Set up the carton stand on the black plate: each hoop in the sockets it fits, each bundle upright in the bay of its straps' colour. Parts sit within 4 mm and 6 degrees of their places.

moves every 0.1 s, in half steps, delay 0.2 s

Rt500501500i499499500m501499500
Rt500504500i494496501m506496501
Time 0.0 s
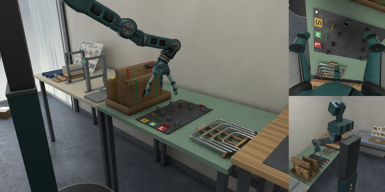C521 R520608545500600500589500546148t500416653i573542653m427542653e478526533

Rt500523506i480488505m520488505
Rt500530507i480488505m520488505
Rt500530505i480488503m520488503
Rt500524501i480488501m520488501
Rt500517499i480488499m520488499
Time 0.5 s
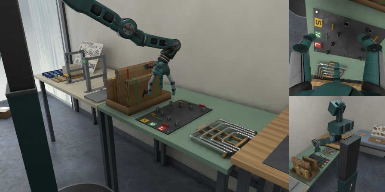C521 R520608545500600500589500546114t500436658i557533657m443533657e478526533

Rt500513498i482490499m518490499
Rt500512496i484491498m516491498
Rt500512495i486492499m514492499
Rt500509495i486492498m514492498
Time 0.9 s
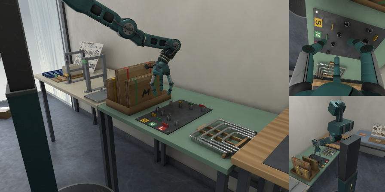C521 R520608545500600500589500546061t500462658i534519657m466519657e478526533

Ri486492497m514492497
Ri488493497m512493497
hold
R503506503503494497500
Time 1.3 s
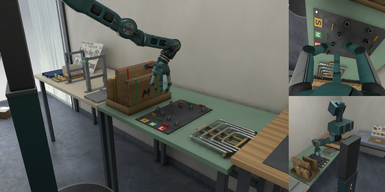C521 R520608545500600500589500546026t500474653i517510655m483510655e478526533

R506516511509488493500
R508524518515478489500
R512530524519468484500
R511532526521462480500
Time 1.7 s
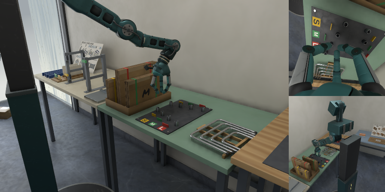C521 R521610547502600503587496550014t500475652i509505653m491505653e477527532

R509530525521458480500
R506526524519454480500
R502522522517454479500
R495518517513454477500
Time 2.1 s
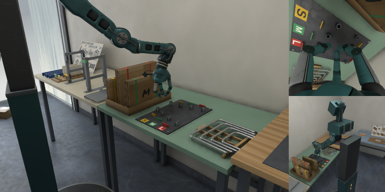C521 R523617553512597520568477570014t500475652i509505653m491505653e470537531

R492514516511454478500
R489510513508452480500
R487508510506452479500
R484504507504454478500
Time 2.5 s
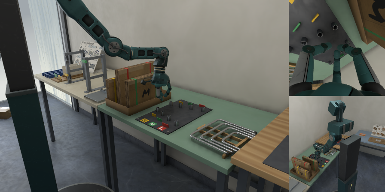C521 R523620557517592536535460585014t500475652i509505653m491505653e460546528

R481502503503452477500
R478498500499452476500
R475496497494454476500
R475492492492454477500
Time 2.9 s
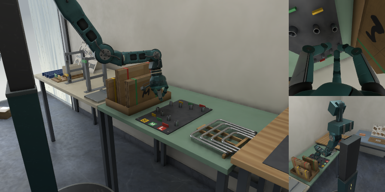C521 R520621559516588545495455589014t500475652i509505653m491505653e449553524

R475490488492454477500
R474488485490456477500
R474486483486456475500
R475482482482456474500
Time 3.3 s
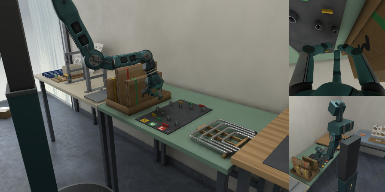C521 R514620558515587546456464582014t500475652i509505653m491505653e437559520

R474478479482458474500
R477476478482462476500
R479474477481466477500
R484478481484474481500
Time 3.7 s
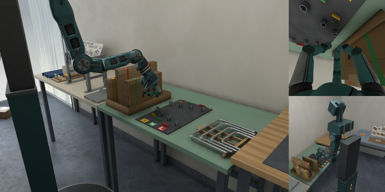C521 R509616553518590541426485566014t500475652i509505653m491505653e425562515

R490484487488484487500
R496492494494490493500
R497498497499496497500
hold
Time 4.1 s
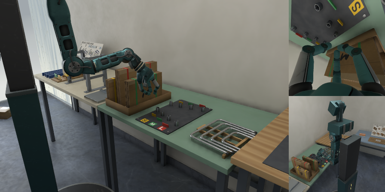C521 R505611549523591533414504551014t500475652i509505653m491505653e417563511

R500500500500500500500
hold
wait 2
B500500497
B500500491
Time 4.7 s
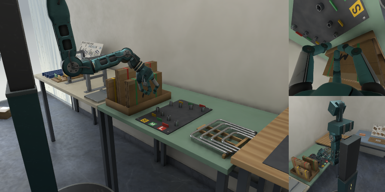C521 R505611549524591533413505549014t500475652i509505653m491505653e416563511

B500500484
B500500478
R501498498 B500500473
B500500467
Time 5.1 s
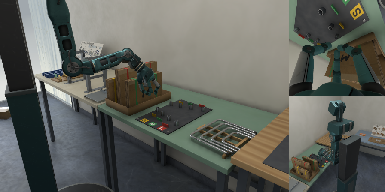C521 R506611545525591532414505551014t500475652i509505653m491505653e416563510

B500500462
B500500457
R501500498 B500500452
B500500447
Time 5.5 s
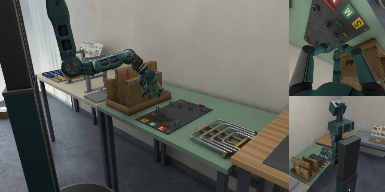C521 R511610533528591530420505560014t500475652i509505653m491505653e417563508

B500500442
B500500438
B500500434
B500500431
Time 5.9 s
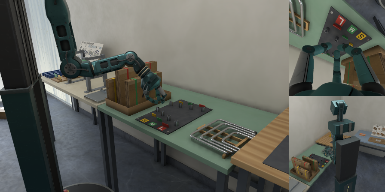C521 R515610512533591525432505573014t500475652i509505653m491505653e418563504

B500500428
B500500425
B500500422
R500500498 B500500420
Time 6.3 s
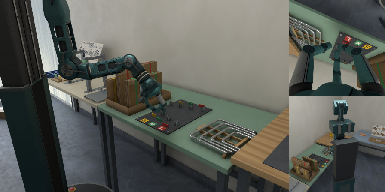C521 R515610486537591517449505586014t500475652i509505653m491505653e419563499

B500500418
B500500417
B500500416
B500500416
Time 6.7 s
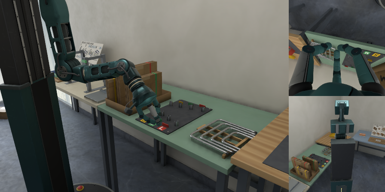C521 R508610457540591507471505596014t500475652i509505653m491505653e418563493

B500500415
B500500415
B500500416
B500500418
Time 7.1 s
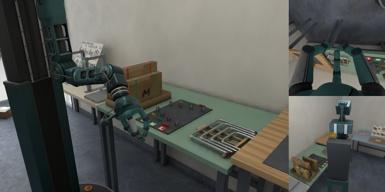C521 R493610429541591497497505600014t500475652i509505653m491505653e415563487

B500500419
B500500421
B500500424
B500500427
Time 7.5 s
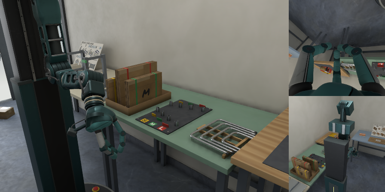C521 R472610407539591487522505597014t500475652i509505653m491505653e411563482

B500500430
B500500434
R502500501 B500500438
B500500442
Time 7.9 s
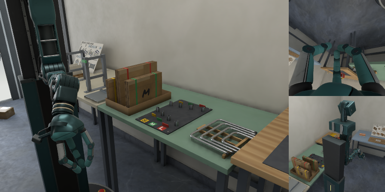C521 R450610392535591479543505590014t500475652i509505653m491505653e407563479

B500500446
B500500451
B500500456
B500500462
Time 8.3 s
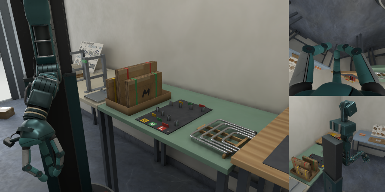C521 R430610384530591473558505581014t500475652i509505653m491505653e403563477

B500500467
R502500500 B500500472
B500500478
B500500484
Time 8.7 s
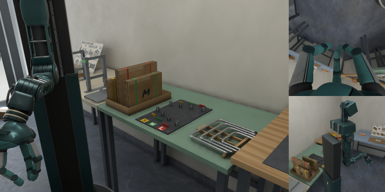C521 R417610380527591470567505574014t500475652i509505653m491505653e400563476

R502500500 B500500490
hold
B501500503
B503500510
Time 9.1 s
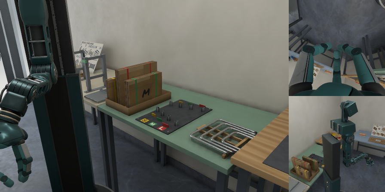C521 R412610379526591468570505571014t500475652i509505653m491505653e399563475

B505500517
B507500524
B510500531
B512500538
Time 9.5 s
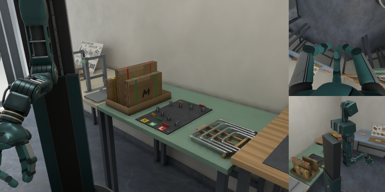C521 R417610379527591469567505574014t500475652i509505653m491505653e400563474

B514501544
R502500500 B516501550
B517501554
B519501559
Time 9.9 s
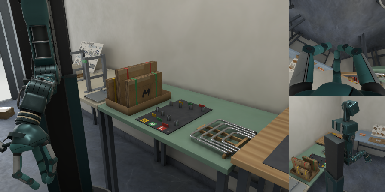C521 R433610377531591473558505581014t500475652i509505653m491505653e404563470

B521501564
R503500499 B522501569
B523502573
B524502577
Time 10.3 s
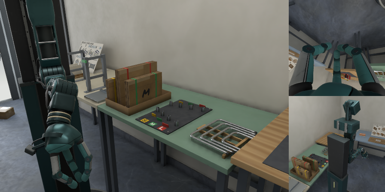C521 R458610378535591479542505591014t500475652i509505653m491505653e412563465

B525502577
B525502579
R502500501498498499500 B526502581
B526502582
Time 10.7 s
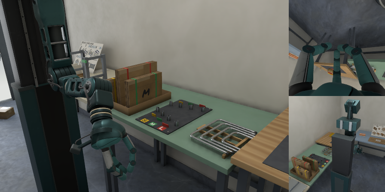C521 R488610386539591488519505598014t500475652i509505653m491505653e423563459

R499500501500500500500 B526502583
B526502583
B526502582
B526502580
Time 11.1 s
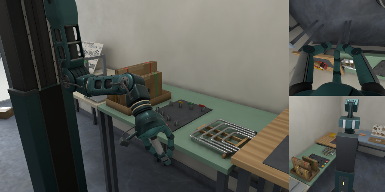C521 R517610403541591498493505600014t500475652i509505653m491505653e435563457

B525502578
B524502575
B523502571
B522502567
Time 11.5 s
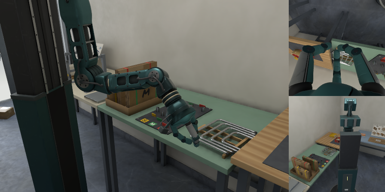C521 R541610426540591508469505595014t500475652i509505653m491505653e448563458

B520502563
B519502559
B517502553
B515501547
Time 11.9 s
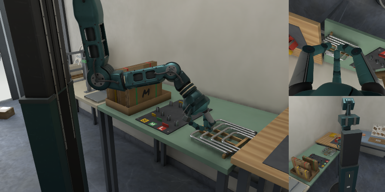C521 R556610448538591516450505587014t500475652i509505653m491505653e459563461

R500500498 B513501541
B511501536
B509501529
B507501523
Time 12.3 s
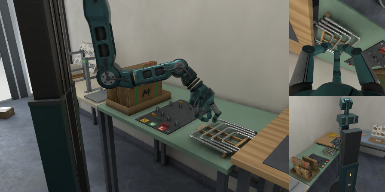C521 R564611465535591521438505579014t500475652i509505653m491505653e466563465

B505501516
R498498498 B503501509
hold
hold
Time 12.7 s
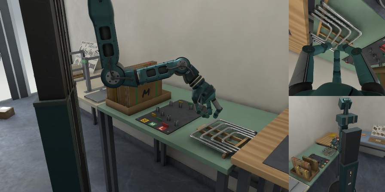C521 R566611473534591523434505575014t500475652i509505653m491505653e469563467

R516504507 B500500500
R533514515
R549532522
R557546526
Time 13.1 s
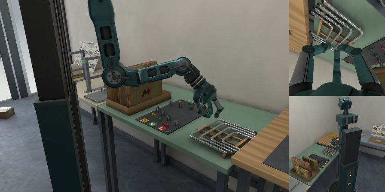C521 R568611474534591524434505575014t500475652i509505653m491505653e471563467

R559558528
R559562526
R555558524
R549550522
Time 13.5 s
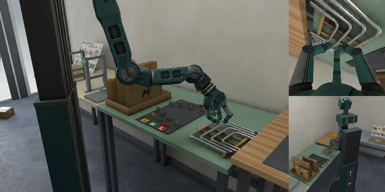C521 R581622479533591524434505575014t500475652i509505653m491505653e483561469

R535538515
R522524511
R510512504
hold
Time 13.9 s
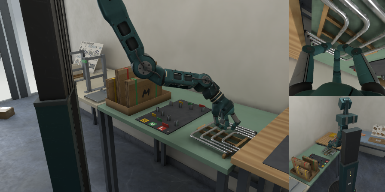C521 R590632484534591524434505575014t500475652i509505653m491505653e498556472

R500500500500500500500
hold
hold
hold
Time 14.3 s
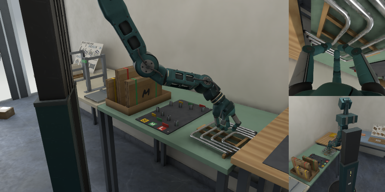C521 R591633484534591524434505575014t500475652i509505653m491505653e500555473

R500522500
R498540500500498500500
R498540500
R500530500
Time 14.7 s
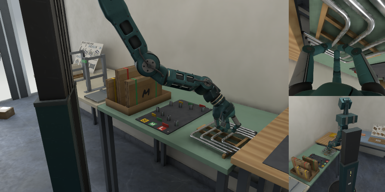C521 R591636484533591524433505574014t500475652i509505653m491505653e502555473

R500524500
R500518500
hold
R498506500498500502500
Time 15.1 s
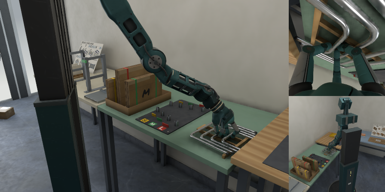C521 R591642484534591524433505574014t500475652i509505653m492505652e507551474

R500506500m498501502
Rm497502502
Rm494503503
Rt500502500i497498500m501500501
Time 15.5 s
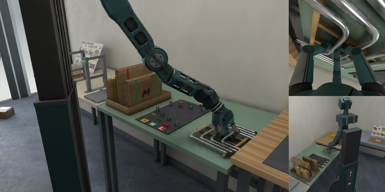C521 R591643484533591524433505574012t500475652i508505653m493504652e509550475

Rt500505500i496497500m503498501
hold
Rt500505500
Rt500510495i484491489m513493491
Rt500521488i471483475m526485477
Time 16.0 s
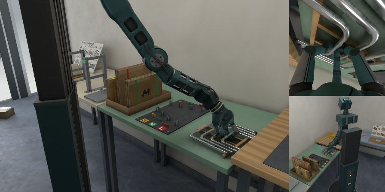C521 R591643484533591523433505574008t500478653i508505654m495503653e509550475

Rt500529482i463479462m535480464
Rt500521488i469482472m530483473
Rt500504499i475485481m524486482
Rt500498502i480489487m518490488
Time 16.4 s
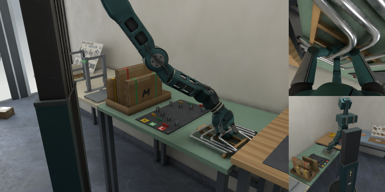C521 R591644484533591523433505574000t500494645i505503652m496502651e510550475

R500496498t500488506i497498498m502499499
R504480496496500498500t500495503i490494493m509495494
R508460492490500496500t500496504i498499499m501499500
R513440482484500495500t500497502
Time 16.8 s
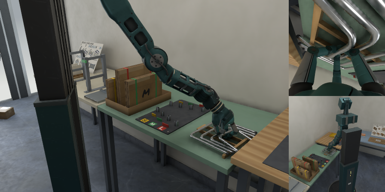C521 R591643484533591523433506574002t500486649i507504653m495503653e509550474

R521426473482500493500t500506497i485491490m514492491
R529430463482500493500t500518489i471483476m528484476
R538440457484500495500t500526482i463479463m536479463
R538452459490500498500t500520486i464479464m535480465
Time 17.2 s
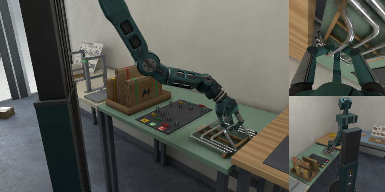C521 R595629479537592512433517572001t500487650i506504653m495503652e502554474

R529460469494500498500t500517489m535480465
R513458484
R498450502
R485454517
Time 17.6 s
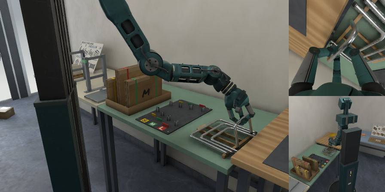C521 R602619471539592506434523571000t500494646i505503652m496503652e504553472

R477464531
R470480541
R464496551502500502500
R456502560
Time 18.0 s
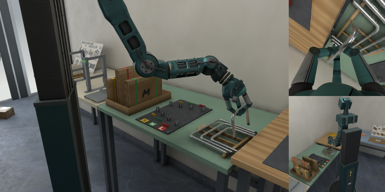C521 R598610476539592506434524571000t500494646i505503652m496503652e500555473

R447502570502498502500
R441502576502498502500
R439502582504498502500
R437502584
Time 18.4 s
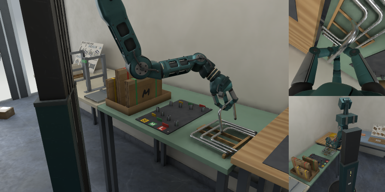C521 R588610490538592507433522571000t500494646i505503652m496503652e493558476

R437504582502500504500
R439502582504500504500
R437502584504498504500
R437504584
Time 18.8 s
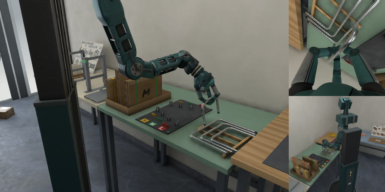C521 R574611508536593509432520571000t500494646i505503652m496503652e486559479

R437502584502498504500
R439502582504498504500
R439502582
R437502584504500504500
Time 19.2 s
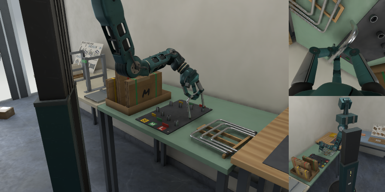C521 R560611527535593511431517570000t500494646i505503652m496503652e483559484

R437502584
R439502584502498504500
R439502582502498504500
R441502578504498504500
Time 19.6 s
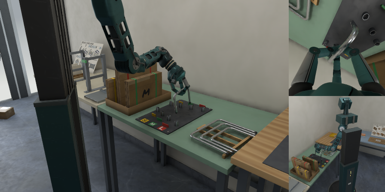C521 R546612545533594513431515571000t500494646i505503652m496503652e481557492

R445502572
R452500562502498502500
R458500555502498502500
R466500543
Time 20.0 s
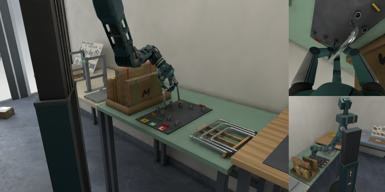C521 R534612562531594515430513570000t500494646i505503652m496503652e480553503

R475500533502500502500
R485500521
R492500512
R496498506
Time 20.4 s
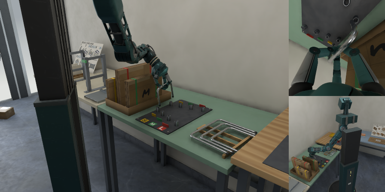C521 R527613571530594516430511570000t500494646i505503652m496503652e479549511

hold
R500500500
hold
hold
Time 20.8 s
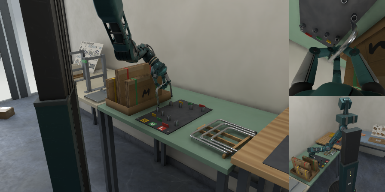C521 R526612572530594516429511570000t500494646i505503652m496503652e478548513

hold
R496502496
R492504492
R490508492
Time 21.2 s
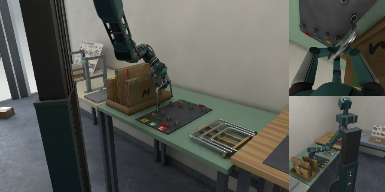C521 R526613572530594516429511570000t500494646i505503652m496503652e478548513

R492510496
R496516498
R500518498
R502518500
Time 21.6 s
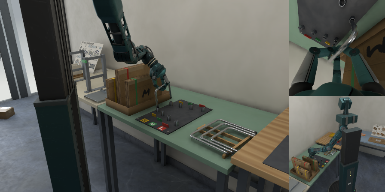C521 R525615571530594516429511570000t500494646i505503652m496503652e477549511

R502518502
R504518504
R506516506500498502500
R508512508500496502500
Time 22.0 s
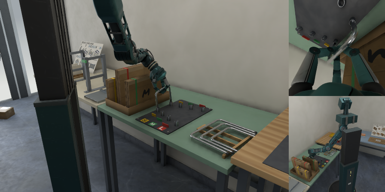C521 R525619571530594516429511570000t500494646i505503652m495503652e478548513

R512510510500496500500t500514491i466480468m533481469
R512510510500496498500t500508495i472484477m527484477
R510510506m527484478
R506508504m527484477
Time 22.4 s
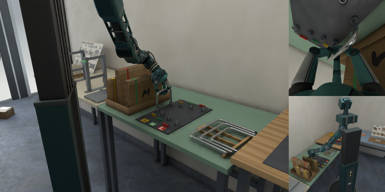C521 R527622573529594516428511568000t500494646i505503652m495503652e480546516

R502506502t500509495i471483476
R498504500t500488506i498499500m501499500
R498506500t500496503i489494494m510494494
R498508500t500507497i478487483m522488484
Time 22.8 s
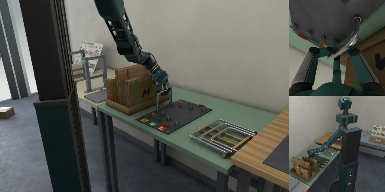C521 R528624574529594517427511568000t500493647i506503653m495503652e481544519

R498506502t500497502i497498499m502499499
Rt500499503m501499500
R500502500
Rt500502501
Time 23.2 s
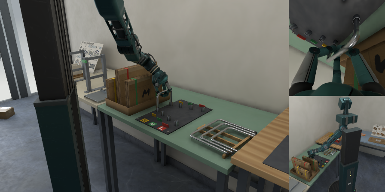C521 R527625574529594517427511568001t500489650i507504654m494503653e481542520

Rt500504500
Rt500505500
Rt500505500
Ri495497497m504498497
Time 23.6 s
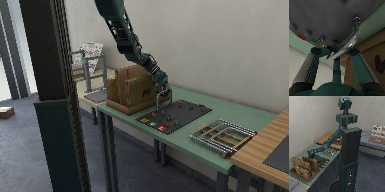C521 R528626574529594517427511568000t500490652i507504654m493504654e481542520

Rt500504498i492495496m507496496
hold
Rt500502498i494496496m506497497
R498498502500502500500t500496499i502501497m498501498
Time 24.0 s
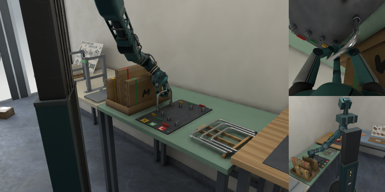C521 R528626574529594517427511568000t500492653i507504654m493504654e481542520

R496498504t500488500i511506498m489506499
R496498504500502500500t500485500i514508499m486508499
R496498504500502500500
R496498504500502500500
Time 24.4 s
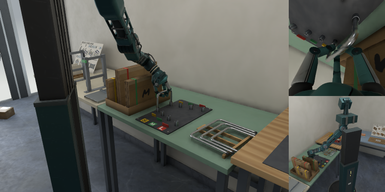C521 R527625574530594516428511568011t500484652i511507652m489507652e481542521

R496494502500502500500
R498488502
R500484500
R500482498
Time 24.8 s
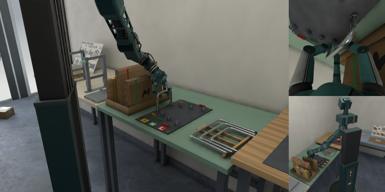C521 R526624575530594516429511569031t500476652i521512652m480512652e481541522

R500480498
R500474500
R500468500
R500458500
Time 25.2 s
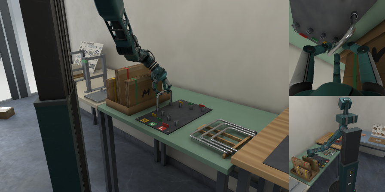C521 R526620575530594516429511570031t500476652i521512652m479512652e480543519

R506454490
R523456467
R540468443500502502500
R553490424
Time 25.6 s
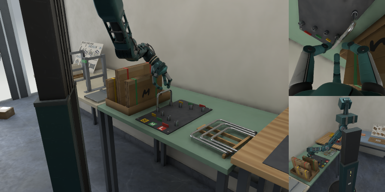C521 R527611574530594516429511569031t500476652i521512653m479512652e479547515

R559508414500502502500
R561520412500504502500
R559528414500504502500
R557532416498502502500
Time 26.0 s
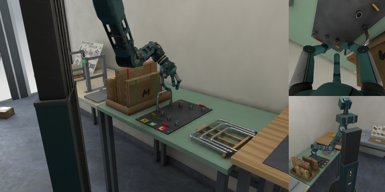C521 R539609557528595516430509571031t500476652i521512652m479512652e481554502

R557532416498502502500
R559532416500502502500
R557534416500502502500
R557534416
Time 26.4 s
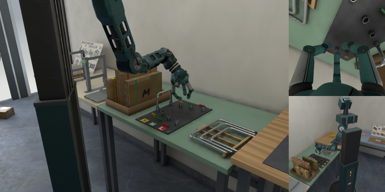C521 R552616538526595515431508572031t500476652i521512652m479512652e483557491

R557534416500502500500
R557532416500504502500
R557532416
R559530414498502500500
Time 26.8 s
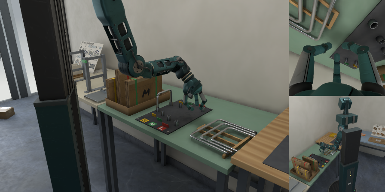C521 R564624519525596515432506573031t500476652i521512653m479512652e486559484

R557528416498502502500
R553524422500502502500
R544520436500502500500
R532514453
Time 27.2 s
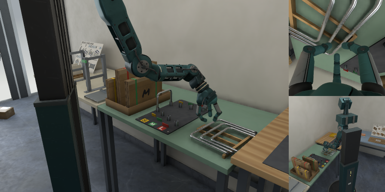C521 R577631501523596514433505574031t500476652i521512652m479512652e493557480

R521506471
R508502488
hold
hold
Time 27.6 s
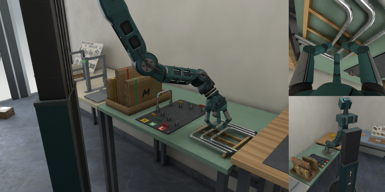C521 R583633491523596514433505574031t500476652i521512653m479512652e499555478

R500500500
Rt500499500i492495501m508495501
hold
Ri491495500m509495500
Ri493496499m507496499
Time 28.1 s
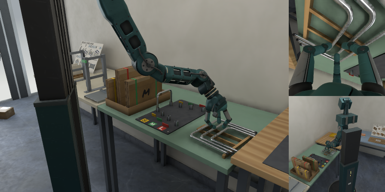C521 R583633491523596513433506574030t500476652i520511653m481511653e499555478

hold
hold
hold
hold
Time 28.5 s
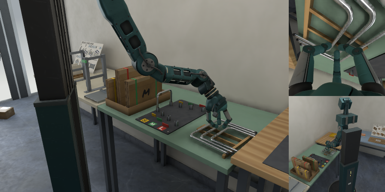C521 R583633491523596513433506574016t500475652i510506653m490506653e500555478

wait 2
R500520500500500502500
R500540500
R500540500
R500530500
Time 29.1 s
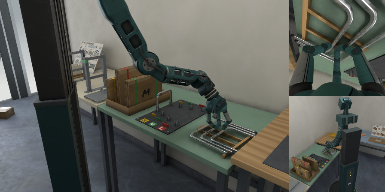C521 R583636491522597514433505574014t500475652i509505653m491505652e501554478

R500522500
R500516500
R498510500
hold
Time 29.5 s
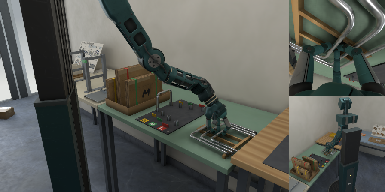C521 R583643491522597514433505574014t500474653i509505653m491505652e506552480

hold
Rt500503500i497499500m502499500
Rt500505500i496497500m504498500
Rt500505500m504498500
Rt500506500i496498500m504498500
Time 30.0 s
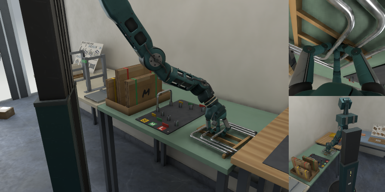C521 R583643491522597513433505574012t500476653i508505653m492505653e507551480

Rt500501500i498499499m502499499
Rt500511495i484491489m516491489
Rt500522487i471483475m529483475
Rt500530481i464479463m536479463
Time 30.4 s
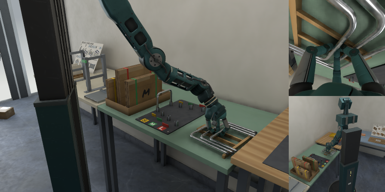C521 R583643491522597513433505574007t500480653i506504654m493504654e507551480

Rt500522485i465480465m535480465
Rt500517489i465480465m536479465
Rt500516490
hold
R502496500
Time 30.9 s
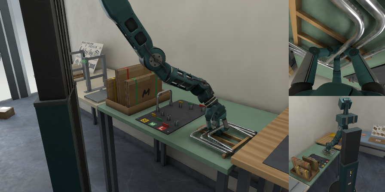C521 R583644491522597513433505574000t500493646i504503652m495503652e507551480

R504480496496500498500
R508460490492500496500t500516489i464479465
R515438483490502496500
R523422473488502494500
R531420461486500493500
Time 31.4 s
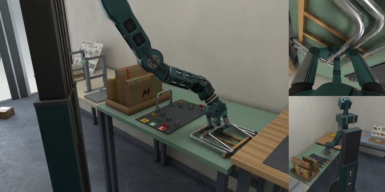C521 R584639490524597511433508574000t500494646i504503652m495503652e504553479

R540426453486500493500i464479464
R546438450488502496500
R546454450492502496500
R542466455494500496500
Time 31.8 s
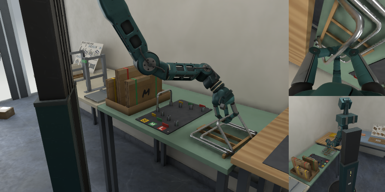C521 R591622482528596501434518573000t500494646i504503652m495503652e501554477

R533470461496500498500
R521462477
R506454494
R491454514498500500500
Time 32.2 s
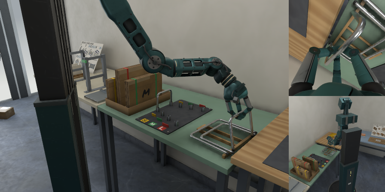C521 R600614472530595497435523573000t500494646i504503652m495503652e507552475

R479464529498500502500
R470480541
R464494549500500504500
R458500561502500506500
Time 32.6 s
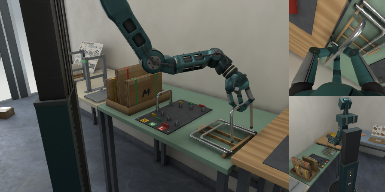C521 R599605474530595496435523573000t500494646i504503652m495503652e506552475

R449502570502500506500
R443504578500500506500
R441502582500500506500
R441502584502500508500
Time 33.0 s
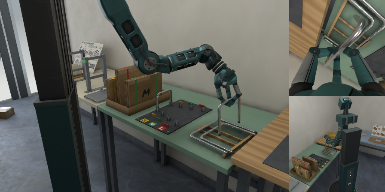C521 R590604487527596496435521573000t500494646i504503652m495503652e500554479

R441502584502500508500
R441500582502500506500
R441502582500500506500
R441502582500500508500
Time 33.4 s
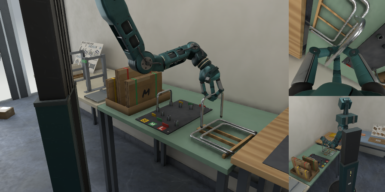C521 R576605505522597497434518573000t500494646i504503652m495503652e496555486

R441502584502500508500
R441502584502500508500
R441500584502498508500
R441502582502498508500
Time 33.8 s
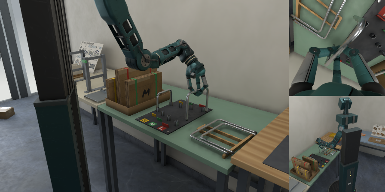C521 R563606524518598497433515573000t500494646i504503652m495503652e493554493

R441502582500500506500
R443500578500500506500
R447500572502500506500
R454502562502500506500
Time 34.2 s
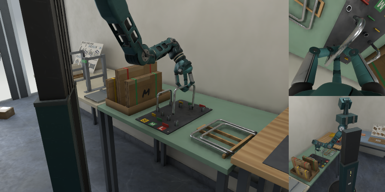C521 R550606542513599497432511573000t500494646i504503652m495503652e492550503

R462500555500498506500
R470500543
R477500533502500504500
R483500521
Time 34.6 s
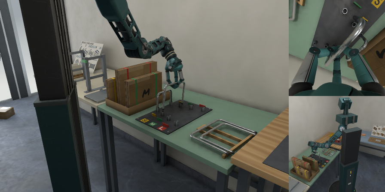C521 R539606556509600497431509572000t500494646i504503652m495503652e490545513

R492498512
R496498506
hold
hold
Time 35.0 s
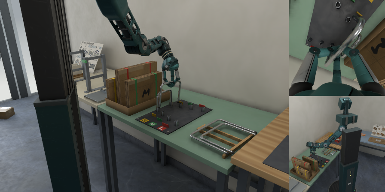C521 R536607562508600497431507572000t500494646i504503652m495503652e490542517

hold
hold
R506500502
R510500504500498500500
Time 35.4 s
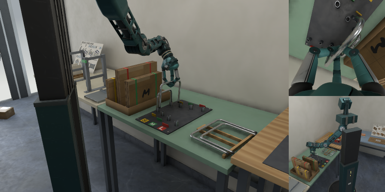C521 R535607562507600498431507572000t500494646i504503652m495503652e490542517

R512500506
R512502506500498500500
R512504506500498500500
R508508504500498500500
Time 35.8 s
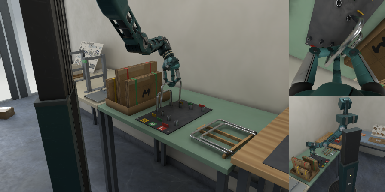C521 R537607563507600498431507572000t500494646i504503652m495503652e491540519

R504512502
R502516500
R500518500
R498518500
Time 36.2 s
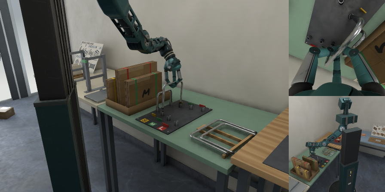C521 R539609564507600498430507571000t500494646i504503652m495503652e493538520

R496516498
R492514494
R488514492
R488512492
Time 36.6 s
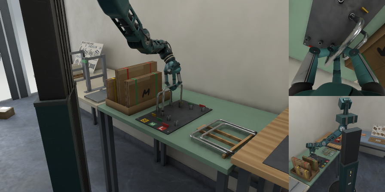C521 R539613564507600498430507571000t500494646i504503652m495503652e493537521

R492510494
R496508498
R498508500
R500506500
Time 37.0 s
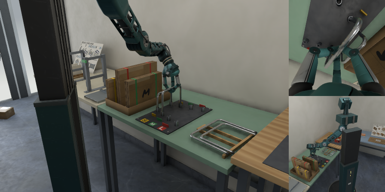C521 R536616562508600498430507571000t500494646i504503652m495503652e492539520

R500506500
R500506500
R500504500
Rt500490506i499500500m501499500
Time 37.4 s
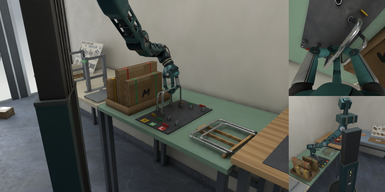C521 R536617562507600498430507571000t500494646i504503652m495503652e492538520

Rt500493506
Rm502499500
R498500500t500497502i506504499m495503499
R498500502t500493501i511506499m490506499
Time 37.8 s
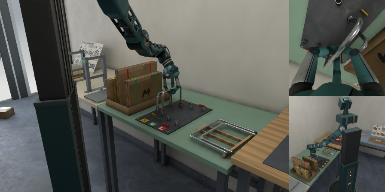C521 R536618562507600498430507571001t500488650i506503653m493504653e492538521

R496498504500502500500t500488500i515509499m486508499
R496498504t500490500
R496498504m493504500
R498498504
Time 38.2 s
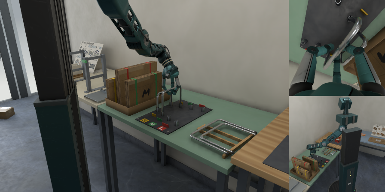C521 R536618563507600498430507571019t500480652i515509652m485509652e492537521

R498498504500502500500
R498494502
R498488502
R498484500
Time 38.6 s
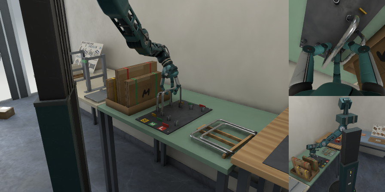C521 R535617564507600498431507572034t500475652i522513652m478513652e492537522

R500480500
R500474498
R500466498
R500456498
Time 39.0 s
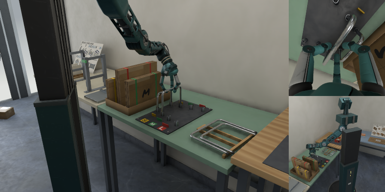C521 R535614564507600498431507572034t500475652i522513652m478513652e491538521

R504448492
R523458465502500500500
R540478435502502498500
R549506418502502498500
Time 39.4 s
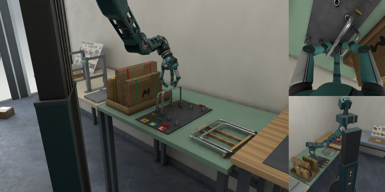C521 R535605563508600498431507572034t500475652i522513652m478513652e490541518

R553528414504502496500
R553542416
R551548420502500496500
R551552422502500496500
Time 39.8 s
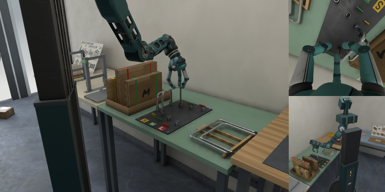C521 R545605547509600500432506573034t500475652i522513652m478513652e491549505

R551552422504502496500
R549552420
R549550418502502496500
R551548420502502496500
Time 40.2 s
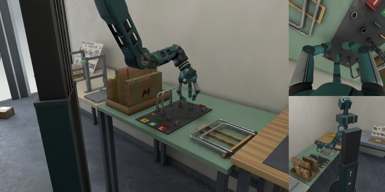C521 R557616530511599503433505574034t500475652i522513652m478513652e492554494

R549548420504502496500
R547544424
R543538431502500496500
R534526447
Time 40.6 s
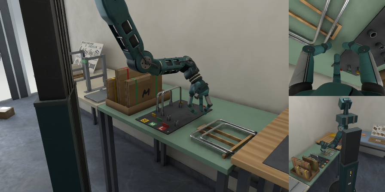C521 R568627512513599505434505575034t500475652i522513652m478513652e495555486

R521518465
R511508482500502498500
hold
hold
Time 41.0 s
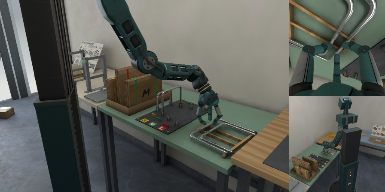C521 R575633500514599506434505575034t500475652i522513652m478513652e499554483

hold
Ri491495500m509495500
Ri492495501m508495501
Ri492495501m508495501
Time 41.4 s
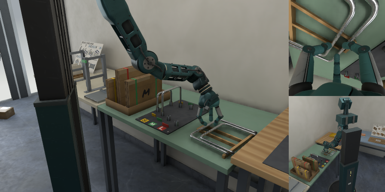C521 R575634499515599506434505575034t500475652i522513652m478513652e499554483

Ri492495499m508496499
Ri494496499
Rm504498499
hold
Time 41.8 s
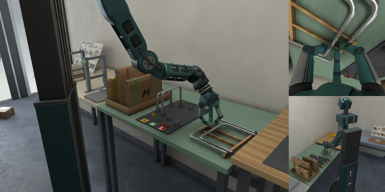C521 R575634499515599506434505575020t500475652i513507653m487507653e499554483

hold
hold
R502520500500498498500
R504538498
R504538498500498500500
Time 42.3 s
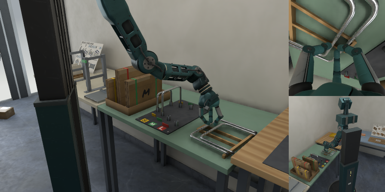C521 R575634499515599506434505575014t500475652i509505652m491505652e499554483

R502528500
R500522500
R498516500
R498508500
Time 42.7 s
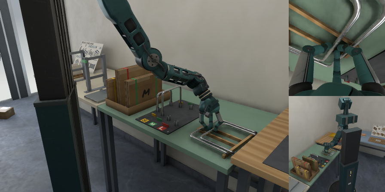C521 R576641499515599506433505574014t500475652i509505652m491505652e504552484

hold
hold
Rt500501500
Rt500500501i498499500m502499500
R500500500t500501500i496498500m504498500
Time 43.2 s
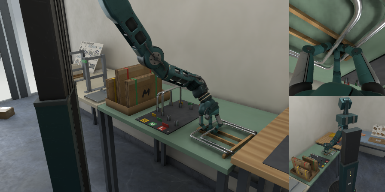C521 R576643499515599506433505574014t500475653i509505652m491505652e505551485

Rt500500499m504498500
Rt500503499i499499499m501499499
Rt500511496i490494493m510494493
Rt500521491i478487482m522487482
Rt500528485i468481470m532481470
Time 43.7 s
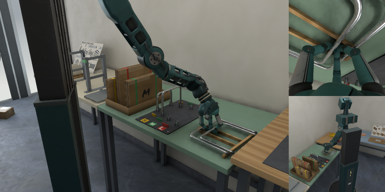C521 R576643499515599506433505574010t500476652i507504653m493504653e506551485

Rt500527484i467481467m534481467
Ri467481468
Rt500514491m534480468
hold
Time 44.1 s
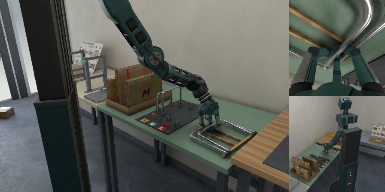C521 R576643499515599506433505574000t500493645i505503650m495503651e506551485

hold
R502496500i466481468
R504478496498500498500m534480467
R508456488494500496500
R515434479492500496500t500514491
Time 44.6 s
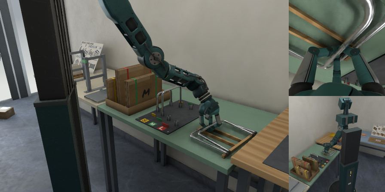C521 R576642499515599506433506574000t500493646i505503651m495503651e506551485

R523418471490500494500
R533414463488502494500
R542418453488502494500
R550426446490500494500t500514490
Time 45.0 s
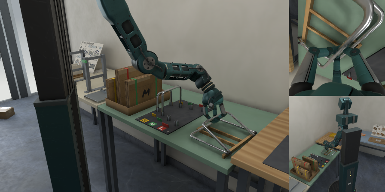C521 R580627493520598500434513574000t500493646i505503651m495503651e500554482

R550436444492500494500
R550450446494500496500
R546464448494500498500
R542474451496502498500
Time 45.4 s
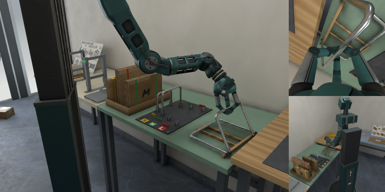C521 R591612481524597493435521573000t500493646i505503651m495503651e502554479

R536476459498502498500
R525464473498500498500
R510454490
R496454510
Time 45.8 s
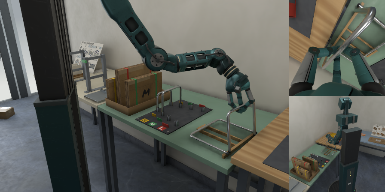C521 R600606472525597491436523573000t500493646i505503651m495503651e509550476

R481462527500500502500
R473478539
R468492549500500504500
R460502561502500506500
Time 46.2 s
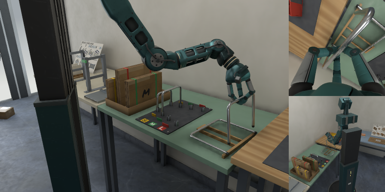C521 R598597474524597491435523573000t500493646i505503651m495503651e509550477

R453502568502500506500
R449502576502500506500
R447500580502500506500
R443502582502500508500
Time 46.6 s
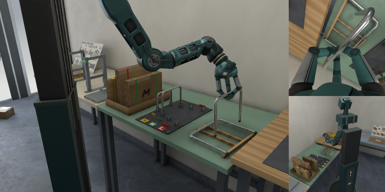C521 R589597488521597491435520573000t500493646i505503651m495503651e505552481

R445502582502498508500
R445502580502498508500
R445502580504500506500
R447502580504500506500
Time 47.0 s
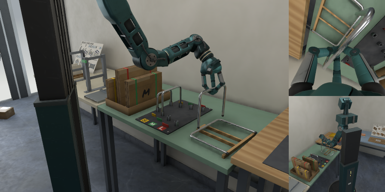C521 R577598506516598493433516572000t500493646i505503651m495503651e501552488

R447502580502500508500
R445500582502498508500
R445500582502498508500
R449502576502500508500t500514491
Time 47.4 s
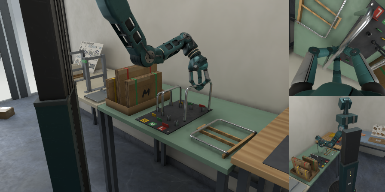C521 R564598524511599494432512573000t500493646i505503651m495503651e498551495

R453502572502500506500
R458500563502498506500
R464500553
R472500541502500504500i466480467
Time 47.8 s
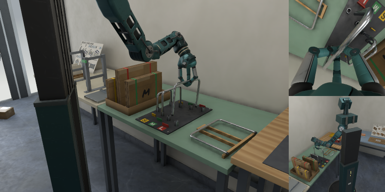C521 R553599541507600495431508572000t500493646i505503651m495503651e496548504

R477500531
R485498521502500502500
R492500512
hold
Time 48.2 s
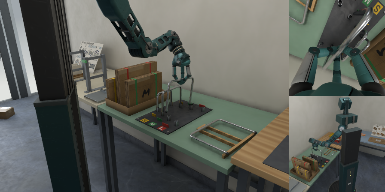C521 R547599550504600496431506572000t500493646i505503651m495503651e495545510

R500498502
hold
hold
hold
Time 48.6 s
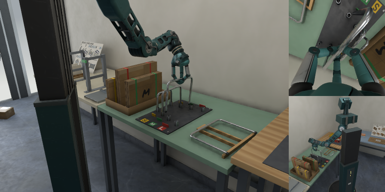C521 R547599551504600496431506572000t500493646i505503651m495503651e495544511

R506500500500498500500
R512500500
R514498503
R514498503500498500500
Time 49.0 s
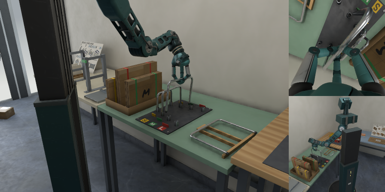C521 R548599551504600496430506572000t500493646i505503651m495503651e495544511

R512504500
R508508500
R504514500
R502516500
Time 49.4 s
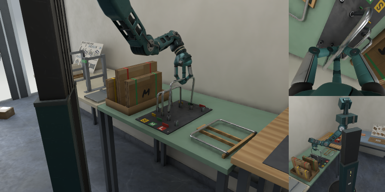C521 R550600551504600496430506571000t500493646i505503651m495503651e497542512

R500518500
R498520500
R492518498
R488514496
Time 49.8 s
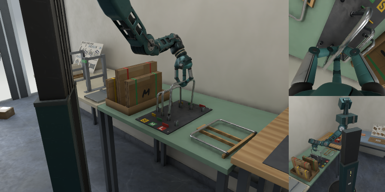C521 R551604551504600496430506571000t500493646i505503651m495503651e498542513

R484510495
R482508495
R486510495
R494510498
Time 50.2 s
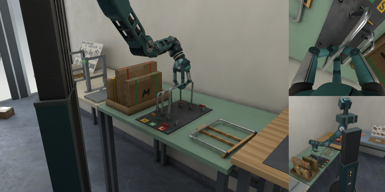C521 R548607551504600496430506571000t500493646i505503651m495503651e496543512

R498508500
R500506500
R500506500
R498506502
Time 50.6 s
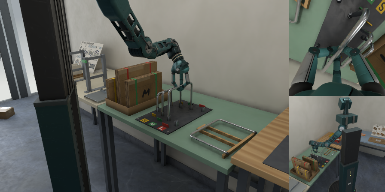C521 R547609550504600496430506571000t500493646i505503651m495503651e495544511

R498506502
R500502500
Rt500492507i499499502m501499502
hold
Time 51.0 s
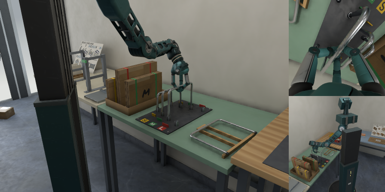C521 R546610551504600496430506571000t500494646i505503651m495503651e495544511

Rt500494505m502499500
Rt500501502
Rt500504500
Rt500505500
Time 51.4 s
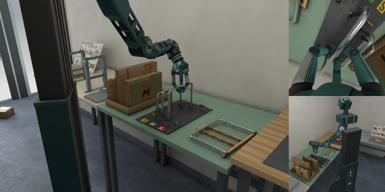C521 R547610550504600496430506571003t500486652i507504654m493504654e495544511

Ri499500498m501499498
Rt500496500i505503498m495503498
R498498502t500490500i510506499m490506499
R496498504t500485500i514508500m486508500
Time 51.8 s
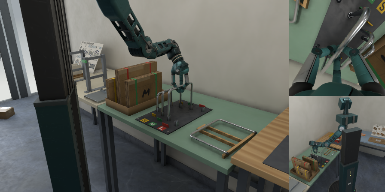C521 R547610550504600496430506571001t500490653i507504654m493504654e495544511

R496498506t500487500i513508500m487508500
R496498504
R496496504t500496500
R496494502
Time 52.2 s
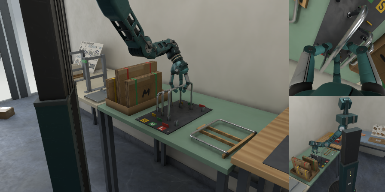C521 R546610551504600496430506571032t500475653i521512653m479512652e495544512

R498488502
R500480500
R500474500
R500470498
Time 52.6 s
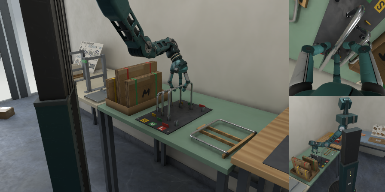C521 R545608552504600496430506571038t500473653i523513652m476514652e494544512

R500466498
R504456492
R511446480502500500500
R522470457
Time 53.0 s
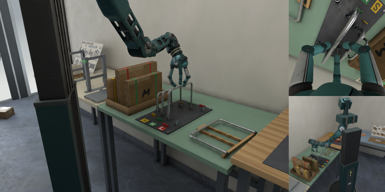C521 R545601552504600496430506571038t500473653i523514652m476514652e494544511

R535512431502502498500
R541548421504504496500
R539568425504504496500
R535576429502502496500
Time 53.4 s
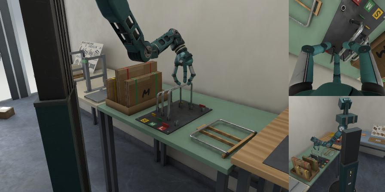C521 R551598541505600498430505572038t500473653i523514652m476514652e495548505

R535576431502502496500
R534576433504502496500
R535576431504502496500
R535572431502502496500
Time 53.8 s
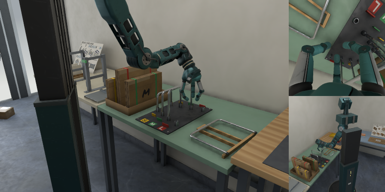C521 R559615525507600501432505573038t500473653i523514652m476514652e494553494

R532564435502502494500
R526550447
R519536463502502498500
R511518478
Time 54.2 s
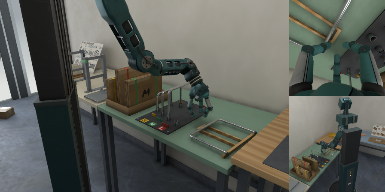C521 R566630510510599503433505574038t500473653i523514652m476514652e496555488

R504506490
hold
hold
Rt500502500i499499500m502499500
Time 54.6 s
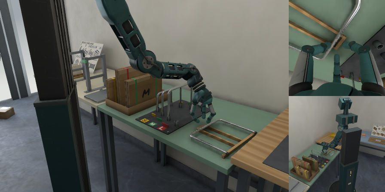C521 R568633506510599504434504575038t500473653i523514652m476514652e497554486

Ri492495502m508495502
hold
Ri491495501m509495501
Ri490494498m510494498
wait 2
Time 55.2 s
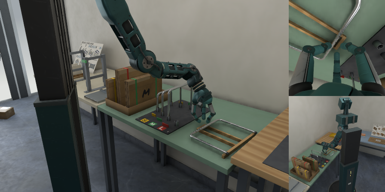C521 R568633506511599504434504575025t500475653i516509655m484509654e497554486

hold
hold
hold
R500518502500500498500
R500534502498502498500
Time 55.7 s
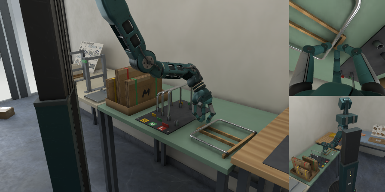C521 R568633506510599503434504575014t500474653i509505653m491505652e497554486

R502534502
R502526502
R504516496
R506508490
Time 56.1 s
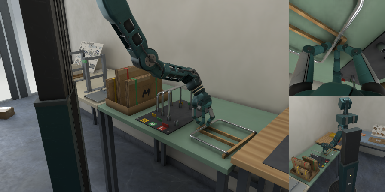C521 R569639507511599502434506575014t500474653i509505653m491505652e500552488

R508502488
R508502488i501501501
R506506492i502501501
R504508498i502501501
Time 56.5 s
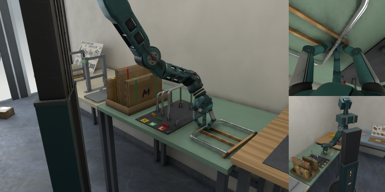C521 R570641505511599503434506575013t500474653i508505652m491505652e503551489

R500510500i502501501
R500510500i501500500
Rm500500501
hold
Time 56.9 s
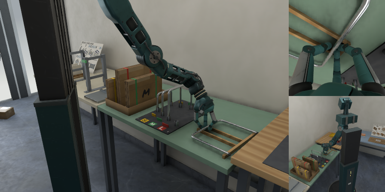C521 R571643504511599502434506575014t500475653i509505653m491505652e505550489

hold
Rt500506500i496498500m505497499
hold
Rt500506500i495497500
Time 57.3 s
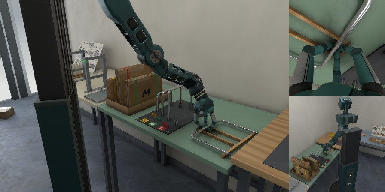C521 R571643504511599503434506575014t500475653i509505653m491505653e505549489

Rt500501499i498499499m502499499
Rt500512494i485491489m516491489
Rt500523487i472484476m529483476
Rt500530482i465480465m536479464
Rt500523485
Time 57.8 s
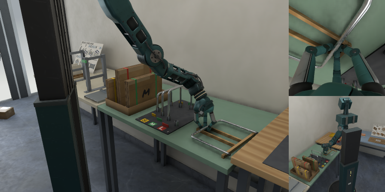C521 R571644504511599503434506575005t500481652i506504653m494504653e505549489

Rt500517489i465480466m536479465
hold
hold
hold
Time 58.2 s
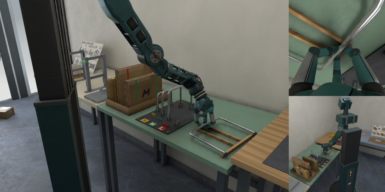C521 R571644504511599503434506575000t500493647i505503651m495503652e505549489

R502490498500500498500
R506470494498500496500
R513448486494500496500
R519428477492500496500
R525416469492500494500
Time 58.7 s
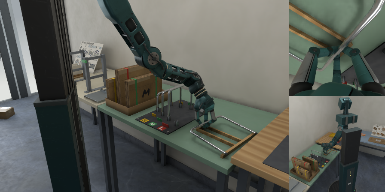C521 R572639503513599501434508575000t500493647i505503651m495503652e503551488

R531416461492502494500
R540420453490502494500
R546426448490500496500
R550434446492500496500t500516489
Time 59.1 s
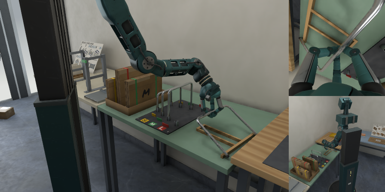C521 R578621496517598495436515575000t500494646i505503651m495503652e498555483

R552442444494500496500
R550454444494500496500
R546464446
R542474449496500498500
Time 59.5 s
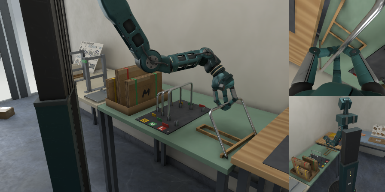C521 R589608483520597490436521574000t500494646i505503651m495503652e503553481

R540480453
R538480457498500498500
R533474463498500496500
R523466475
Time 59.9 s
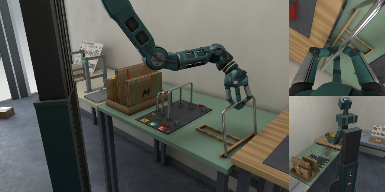C521 R598603472521597488436523573000t500494646i505503651m495503652e510550478

R508454490
R496450508
R487456522500500502500
R479472535
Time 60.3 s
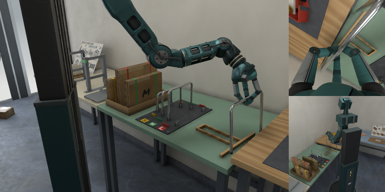C521 R602594468523597487437524573000t500494646i505503651m495503652e513548476

R472488545502500504500
R466500553502500506500
R460502563502500506500
R455500572504500506500
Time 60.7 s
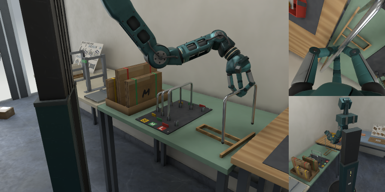C521 R597589476520597488436522573000t500494646i505503651m495503652e512548478

R453500578504500506500
R451502580504498506500
R449504580502498506500
R449502578502498506500
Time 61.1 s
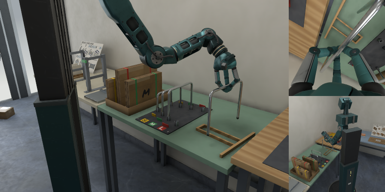C521 R587590492517598490435518574000t500494646i505503651m495503652e508550484

R451500580504500508500
R451500580504500508500
R451502580504498506500
R451504578504498506500
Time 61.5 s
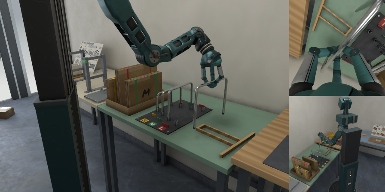C521 R576591510512599492434514573000t500494646i505503651m495503652e504550491

R455502574504498506500
R460500567504498506500
R464500557502500506500
R470500545502500506500
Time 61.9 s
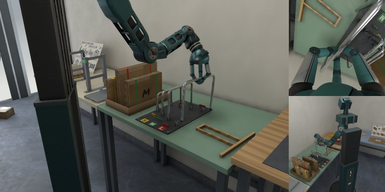C521 R566591527508600494432510573000t500494646i505503651m495503652e501548499

R479500535
R483500525
R489498516502500502500
R496498508
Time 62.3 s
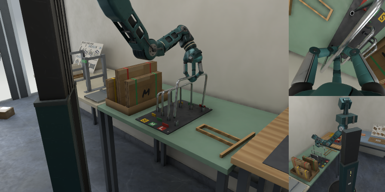C521 R560592537505600495432507573000t500494646i505503651m495503652e500546504

hold
R500498502
hold
hold
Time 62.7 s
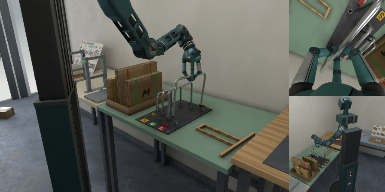C521 R559592538504600496432506573000t500494646i505503651m495503652e500545505

hold
hold
hold
hold
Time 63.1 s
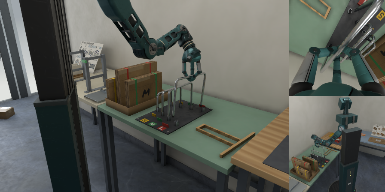C521 R559592539504600496431506573000t500494646i505503651m495503652e500545505

R506500498500498500500
R512500498
R514500497500496500500
R512502496
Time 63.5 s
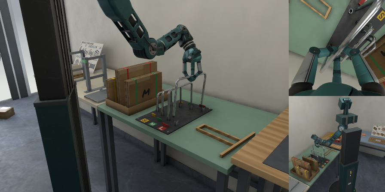C521 R560592538504600496431506572000t500494646i505503651m495503652e501545505

R508508498500498500500
R504514500
R502518500
R500518498
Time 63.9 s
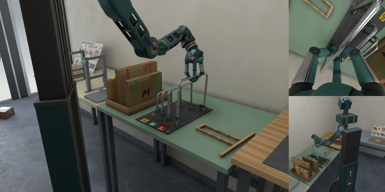C521 R562593538504600496429506571000t500494646i505503651m495503652e502544505

R496518498
R490516498
R486514499
R484512499
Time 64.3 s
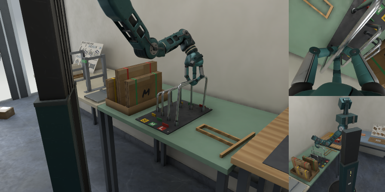C521 R562598538504600496430506571000t500494646i505503651m495503652e502545505

R488510500
R494510500
R498510500
R500506500
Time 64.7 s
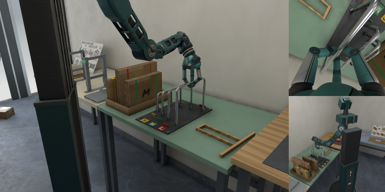C521 R559600538504600496430506571000t500494646i505503651m495503652e499546504

R500506500
R498506500
R498504500
hold
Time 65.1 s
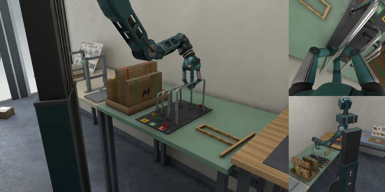C521 R559602538504600496430506571000t500494646i505503651m495503652e499546504

R500502500t500490506i499500501m501499500
Rt500493506i499499501
hold
Rt500499502i504502499m496502499
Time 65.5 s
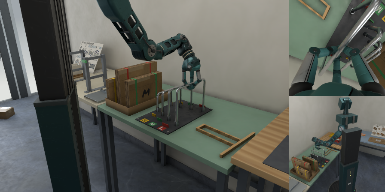C521 R559603538504600496430506571000t500490649i506504653m494503653e499547504

R498498502t500495501i509505499m491505499
Rt500489500i513508499m487508499
R496498504t500487500i514508500m486508500
R496498504m490506500
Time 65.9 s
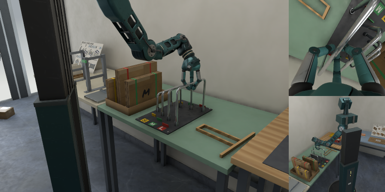C521 R558603538504600496429506571011t500484653i511507652m489506652e499547504

R496498504
hold
R498492502
R498486500
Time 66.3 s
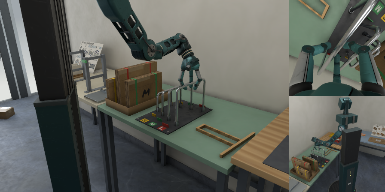C521 R558602539504600496429506571036t500473653i523513653m477513652e499546504

R500480500
R500476500
R500468500
R500464500
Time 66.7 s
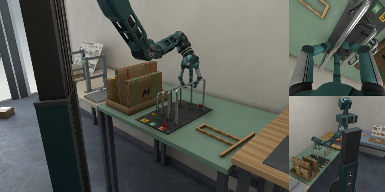C521 R557599539504600496429506571037t500473653i523513653m477514652e499546504

R502454510504502498500
R501446524512506496500
R500458550524514493500
R499478576538522489500
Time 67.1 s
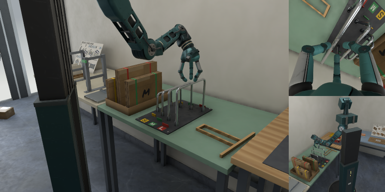C521 R558590541505600499430505572037t500473653i523513653m477514652e499546505

R499488588544528492500
R497488588546530496500
R495486582546532498500
R493484580546534498500
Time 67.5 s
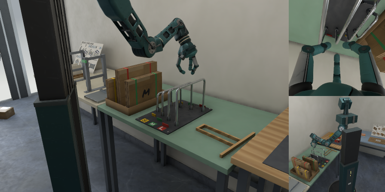C521 R558585558514596525444487582037t500473653i523513653m477514652e499544508

R491484578544534498500
R491486574542536498500
R489484570540540501500
R490484564536542507500
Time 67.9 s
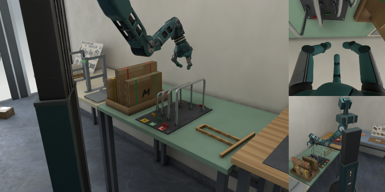C521 R556581576526582551465459584037t500473653i523513653m476514652e498543510

R488484556533540515500
R486484546533540519500
R484482541533540519500
R482482541535540515500
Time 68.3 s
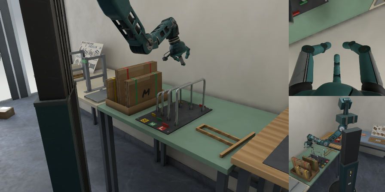C521 R554577590538570561495436577037t500473653i523513653m476514652e496541514

R480482541536540511500
R476486541534542511500
R471490535525544517500
R467496527517544525500
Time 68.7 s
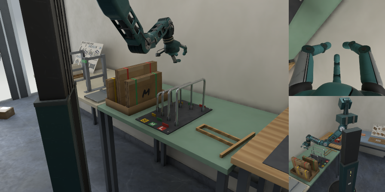C521 R550573599550558564523419554037t500473653i523513653m476514652e494541516

R465500523515542531500
R467504517517540535500
R468504513521540533500
R468504513525540529500
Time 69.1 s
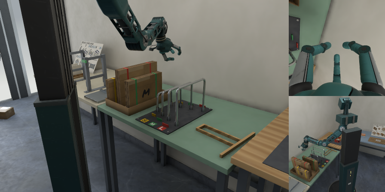C521 R543573605559560554553421530037t500473653i523513653m477514652e491539521

R462504513525540527500
R458506510523542527500
R450510508517542529500
R442512508511540534500
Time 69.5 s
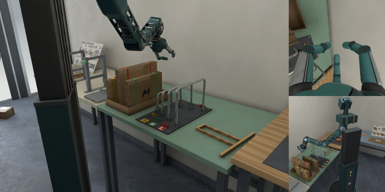C521 R535574608561564546574433497037t500473653i523513653m476514652e489539521

R438514506507538540500
R438514504506536542500
R436512504506536542500
R432512504506536542500
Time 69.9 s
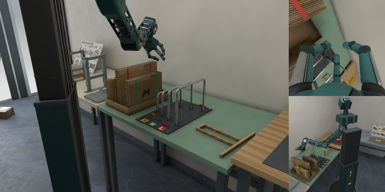C521 R522577609554577534584456468037t500473653i523513653m476514652e485539523

R428510503504534542500
R426510501502534542500
R426506501500530542500
R430504499499526540500
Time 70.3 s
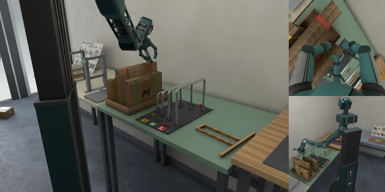C521 R506580610535590525581484444037t500473653i523513653m476514652e482539524

R454502500497516528500
R482500499
R498500500500502502500
R502500498
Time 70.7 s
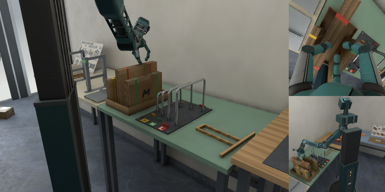C521 R493581610516597520573502431037t500473653i523513653m476514652e480539524

hold
hold
R492500500500502504500
R480502501500506512500
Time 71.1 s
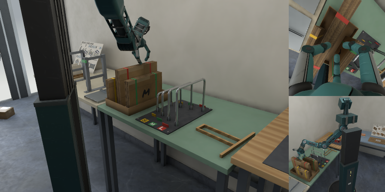C521 R493581610516597520572502431037t500473653i523513653m476514652e480539524

R480502501500506510500
R490500500
R498500498500500502500
R500500498
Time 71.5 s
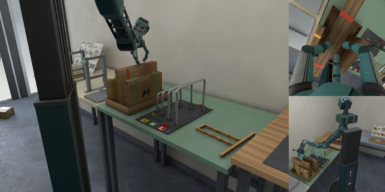C521 R490581610511598519570506429037t500473653i523513653m476514652e480539524

R500500500
hold
hold
Rt500492500i507504500m493504500
Rt500477501i509505500m492505500
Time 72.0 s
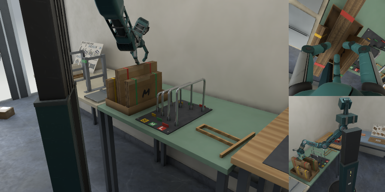C521 R490581610510598519570507429037t500473653i523513653m476514652e480539524

Rt500477501
Rt500478499
Rt500488499
hold
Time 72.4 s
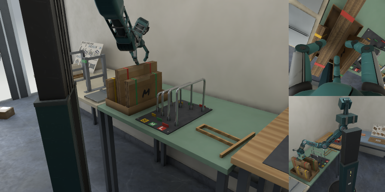C521 R490581610510598519570507429061t500454654i531518653m470518652e480539524

hold
hold
hold
R498510496502502500500
R496522492
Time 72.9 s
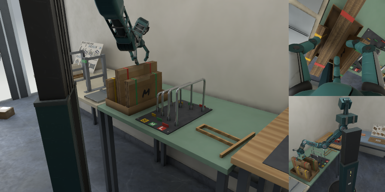C521 R490581610510598519570507429071t500442653i532519653m468518652e480539524

R496530494
R498532498
R498532498
R500528500
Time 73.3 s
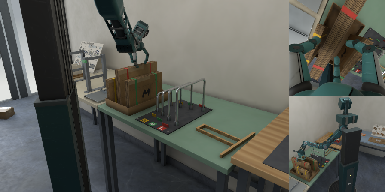C521 R489586609510598520569507428071t500442653i532519653m468518652e479541522

R500516500
hold
hold
hold
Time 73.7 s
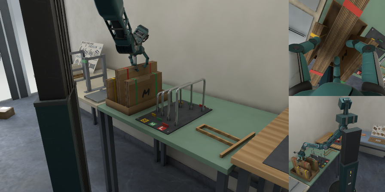C521 R489591609510598520569507428071t500442653i532519653m468518652e479542521

hold
Rt500518500i494497502m506497502
Rt500508504
Rt500511502i494496501m506496501
Rt500511502i491495500m508495500
Rt500516500i491495499m509495499
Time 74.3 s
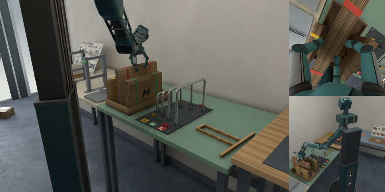C521 R489591609510598520569507428059t500453654i529517654m472516654e479542521

Rt500515499i491495498m509495498
Rt500516499i489494497m510494497
Rt500517498
hold
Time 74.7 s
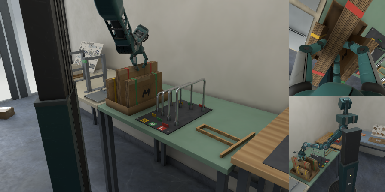C521 R489590609510597520569508428045t500460657i523513655m477513655e479542521

hold
R502486500t500516497i491494496m509494497
R502470500m509494497
R500450502
R498438502
R500418500
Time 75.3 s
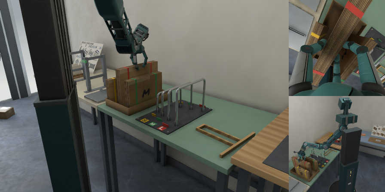C521 R489588609510598519569507428045t500460657i523513655m477513655e479542521

R504402498
R514394499
R524394497
R536396493
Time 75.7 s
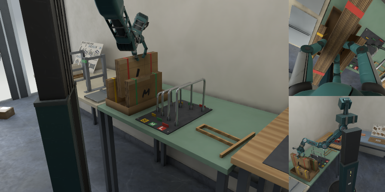C521 R489572609510597520569507428045t500460657i523513655m477513655e480539525

R546400488
R559410482
R571420477
R583440467
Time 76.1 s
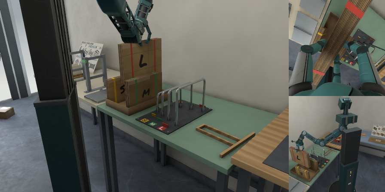C521 R497550608510597520569507428045t500460657i523513655m477513655e486530531

R593460461
R600480458
R600490458
R600498458
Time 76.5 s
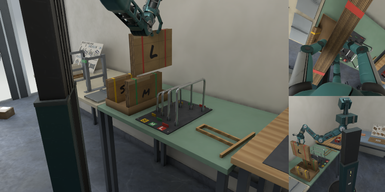C521 R515537601510598520569507428045t500460657i523513655m477513655e498523531

R600500458
R598502456
R598504454502500500500
R596506451
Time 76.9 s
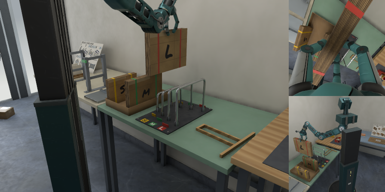C521 R537536592510598520569507428045t500460657i523513655m477513655e511520525

R596508449
R592506445
R588508441500500500500
R576506443
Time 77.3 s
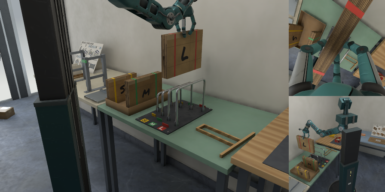C521 R559539582510597520569508428045t500460657i523513655m477513655e522515518

R562504448
R543502462
R527500475
R511498486
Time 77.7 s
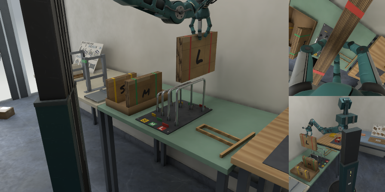C521 R576541570509597520569508429045t500460657i523513655m477513655e531509511

R502496494
hold
hold
hold
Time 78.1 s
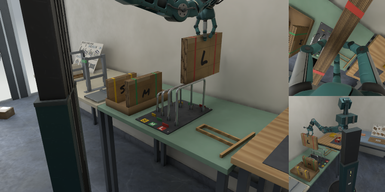C521 R580541566510597520569508429045t500460657i523513655m477513655e533507509

hold
hold
R498494498
hold
hold
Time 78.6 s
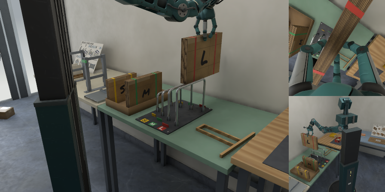C521 R580541566510597520569508428045t500460657i523513655m477513655e533507509

hold
R496500494
R496504492
R496506490502498502500
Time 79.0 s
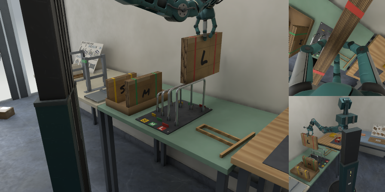C521 R580541566510597520569508428045t500460657i523513655m477513655e533507509

R498504490
R498504488
R498504488
R496504490
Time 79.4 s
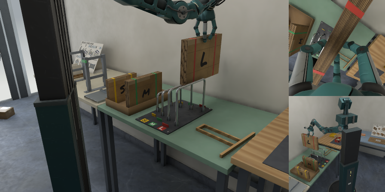C521 R579543564509597521570509429045t500460657i523513655m477513655e533510507

R492508490
R485520483
R477534477500500500500
R465552467
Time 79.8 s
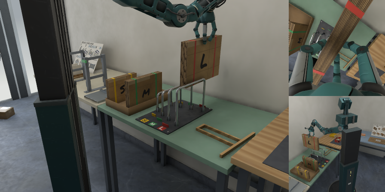C521 R578546562509597521570509429045t500460657i523513655m477513655e532513506

R457564458
R452572452
R450576452
R450576452
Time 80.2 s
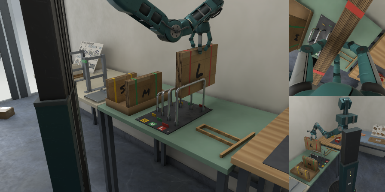C521 R571558554509597521570509429045t500460657i523513655m477513655e526527501

R454572454
R459562460
R467550469
R477538477
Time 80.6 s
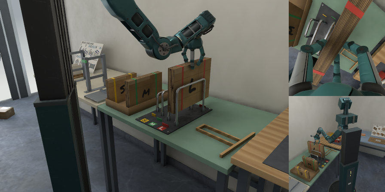C521 R560575544509597521570509429045t500460657i523513655m477513655e514543492

R485530485
R492526492
R496524496
R498520498
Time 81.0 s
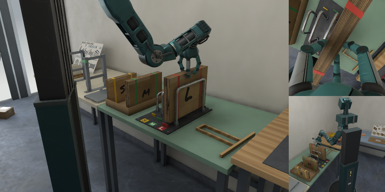C521 R556584540509597521570509429045t500460657i523513655m477513655e507549487

R500516500
R500510500
R500506500
R500502500
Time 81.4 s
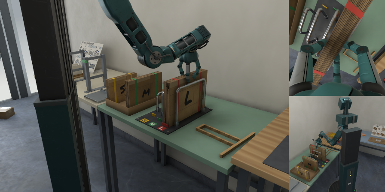C521 R556589540509597521570509429045t500460657i523513655m477513655e505550487

hold
hold
Rt500485499i508505500m492505500
Ri507504500m493504500
Rt500485499i507504500
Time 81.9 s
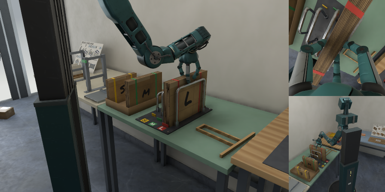C521 R555590540509597521570509429045t500460657i523513655m477513655e505550487

R500502500t500489497i506503499m494503499
Rt500498497i503502499
Rt500503497i502501498m498501498
Rt500506499i500500499m497502498
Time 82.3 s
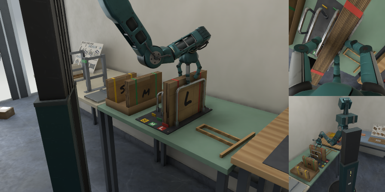C521 R556590540509597521570509429067t500443656i530517655m470517655e505550487

Rt500504499m499500498
Rt500503500
Rt500502499m501500500
hold
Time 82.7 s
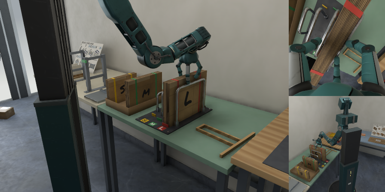C521 R556590540509597521570509429068t500447653i531518653m467519652e505550487

Rt500501500
Rt500501500i501500499
hold
hold
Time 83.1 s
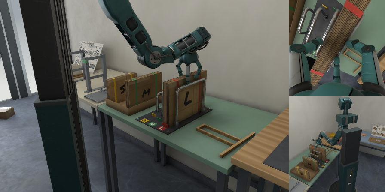C521 R556590540509597521570509429066t500449653i531518653m468518652e505550487

R502502500
hold
hold
hold
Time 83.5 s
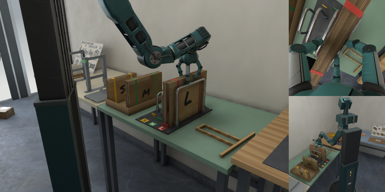C521 R556590540509597521570509429066t500450653i532518652m468518652e505550487

R498486500
R498470500
R498456500
R494452504498498500500
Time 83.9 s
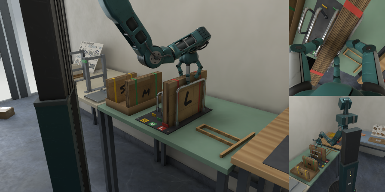C521 R556589540509597521570509429066t500450653i532518652m468518652e506550487

R471458521
R447470540498500500500
R426486553
R416500559
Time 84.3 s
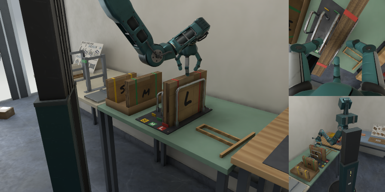C521 R553580542509598520571508430066t500450653i532518652m468518652e506549489

R414508563
R416512563498500502500
R416516561
R416516561
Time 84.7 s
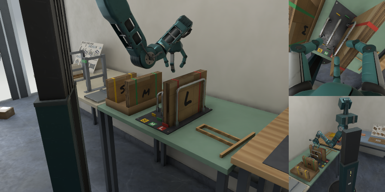C521 R536579554509598519570507429066t500450653i532518652m468518652e497552493

R416516561500500500500
R416518561
R416518561498500500500
R416516561
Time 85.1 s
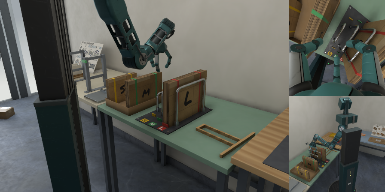C521 R517582568509598518570506429066t500450653i532518652m468518652e488554497

R416516563
R416518563500500502500
R416520561
R416520561
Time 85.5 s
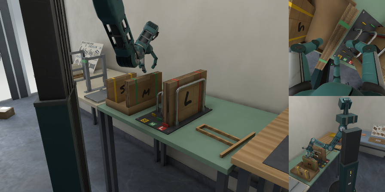C521 R498586582509598516570505429066t500450653i532518652m468518652e481553503

R416524559500500500500
R418526559
R424526555500500502500
R434524550
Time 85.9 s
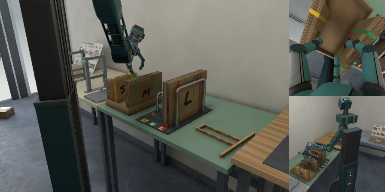C521 R480591595509599515570505429066t500450653i532518652m468518652e474550511

R451520536500500500500
R469514523
R484506509
R494500504
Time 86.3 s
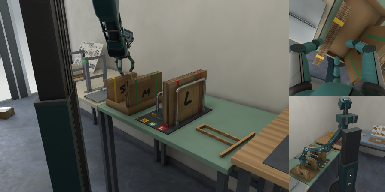C521 R465596606508599514570504429066t500450653i532518652m468518652e468545520

hold
hold
hold
R498510502500496502500
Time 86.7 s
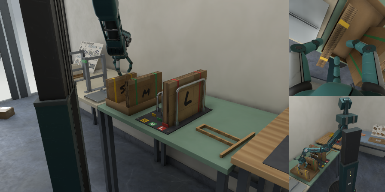C521 R463597608508599514570504429066t500450653i532518652m468518652e467544521

R496518506500494502500
R498524504500494502500
R498530502
R500530500
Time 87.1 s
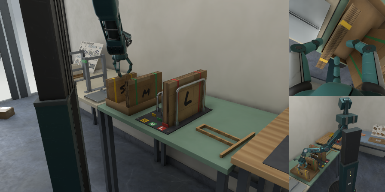C521 R462600608507599515572505431066t500450653i532518652m468518652e468543522

R500524500
R500512498
R500504500
R500500500
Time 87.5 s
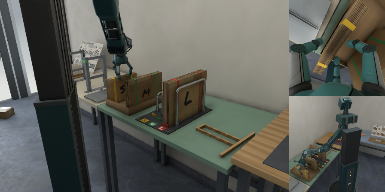C521 R462606608506599514573505431066t500450653i532518652m468518652e468542523

hold
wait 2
Rt500509500i496498501m504498501
Rt500505502
Rt500506502i496498501m504498501
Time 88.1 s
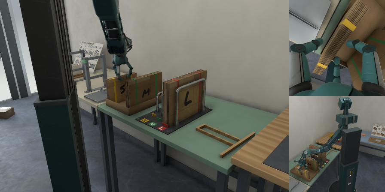C521 R462606609506599515573506431066t500450653i532518652m468518652e468542523

Rt500506502i496498501m504498501
Rt500507501i496498501m504498501
Rt500508501i496498501m504498501
Rt500509500i496498501m504498501
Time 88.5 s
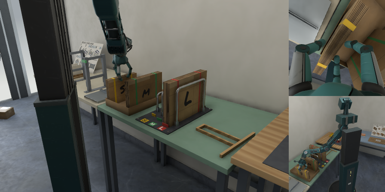C521 R462606609506599515573505431054t500458655i528516653m472516654e468542522

Rt500510499i496498501m504498501
Rt500511499i496498501m505497500
Rt500510499i496498500m506497499
Ri495497500m506496499
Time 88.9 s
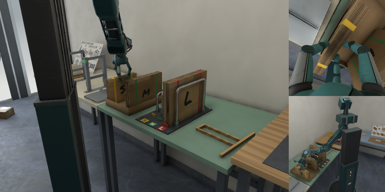C521 R462606609506599515573505431041t500468655i524514655m477514655e468542522

Rt500510499m506496499
R500500500i494497499
R500488500t500511498
R500474500
R500456500
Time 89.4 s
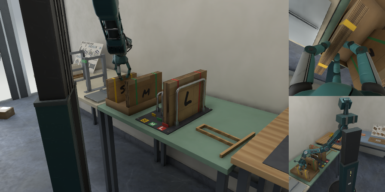C521 R462605609506599515572506431037t500470657i524514657m479512656e468542522

R500444498
R502428498
R504416498
R512406494
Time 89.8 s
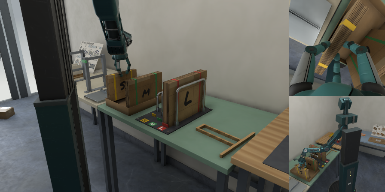C521 R462597608506599515573506431037t500471657i524514657m479512656e468543522

R526404487
R543410476
R557420466500502500500
R567428460
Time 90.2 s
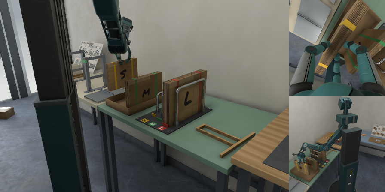C521 R465578607506599515573506431037t500471657i524514657m479512656e469541523

R572436459
R576442457
R578448455
R584458453500502500500
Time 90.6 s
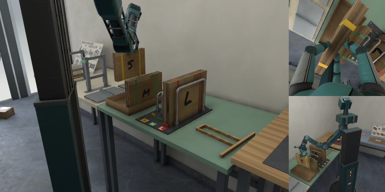C521 R479561599506599515572506431037t500471657i524514657m479512656e477541523

R588468451
R590482449498502500500
R588494447
R588506447500502500500
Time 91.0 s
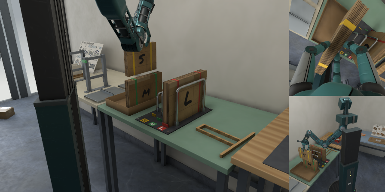C521 R497552589506599516571506430037t500471657i524514657m479512656e487540521

R588516449
R584526451500502500500
R580536453
R570540457
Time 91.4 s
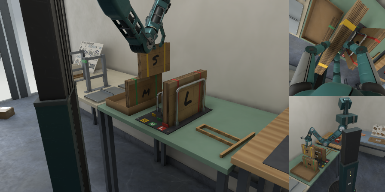C521 R516553577507599516571507429037t500471657i524514657m479512656e497541514

R555536466
R539526475500502500500
R525518485
R512508492
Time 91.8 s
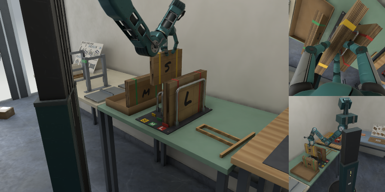C521 R532562568506599516570507429037t500471657i524514657m479512656e503543507

R504502496
hold
hold
hold
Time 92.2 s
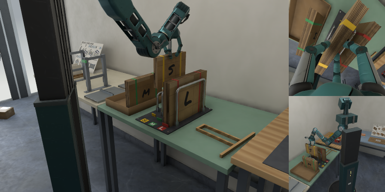C521 R536564566506599515569507428037t500471657i524514657m479512656e504543505

R498508502500496500500
R496522502500492500500
R494538500
R494554498
R494574496
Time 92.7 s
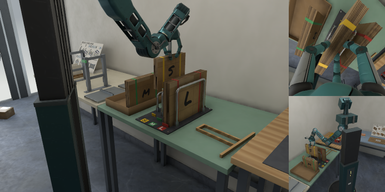C521 R535567566506599516572507430037t500471657i524514657m479512656e504544505

R494590494
R494594494
R496584494
R498564496
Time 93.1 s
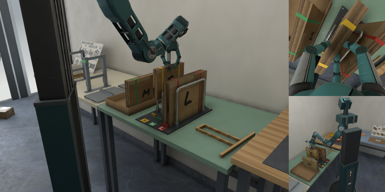C521 R534583565506599515572507431037t500471657i524514657m479512656e499548500

R500548498
R500536500
R498528500
R498522500
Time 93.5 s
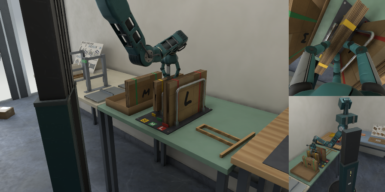C521 R533598564506599515572507431037t500471657i524514657m479512656e496551497

R500518498
R500514498
R500510498
hold
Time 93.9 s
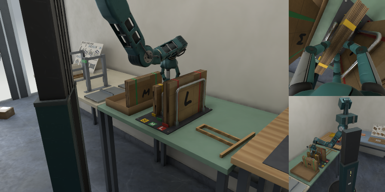C521 R533604564506599515572507431037t500471657i524514657m479512656e496551497

hold
Rt500495498i506503500m495503500
Rm496502499
Rt500495498
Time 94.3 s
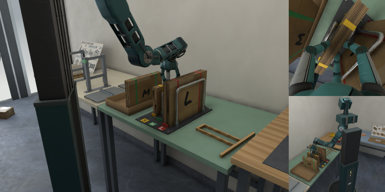C521 R533605564506599516572507431037t500471657i524514657m479512656e496552497

R498500500t500493499m495503500
Rt500493499i502501499m496502499
R500500500t500494498i503502499m496502499
Ri504502499m497502499
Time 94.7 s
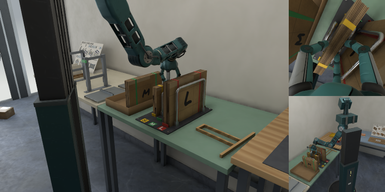C521 R533605564506599516572507431049t500464655i529517657m475514655e496552497

Ri503502499m498501499
Rt500500499m500500498
Ri500500498
Rm500500499
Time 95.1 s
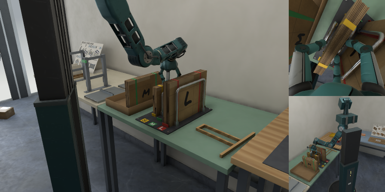C521 R533605564506599516572507431058t500458653i532519655m471517654e496552497

Rt500501500i499499499
R500498500i498499499
R500488500
R500474500
R500462502
R496456502
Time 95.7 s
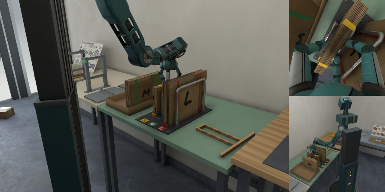C521 R533604564506599516572507431056t500460653i531518653m471516652e496552497

R476456511498500502500
R451462522494500502500
R431472534492502502500
R417480539492504502500
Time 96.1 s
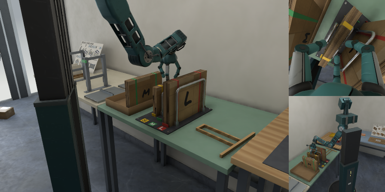C521 R531595565505599515572507431056t500460653i530518653m471516652e495551498

R410484541492504504500
R412486541492502504500
R421494537492502504500
R431504532494502502500
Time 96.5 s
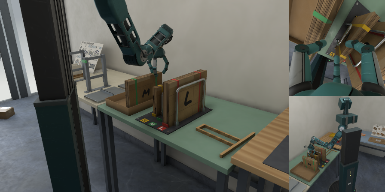C521 R514590573504600509570503429056t500460653i530518653m471517652e489551503

R447508524496502502500
R467508515496502502500
R484506507498500502500
hold
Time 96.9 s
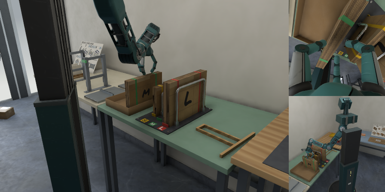C521 R499590580503600503569500428056t500460653i530518653m471516652e483551507

hold
R500498500
hold
hold
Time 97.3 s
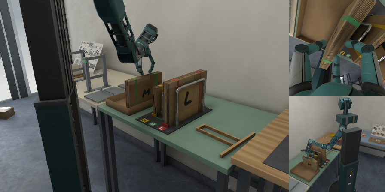C521 R497591581502600502569500428056t500460653i530518653m471516652e483550508

hold
Ri509505501m492505501
Rm491505502
Ri509505502m491505502
Ri509505501m491505501
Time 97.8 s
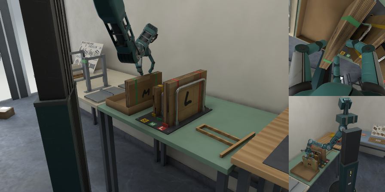C521 R496591581502600502569500428061t500460653i534520653m468519653e483550508

Ri509505501m491505501
Ri509505500m491505500
Ri509505500m491505500
Ri509505500m491505500
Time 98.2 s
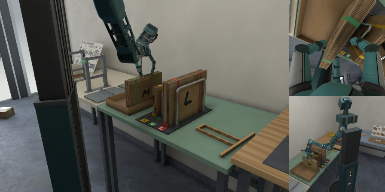C521 R496591581502600502569500428078t500460653i545526655m457525655e483550508

R500500500i509505499m491505499
Ri509505499m491505499
Ri509505498m491505498
Ri508505498m491505498
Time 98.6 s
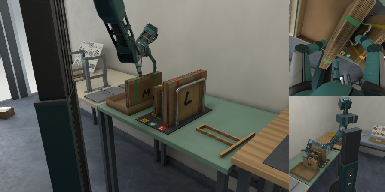C521 R496591581502600502569500428094t500460653i556532655m447531655e483550508

R500502500m493504499
R500510500
R500518500
R500524498
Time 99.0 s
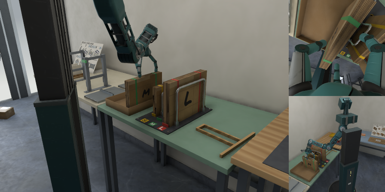C521 R496591581502600503569500428108t500460653i564537653m437537653e483550508

R500526498
R500524500500500498500
R500520500
R500512500
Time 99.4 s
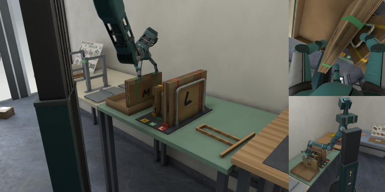C521 R496596581502600502569500428110t500460653i565537653m435537653e482551507

hold
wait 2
Rt500506502i491495502m508495502
Rt500505503
Rt500506502m507496501
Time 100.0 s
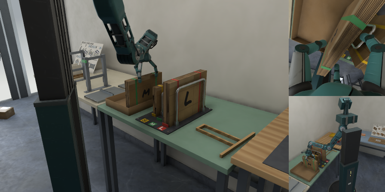C521 R496599581503600502569500428110t500460653i565537653m435537653e482551507

Rt500509500i495497500m504498500
Rt500511499m503498500
Rt500511498i497498499m503498499
Rt500511498i497498499m503498499
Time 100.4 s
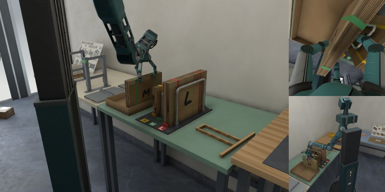C521 R496599581503600502569500428091t500468655i556532654m444533654e482551507

Rt500511498i497498499m503498499
Rt500510498i496498499m503498499
Rt500509498i496497499m504498499
Rt500510498i494497499m505497499
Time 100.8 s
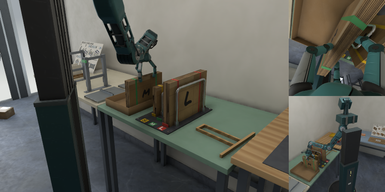C521 R496599581503600502569500428077t500480653i552530653m447530653e482551507

Ri492496500m506496500
R500496498t500511497i490494500m508495500
R500484498m510494500
R502468500i490494500m510494500
R502452502
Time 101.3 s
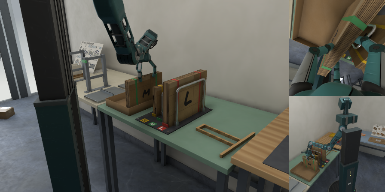C521 R496598581503600502569500428074t500482655i551529653m449530653e482551507

R500440500
R502422500
R510408500
R530404499
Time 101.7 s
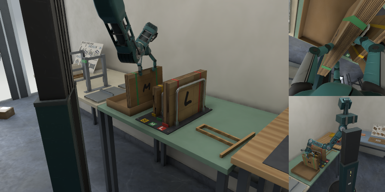C521 R497587581503600502569500428073t500481656i550529653m449529653e483550508

R550406500
R570414501500500502500
R582424501
R590436499
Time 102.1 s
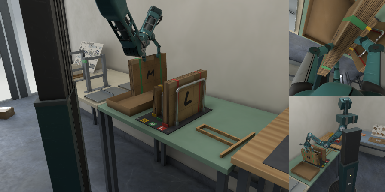C521 R505567581503600503569500428073t500481656i550529653m450529653e488544515

R594444497
R598452496
R602462492502500500500
R605474488
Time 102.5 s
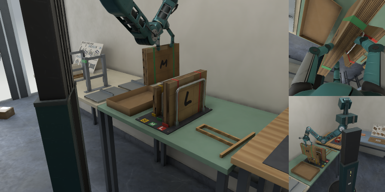C521 R525554581502600503569501428073t500481656i550529653m450529653e502533521

R605484482
R595492477
R579496477
R555498480
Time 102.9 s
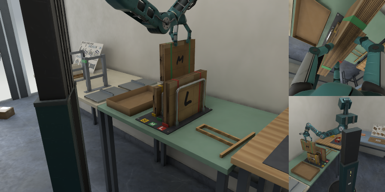C521 R548549578501600503569502428073t500481656i550529653m450529653e516520521

R535498485
R516498491
R504498496
R500498498500500500500
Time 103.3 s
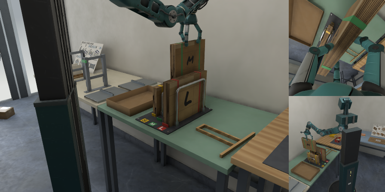C521 R559549574501600504569502428073t500481656i550529653m450529653e523513518

hold
hold
R498502496502500500500
R496504494
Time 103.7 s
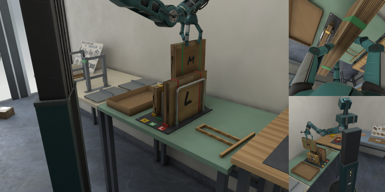C521 R559549574501600504569502428073t500481656i550529653m450529653e524513518

R494506494502500502500
R496504494504500504500
R496506492
R496506492502500502500
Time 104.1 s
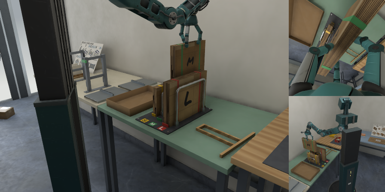C521 R558551573500600505569504428073t500481656i550529653m450529653e523515517

R494508494502500502500
R490510492
R483522483502500500500
R475538475
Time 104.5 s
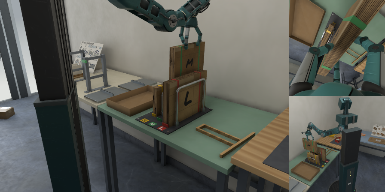C521 R558553572498600507569506428073t500481656i550529653m450529653e523518515

R465560465
R459576458
R457586458
R459588460
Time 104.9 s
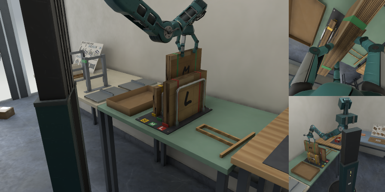C521 R551564566499600508569507428073t500481656i550529653m450529653e518529510

R465586467
R473578475
R483562483
R492548490
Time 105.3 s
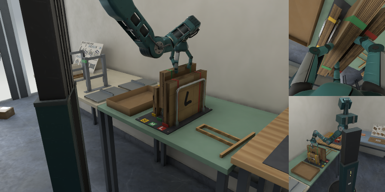C521 R543583558499600508569507428073t500481656i550529653m450529653e508543501

R498536496
R498530500
R500522500
R500518500
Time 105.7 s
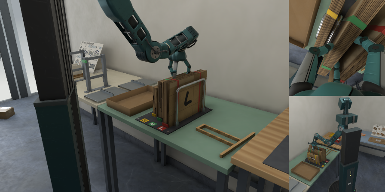C521 R541593556498600508569507428073t500481656i550529653m450529653e504547498

R500512500
R498508500
hold
hold
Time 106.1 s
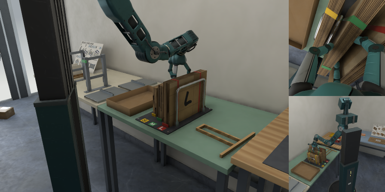C521 R541597556498600508569507428073t500481656i550529653m450529653e503547498

hold
R500490498
R500478498
R500472500
R500472500
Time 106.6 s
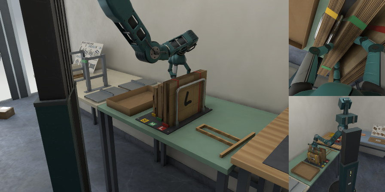C521 R541596556498600508569507428073t500481656i550529653m450529653e503547498

R500472500
R500472500
R500474500
R500476500
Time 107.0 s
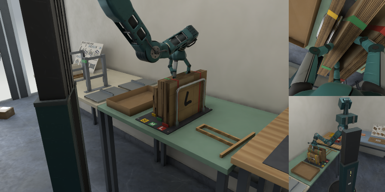C521 R541591556498600508569507428073t500481656i550529653m450529653e504547498

hold
R500494500
hold
hold
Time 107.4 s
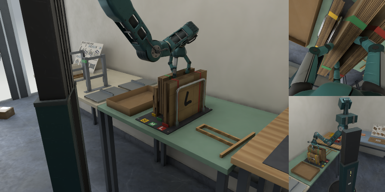C521 R541587556499600508569507428073t500481656i550529653m450529653e505546498

hold
R498506498498500500500
R498516498
R498524500498500498500
R500526500
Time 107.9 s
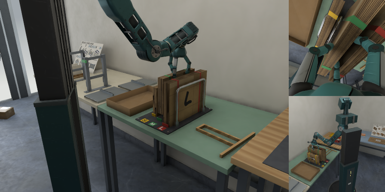C521 R541588556498600507569506428073t500481656i550529653m450529653e505546499

R500524500
R500520498
R500516498
R500514500
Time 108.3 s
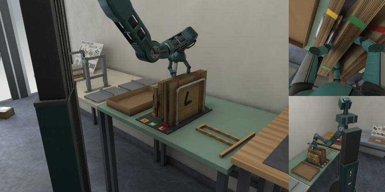C521 R541594556499600506569505428073t500481656i550529653m450529653e504547498

R500512500
R500508500
R500502500
hold
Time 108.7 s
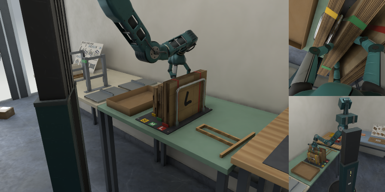C521 R541598556499600506569505428073t500481656i550529653m450529653e503547498

hold
Rt500495499i507504500m493504500
Ri509505499m491505499
Rt500495499i510506499m490506499
R500502498t500495498i505503499m495503499
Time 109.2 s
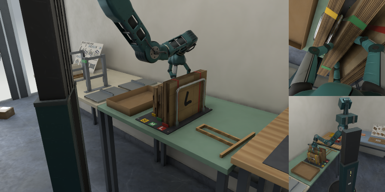C521 R541598556499600506569505428078t500479655i552530653m448530653e503547498

Rt500495498i500500501m501500500
Rt500494498i498499500
Rt500492500i496498501
Rt500494500i498499500
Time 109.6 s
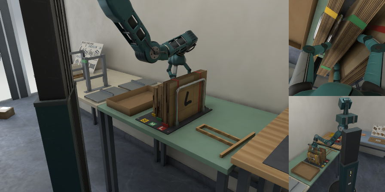C521 R541598556499600506569505428092t500473653i559534652m442534652e503547498

Rt500497500
hold
Rt500501500
hold
R500498500
R500488502
R498476502
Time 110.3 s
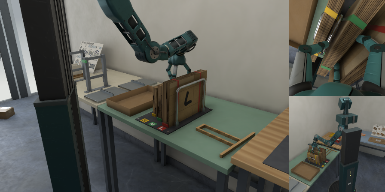C521 R541598556499600506569505428093t500467653i556532653m443533652e503548498

R498464502
R498456502
R500446502
R500436502
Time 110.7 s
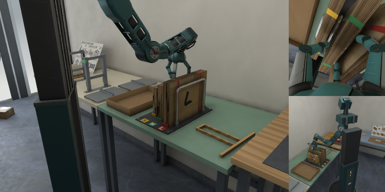C521 R541593556499600507569505428093t500467653i556532653m443533652e503547498

R506434502500500502500
R516436505502500502500
R530440507502500504500
R542444510504500504500
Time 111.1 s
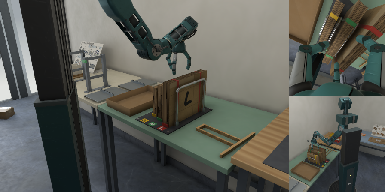C521 R542580557499600507569505428093t500467653i556532653m443533652e506545500

R546450510504500504500
R544454508504500504500
R534462507504500504500
R522474505
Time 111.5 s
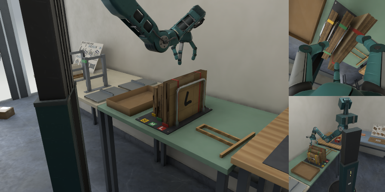C521 R549568559497600509569509428093t500467653i556532653m443533652e515536504

R512488502
R504496502502500500500
hold
R500498500
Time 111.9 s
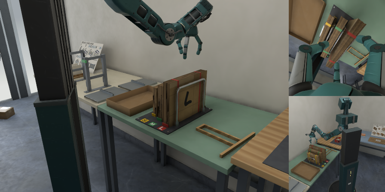C521 R555562560495599511569512428093t500467653i556532653m443533652e520530505

hold
hold
hold
hold
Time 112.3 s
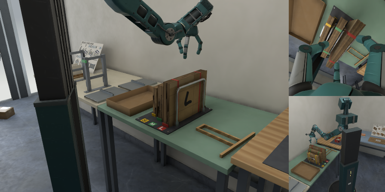C521 R555561560494599512569512428093t500467653i556532653m443533652e520530505

hold
hold
hold
hold
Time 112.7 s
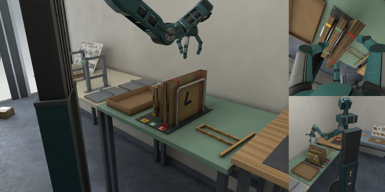C521 R555561560494599512569512428093t500467653i556532653m443533652e520530505

done
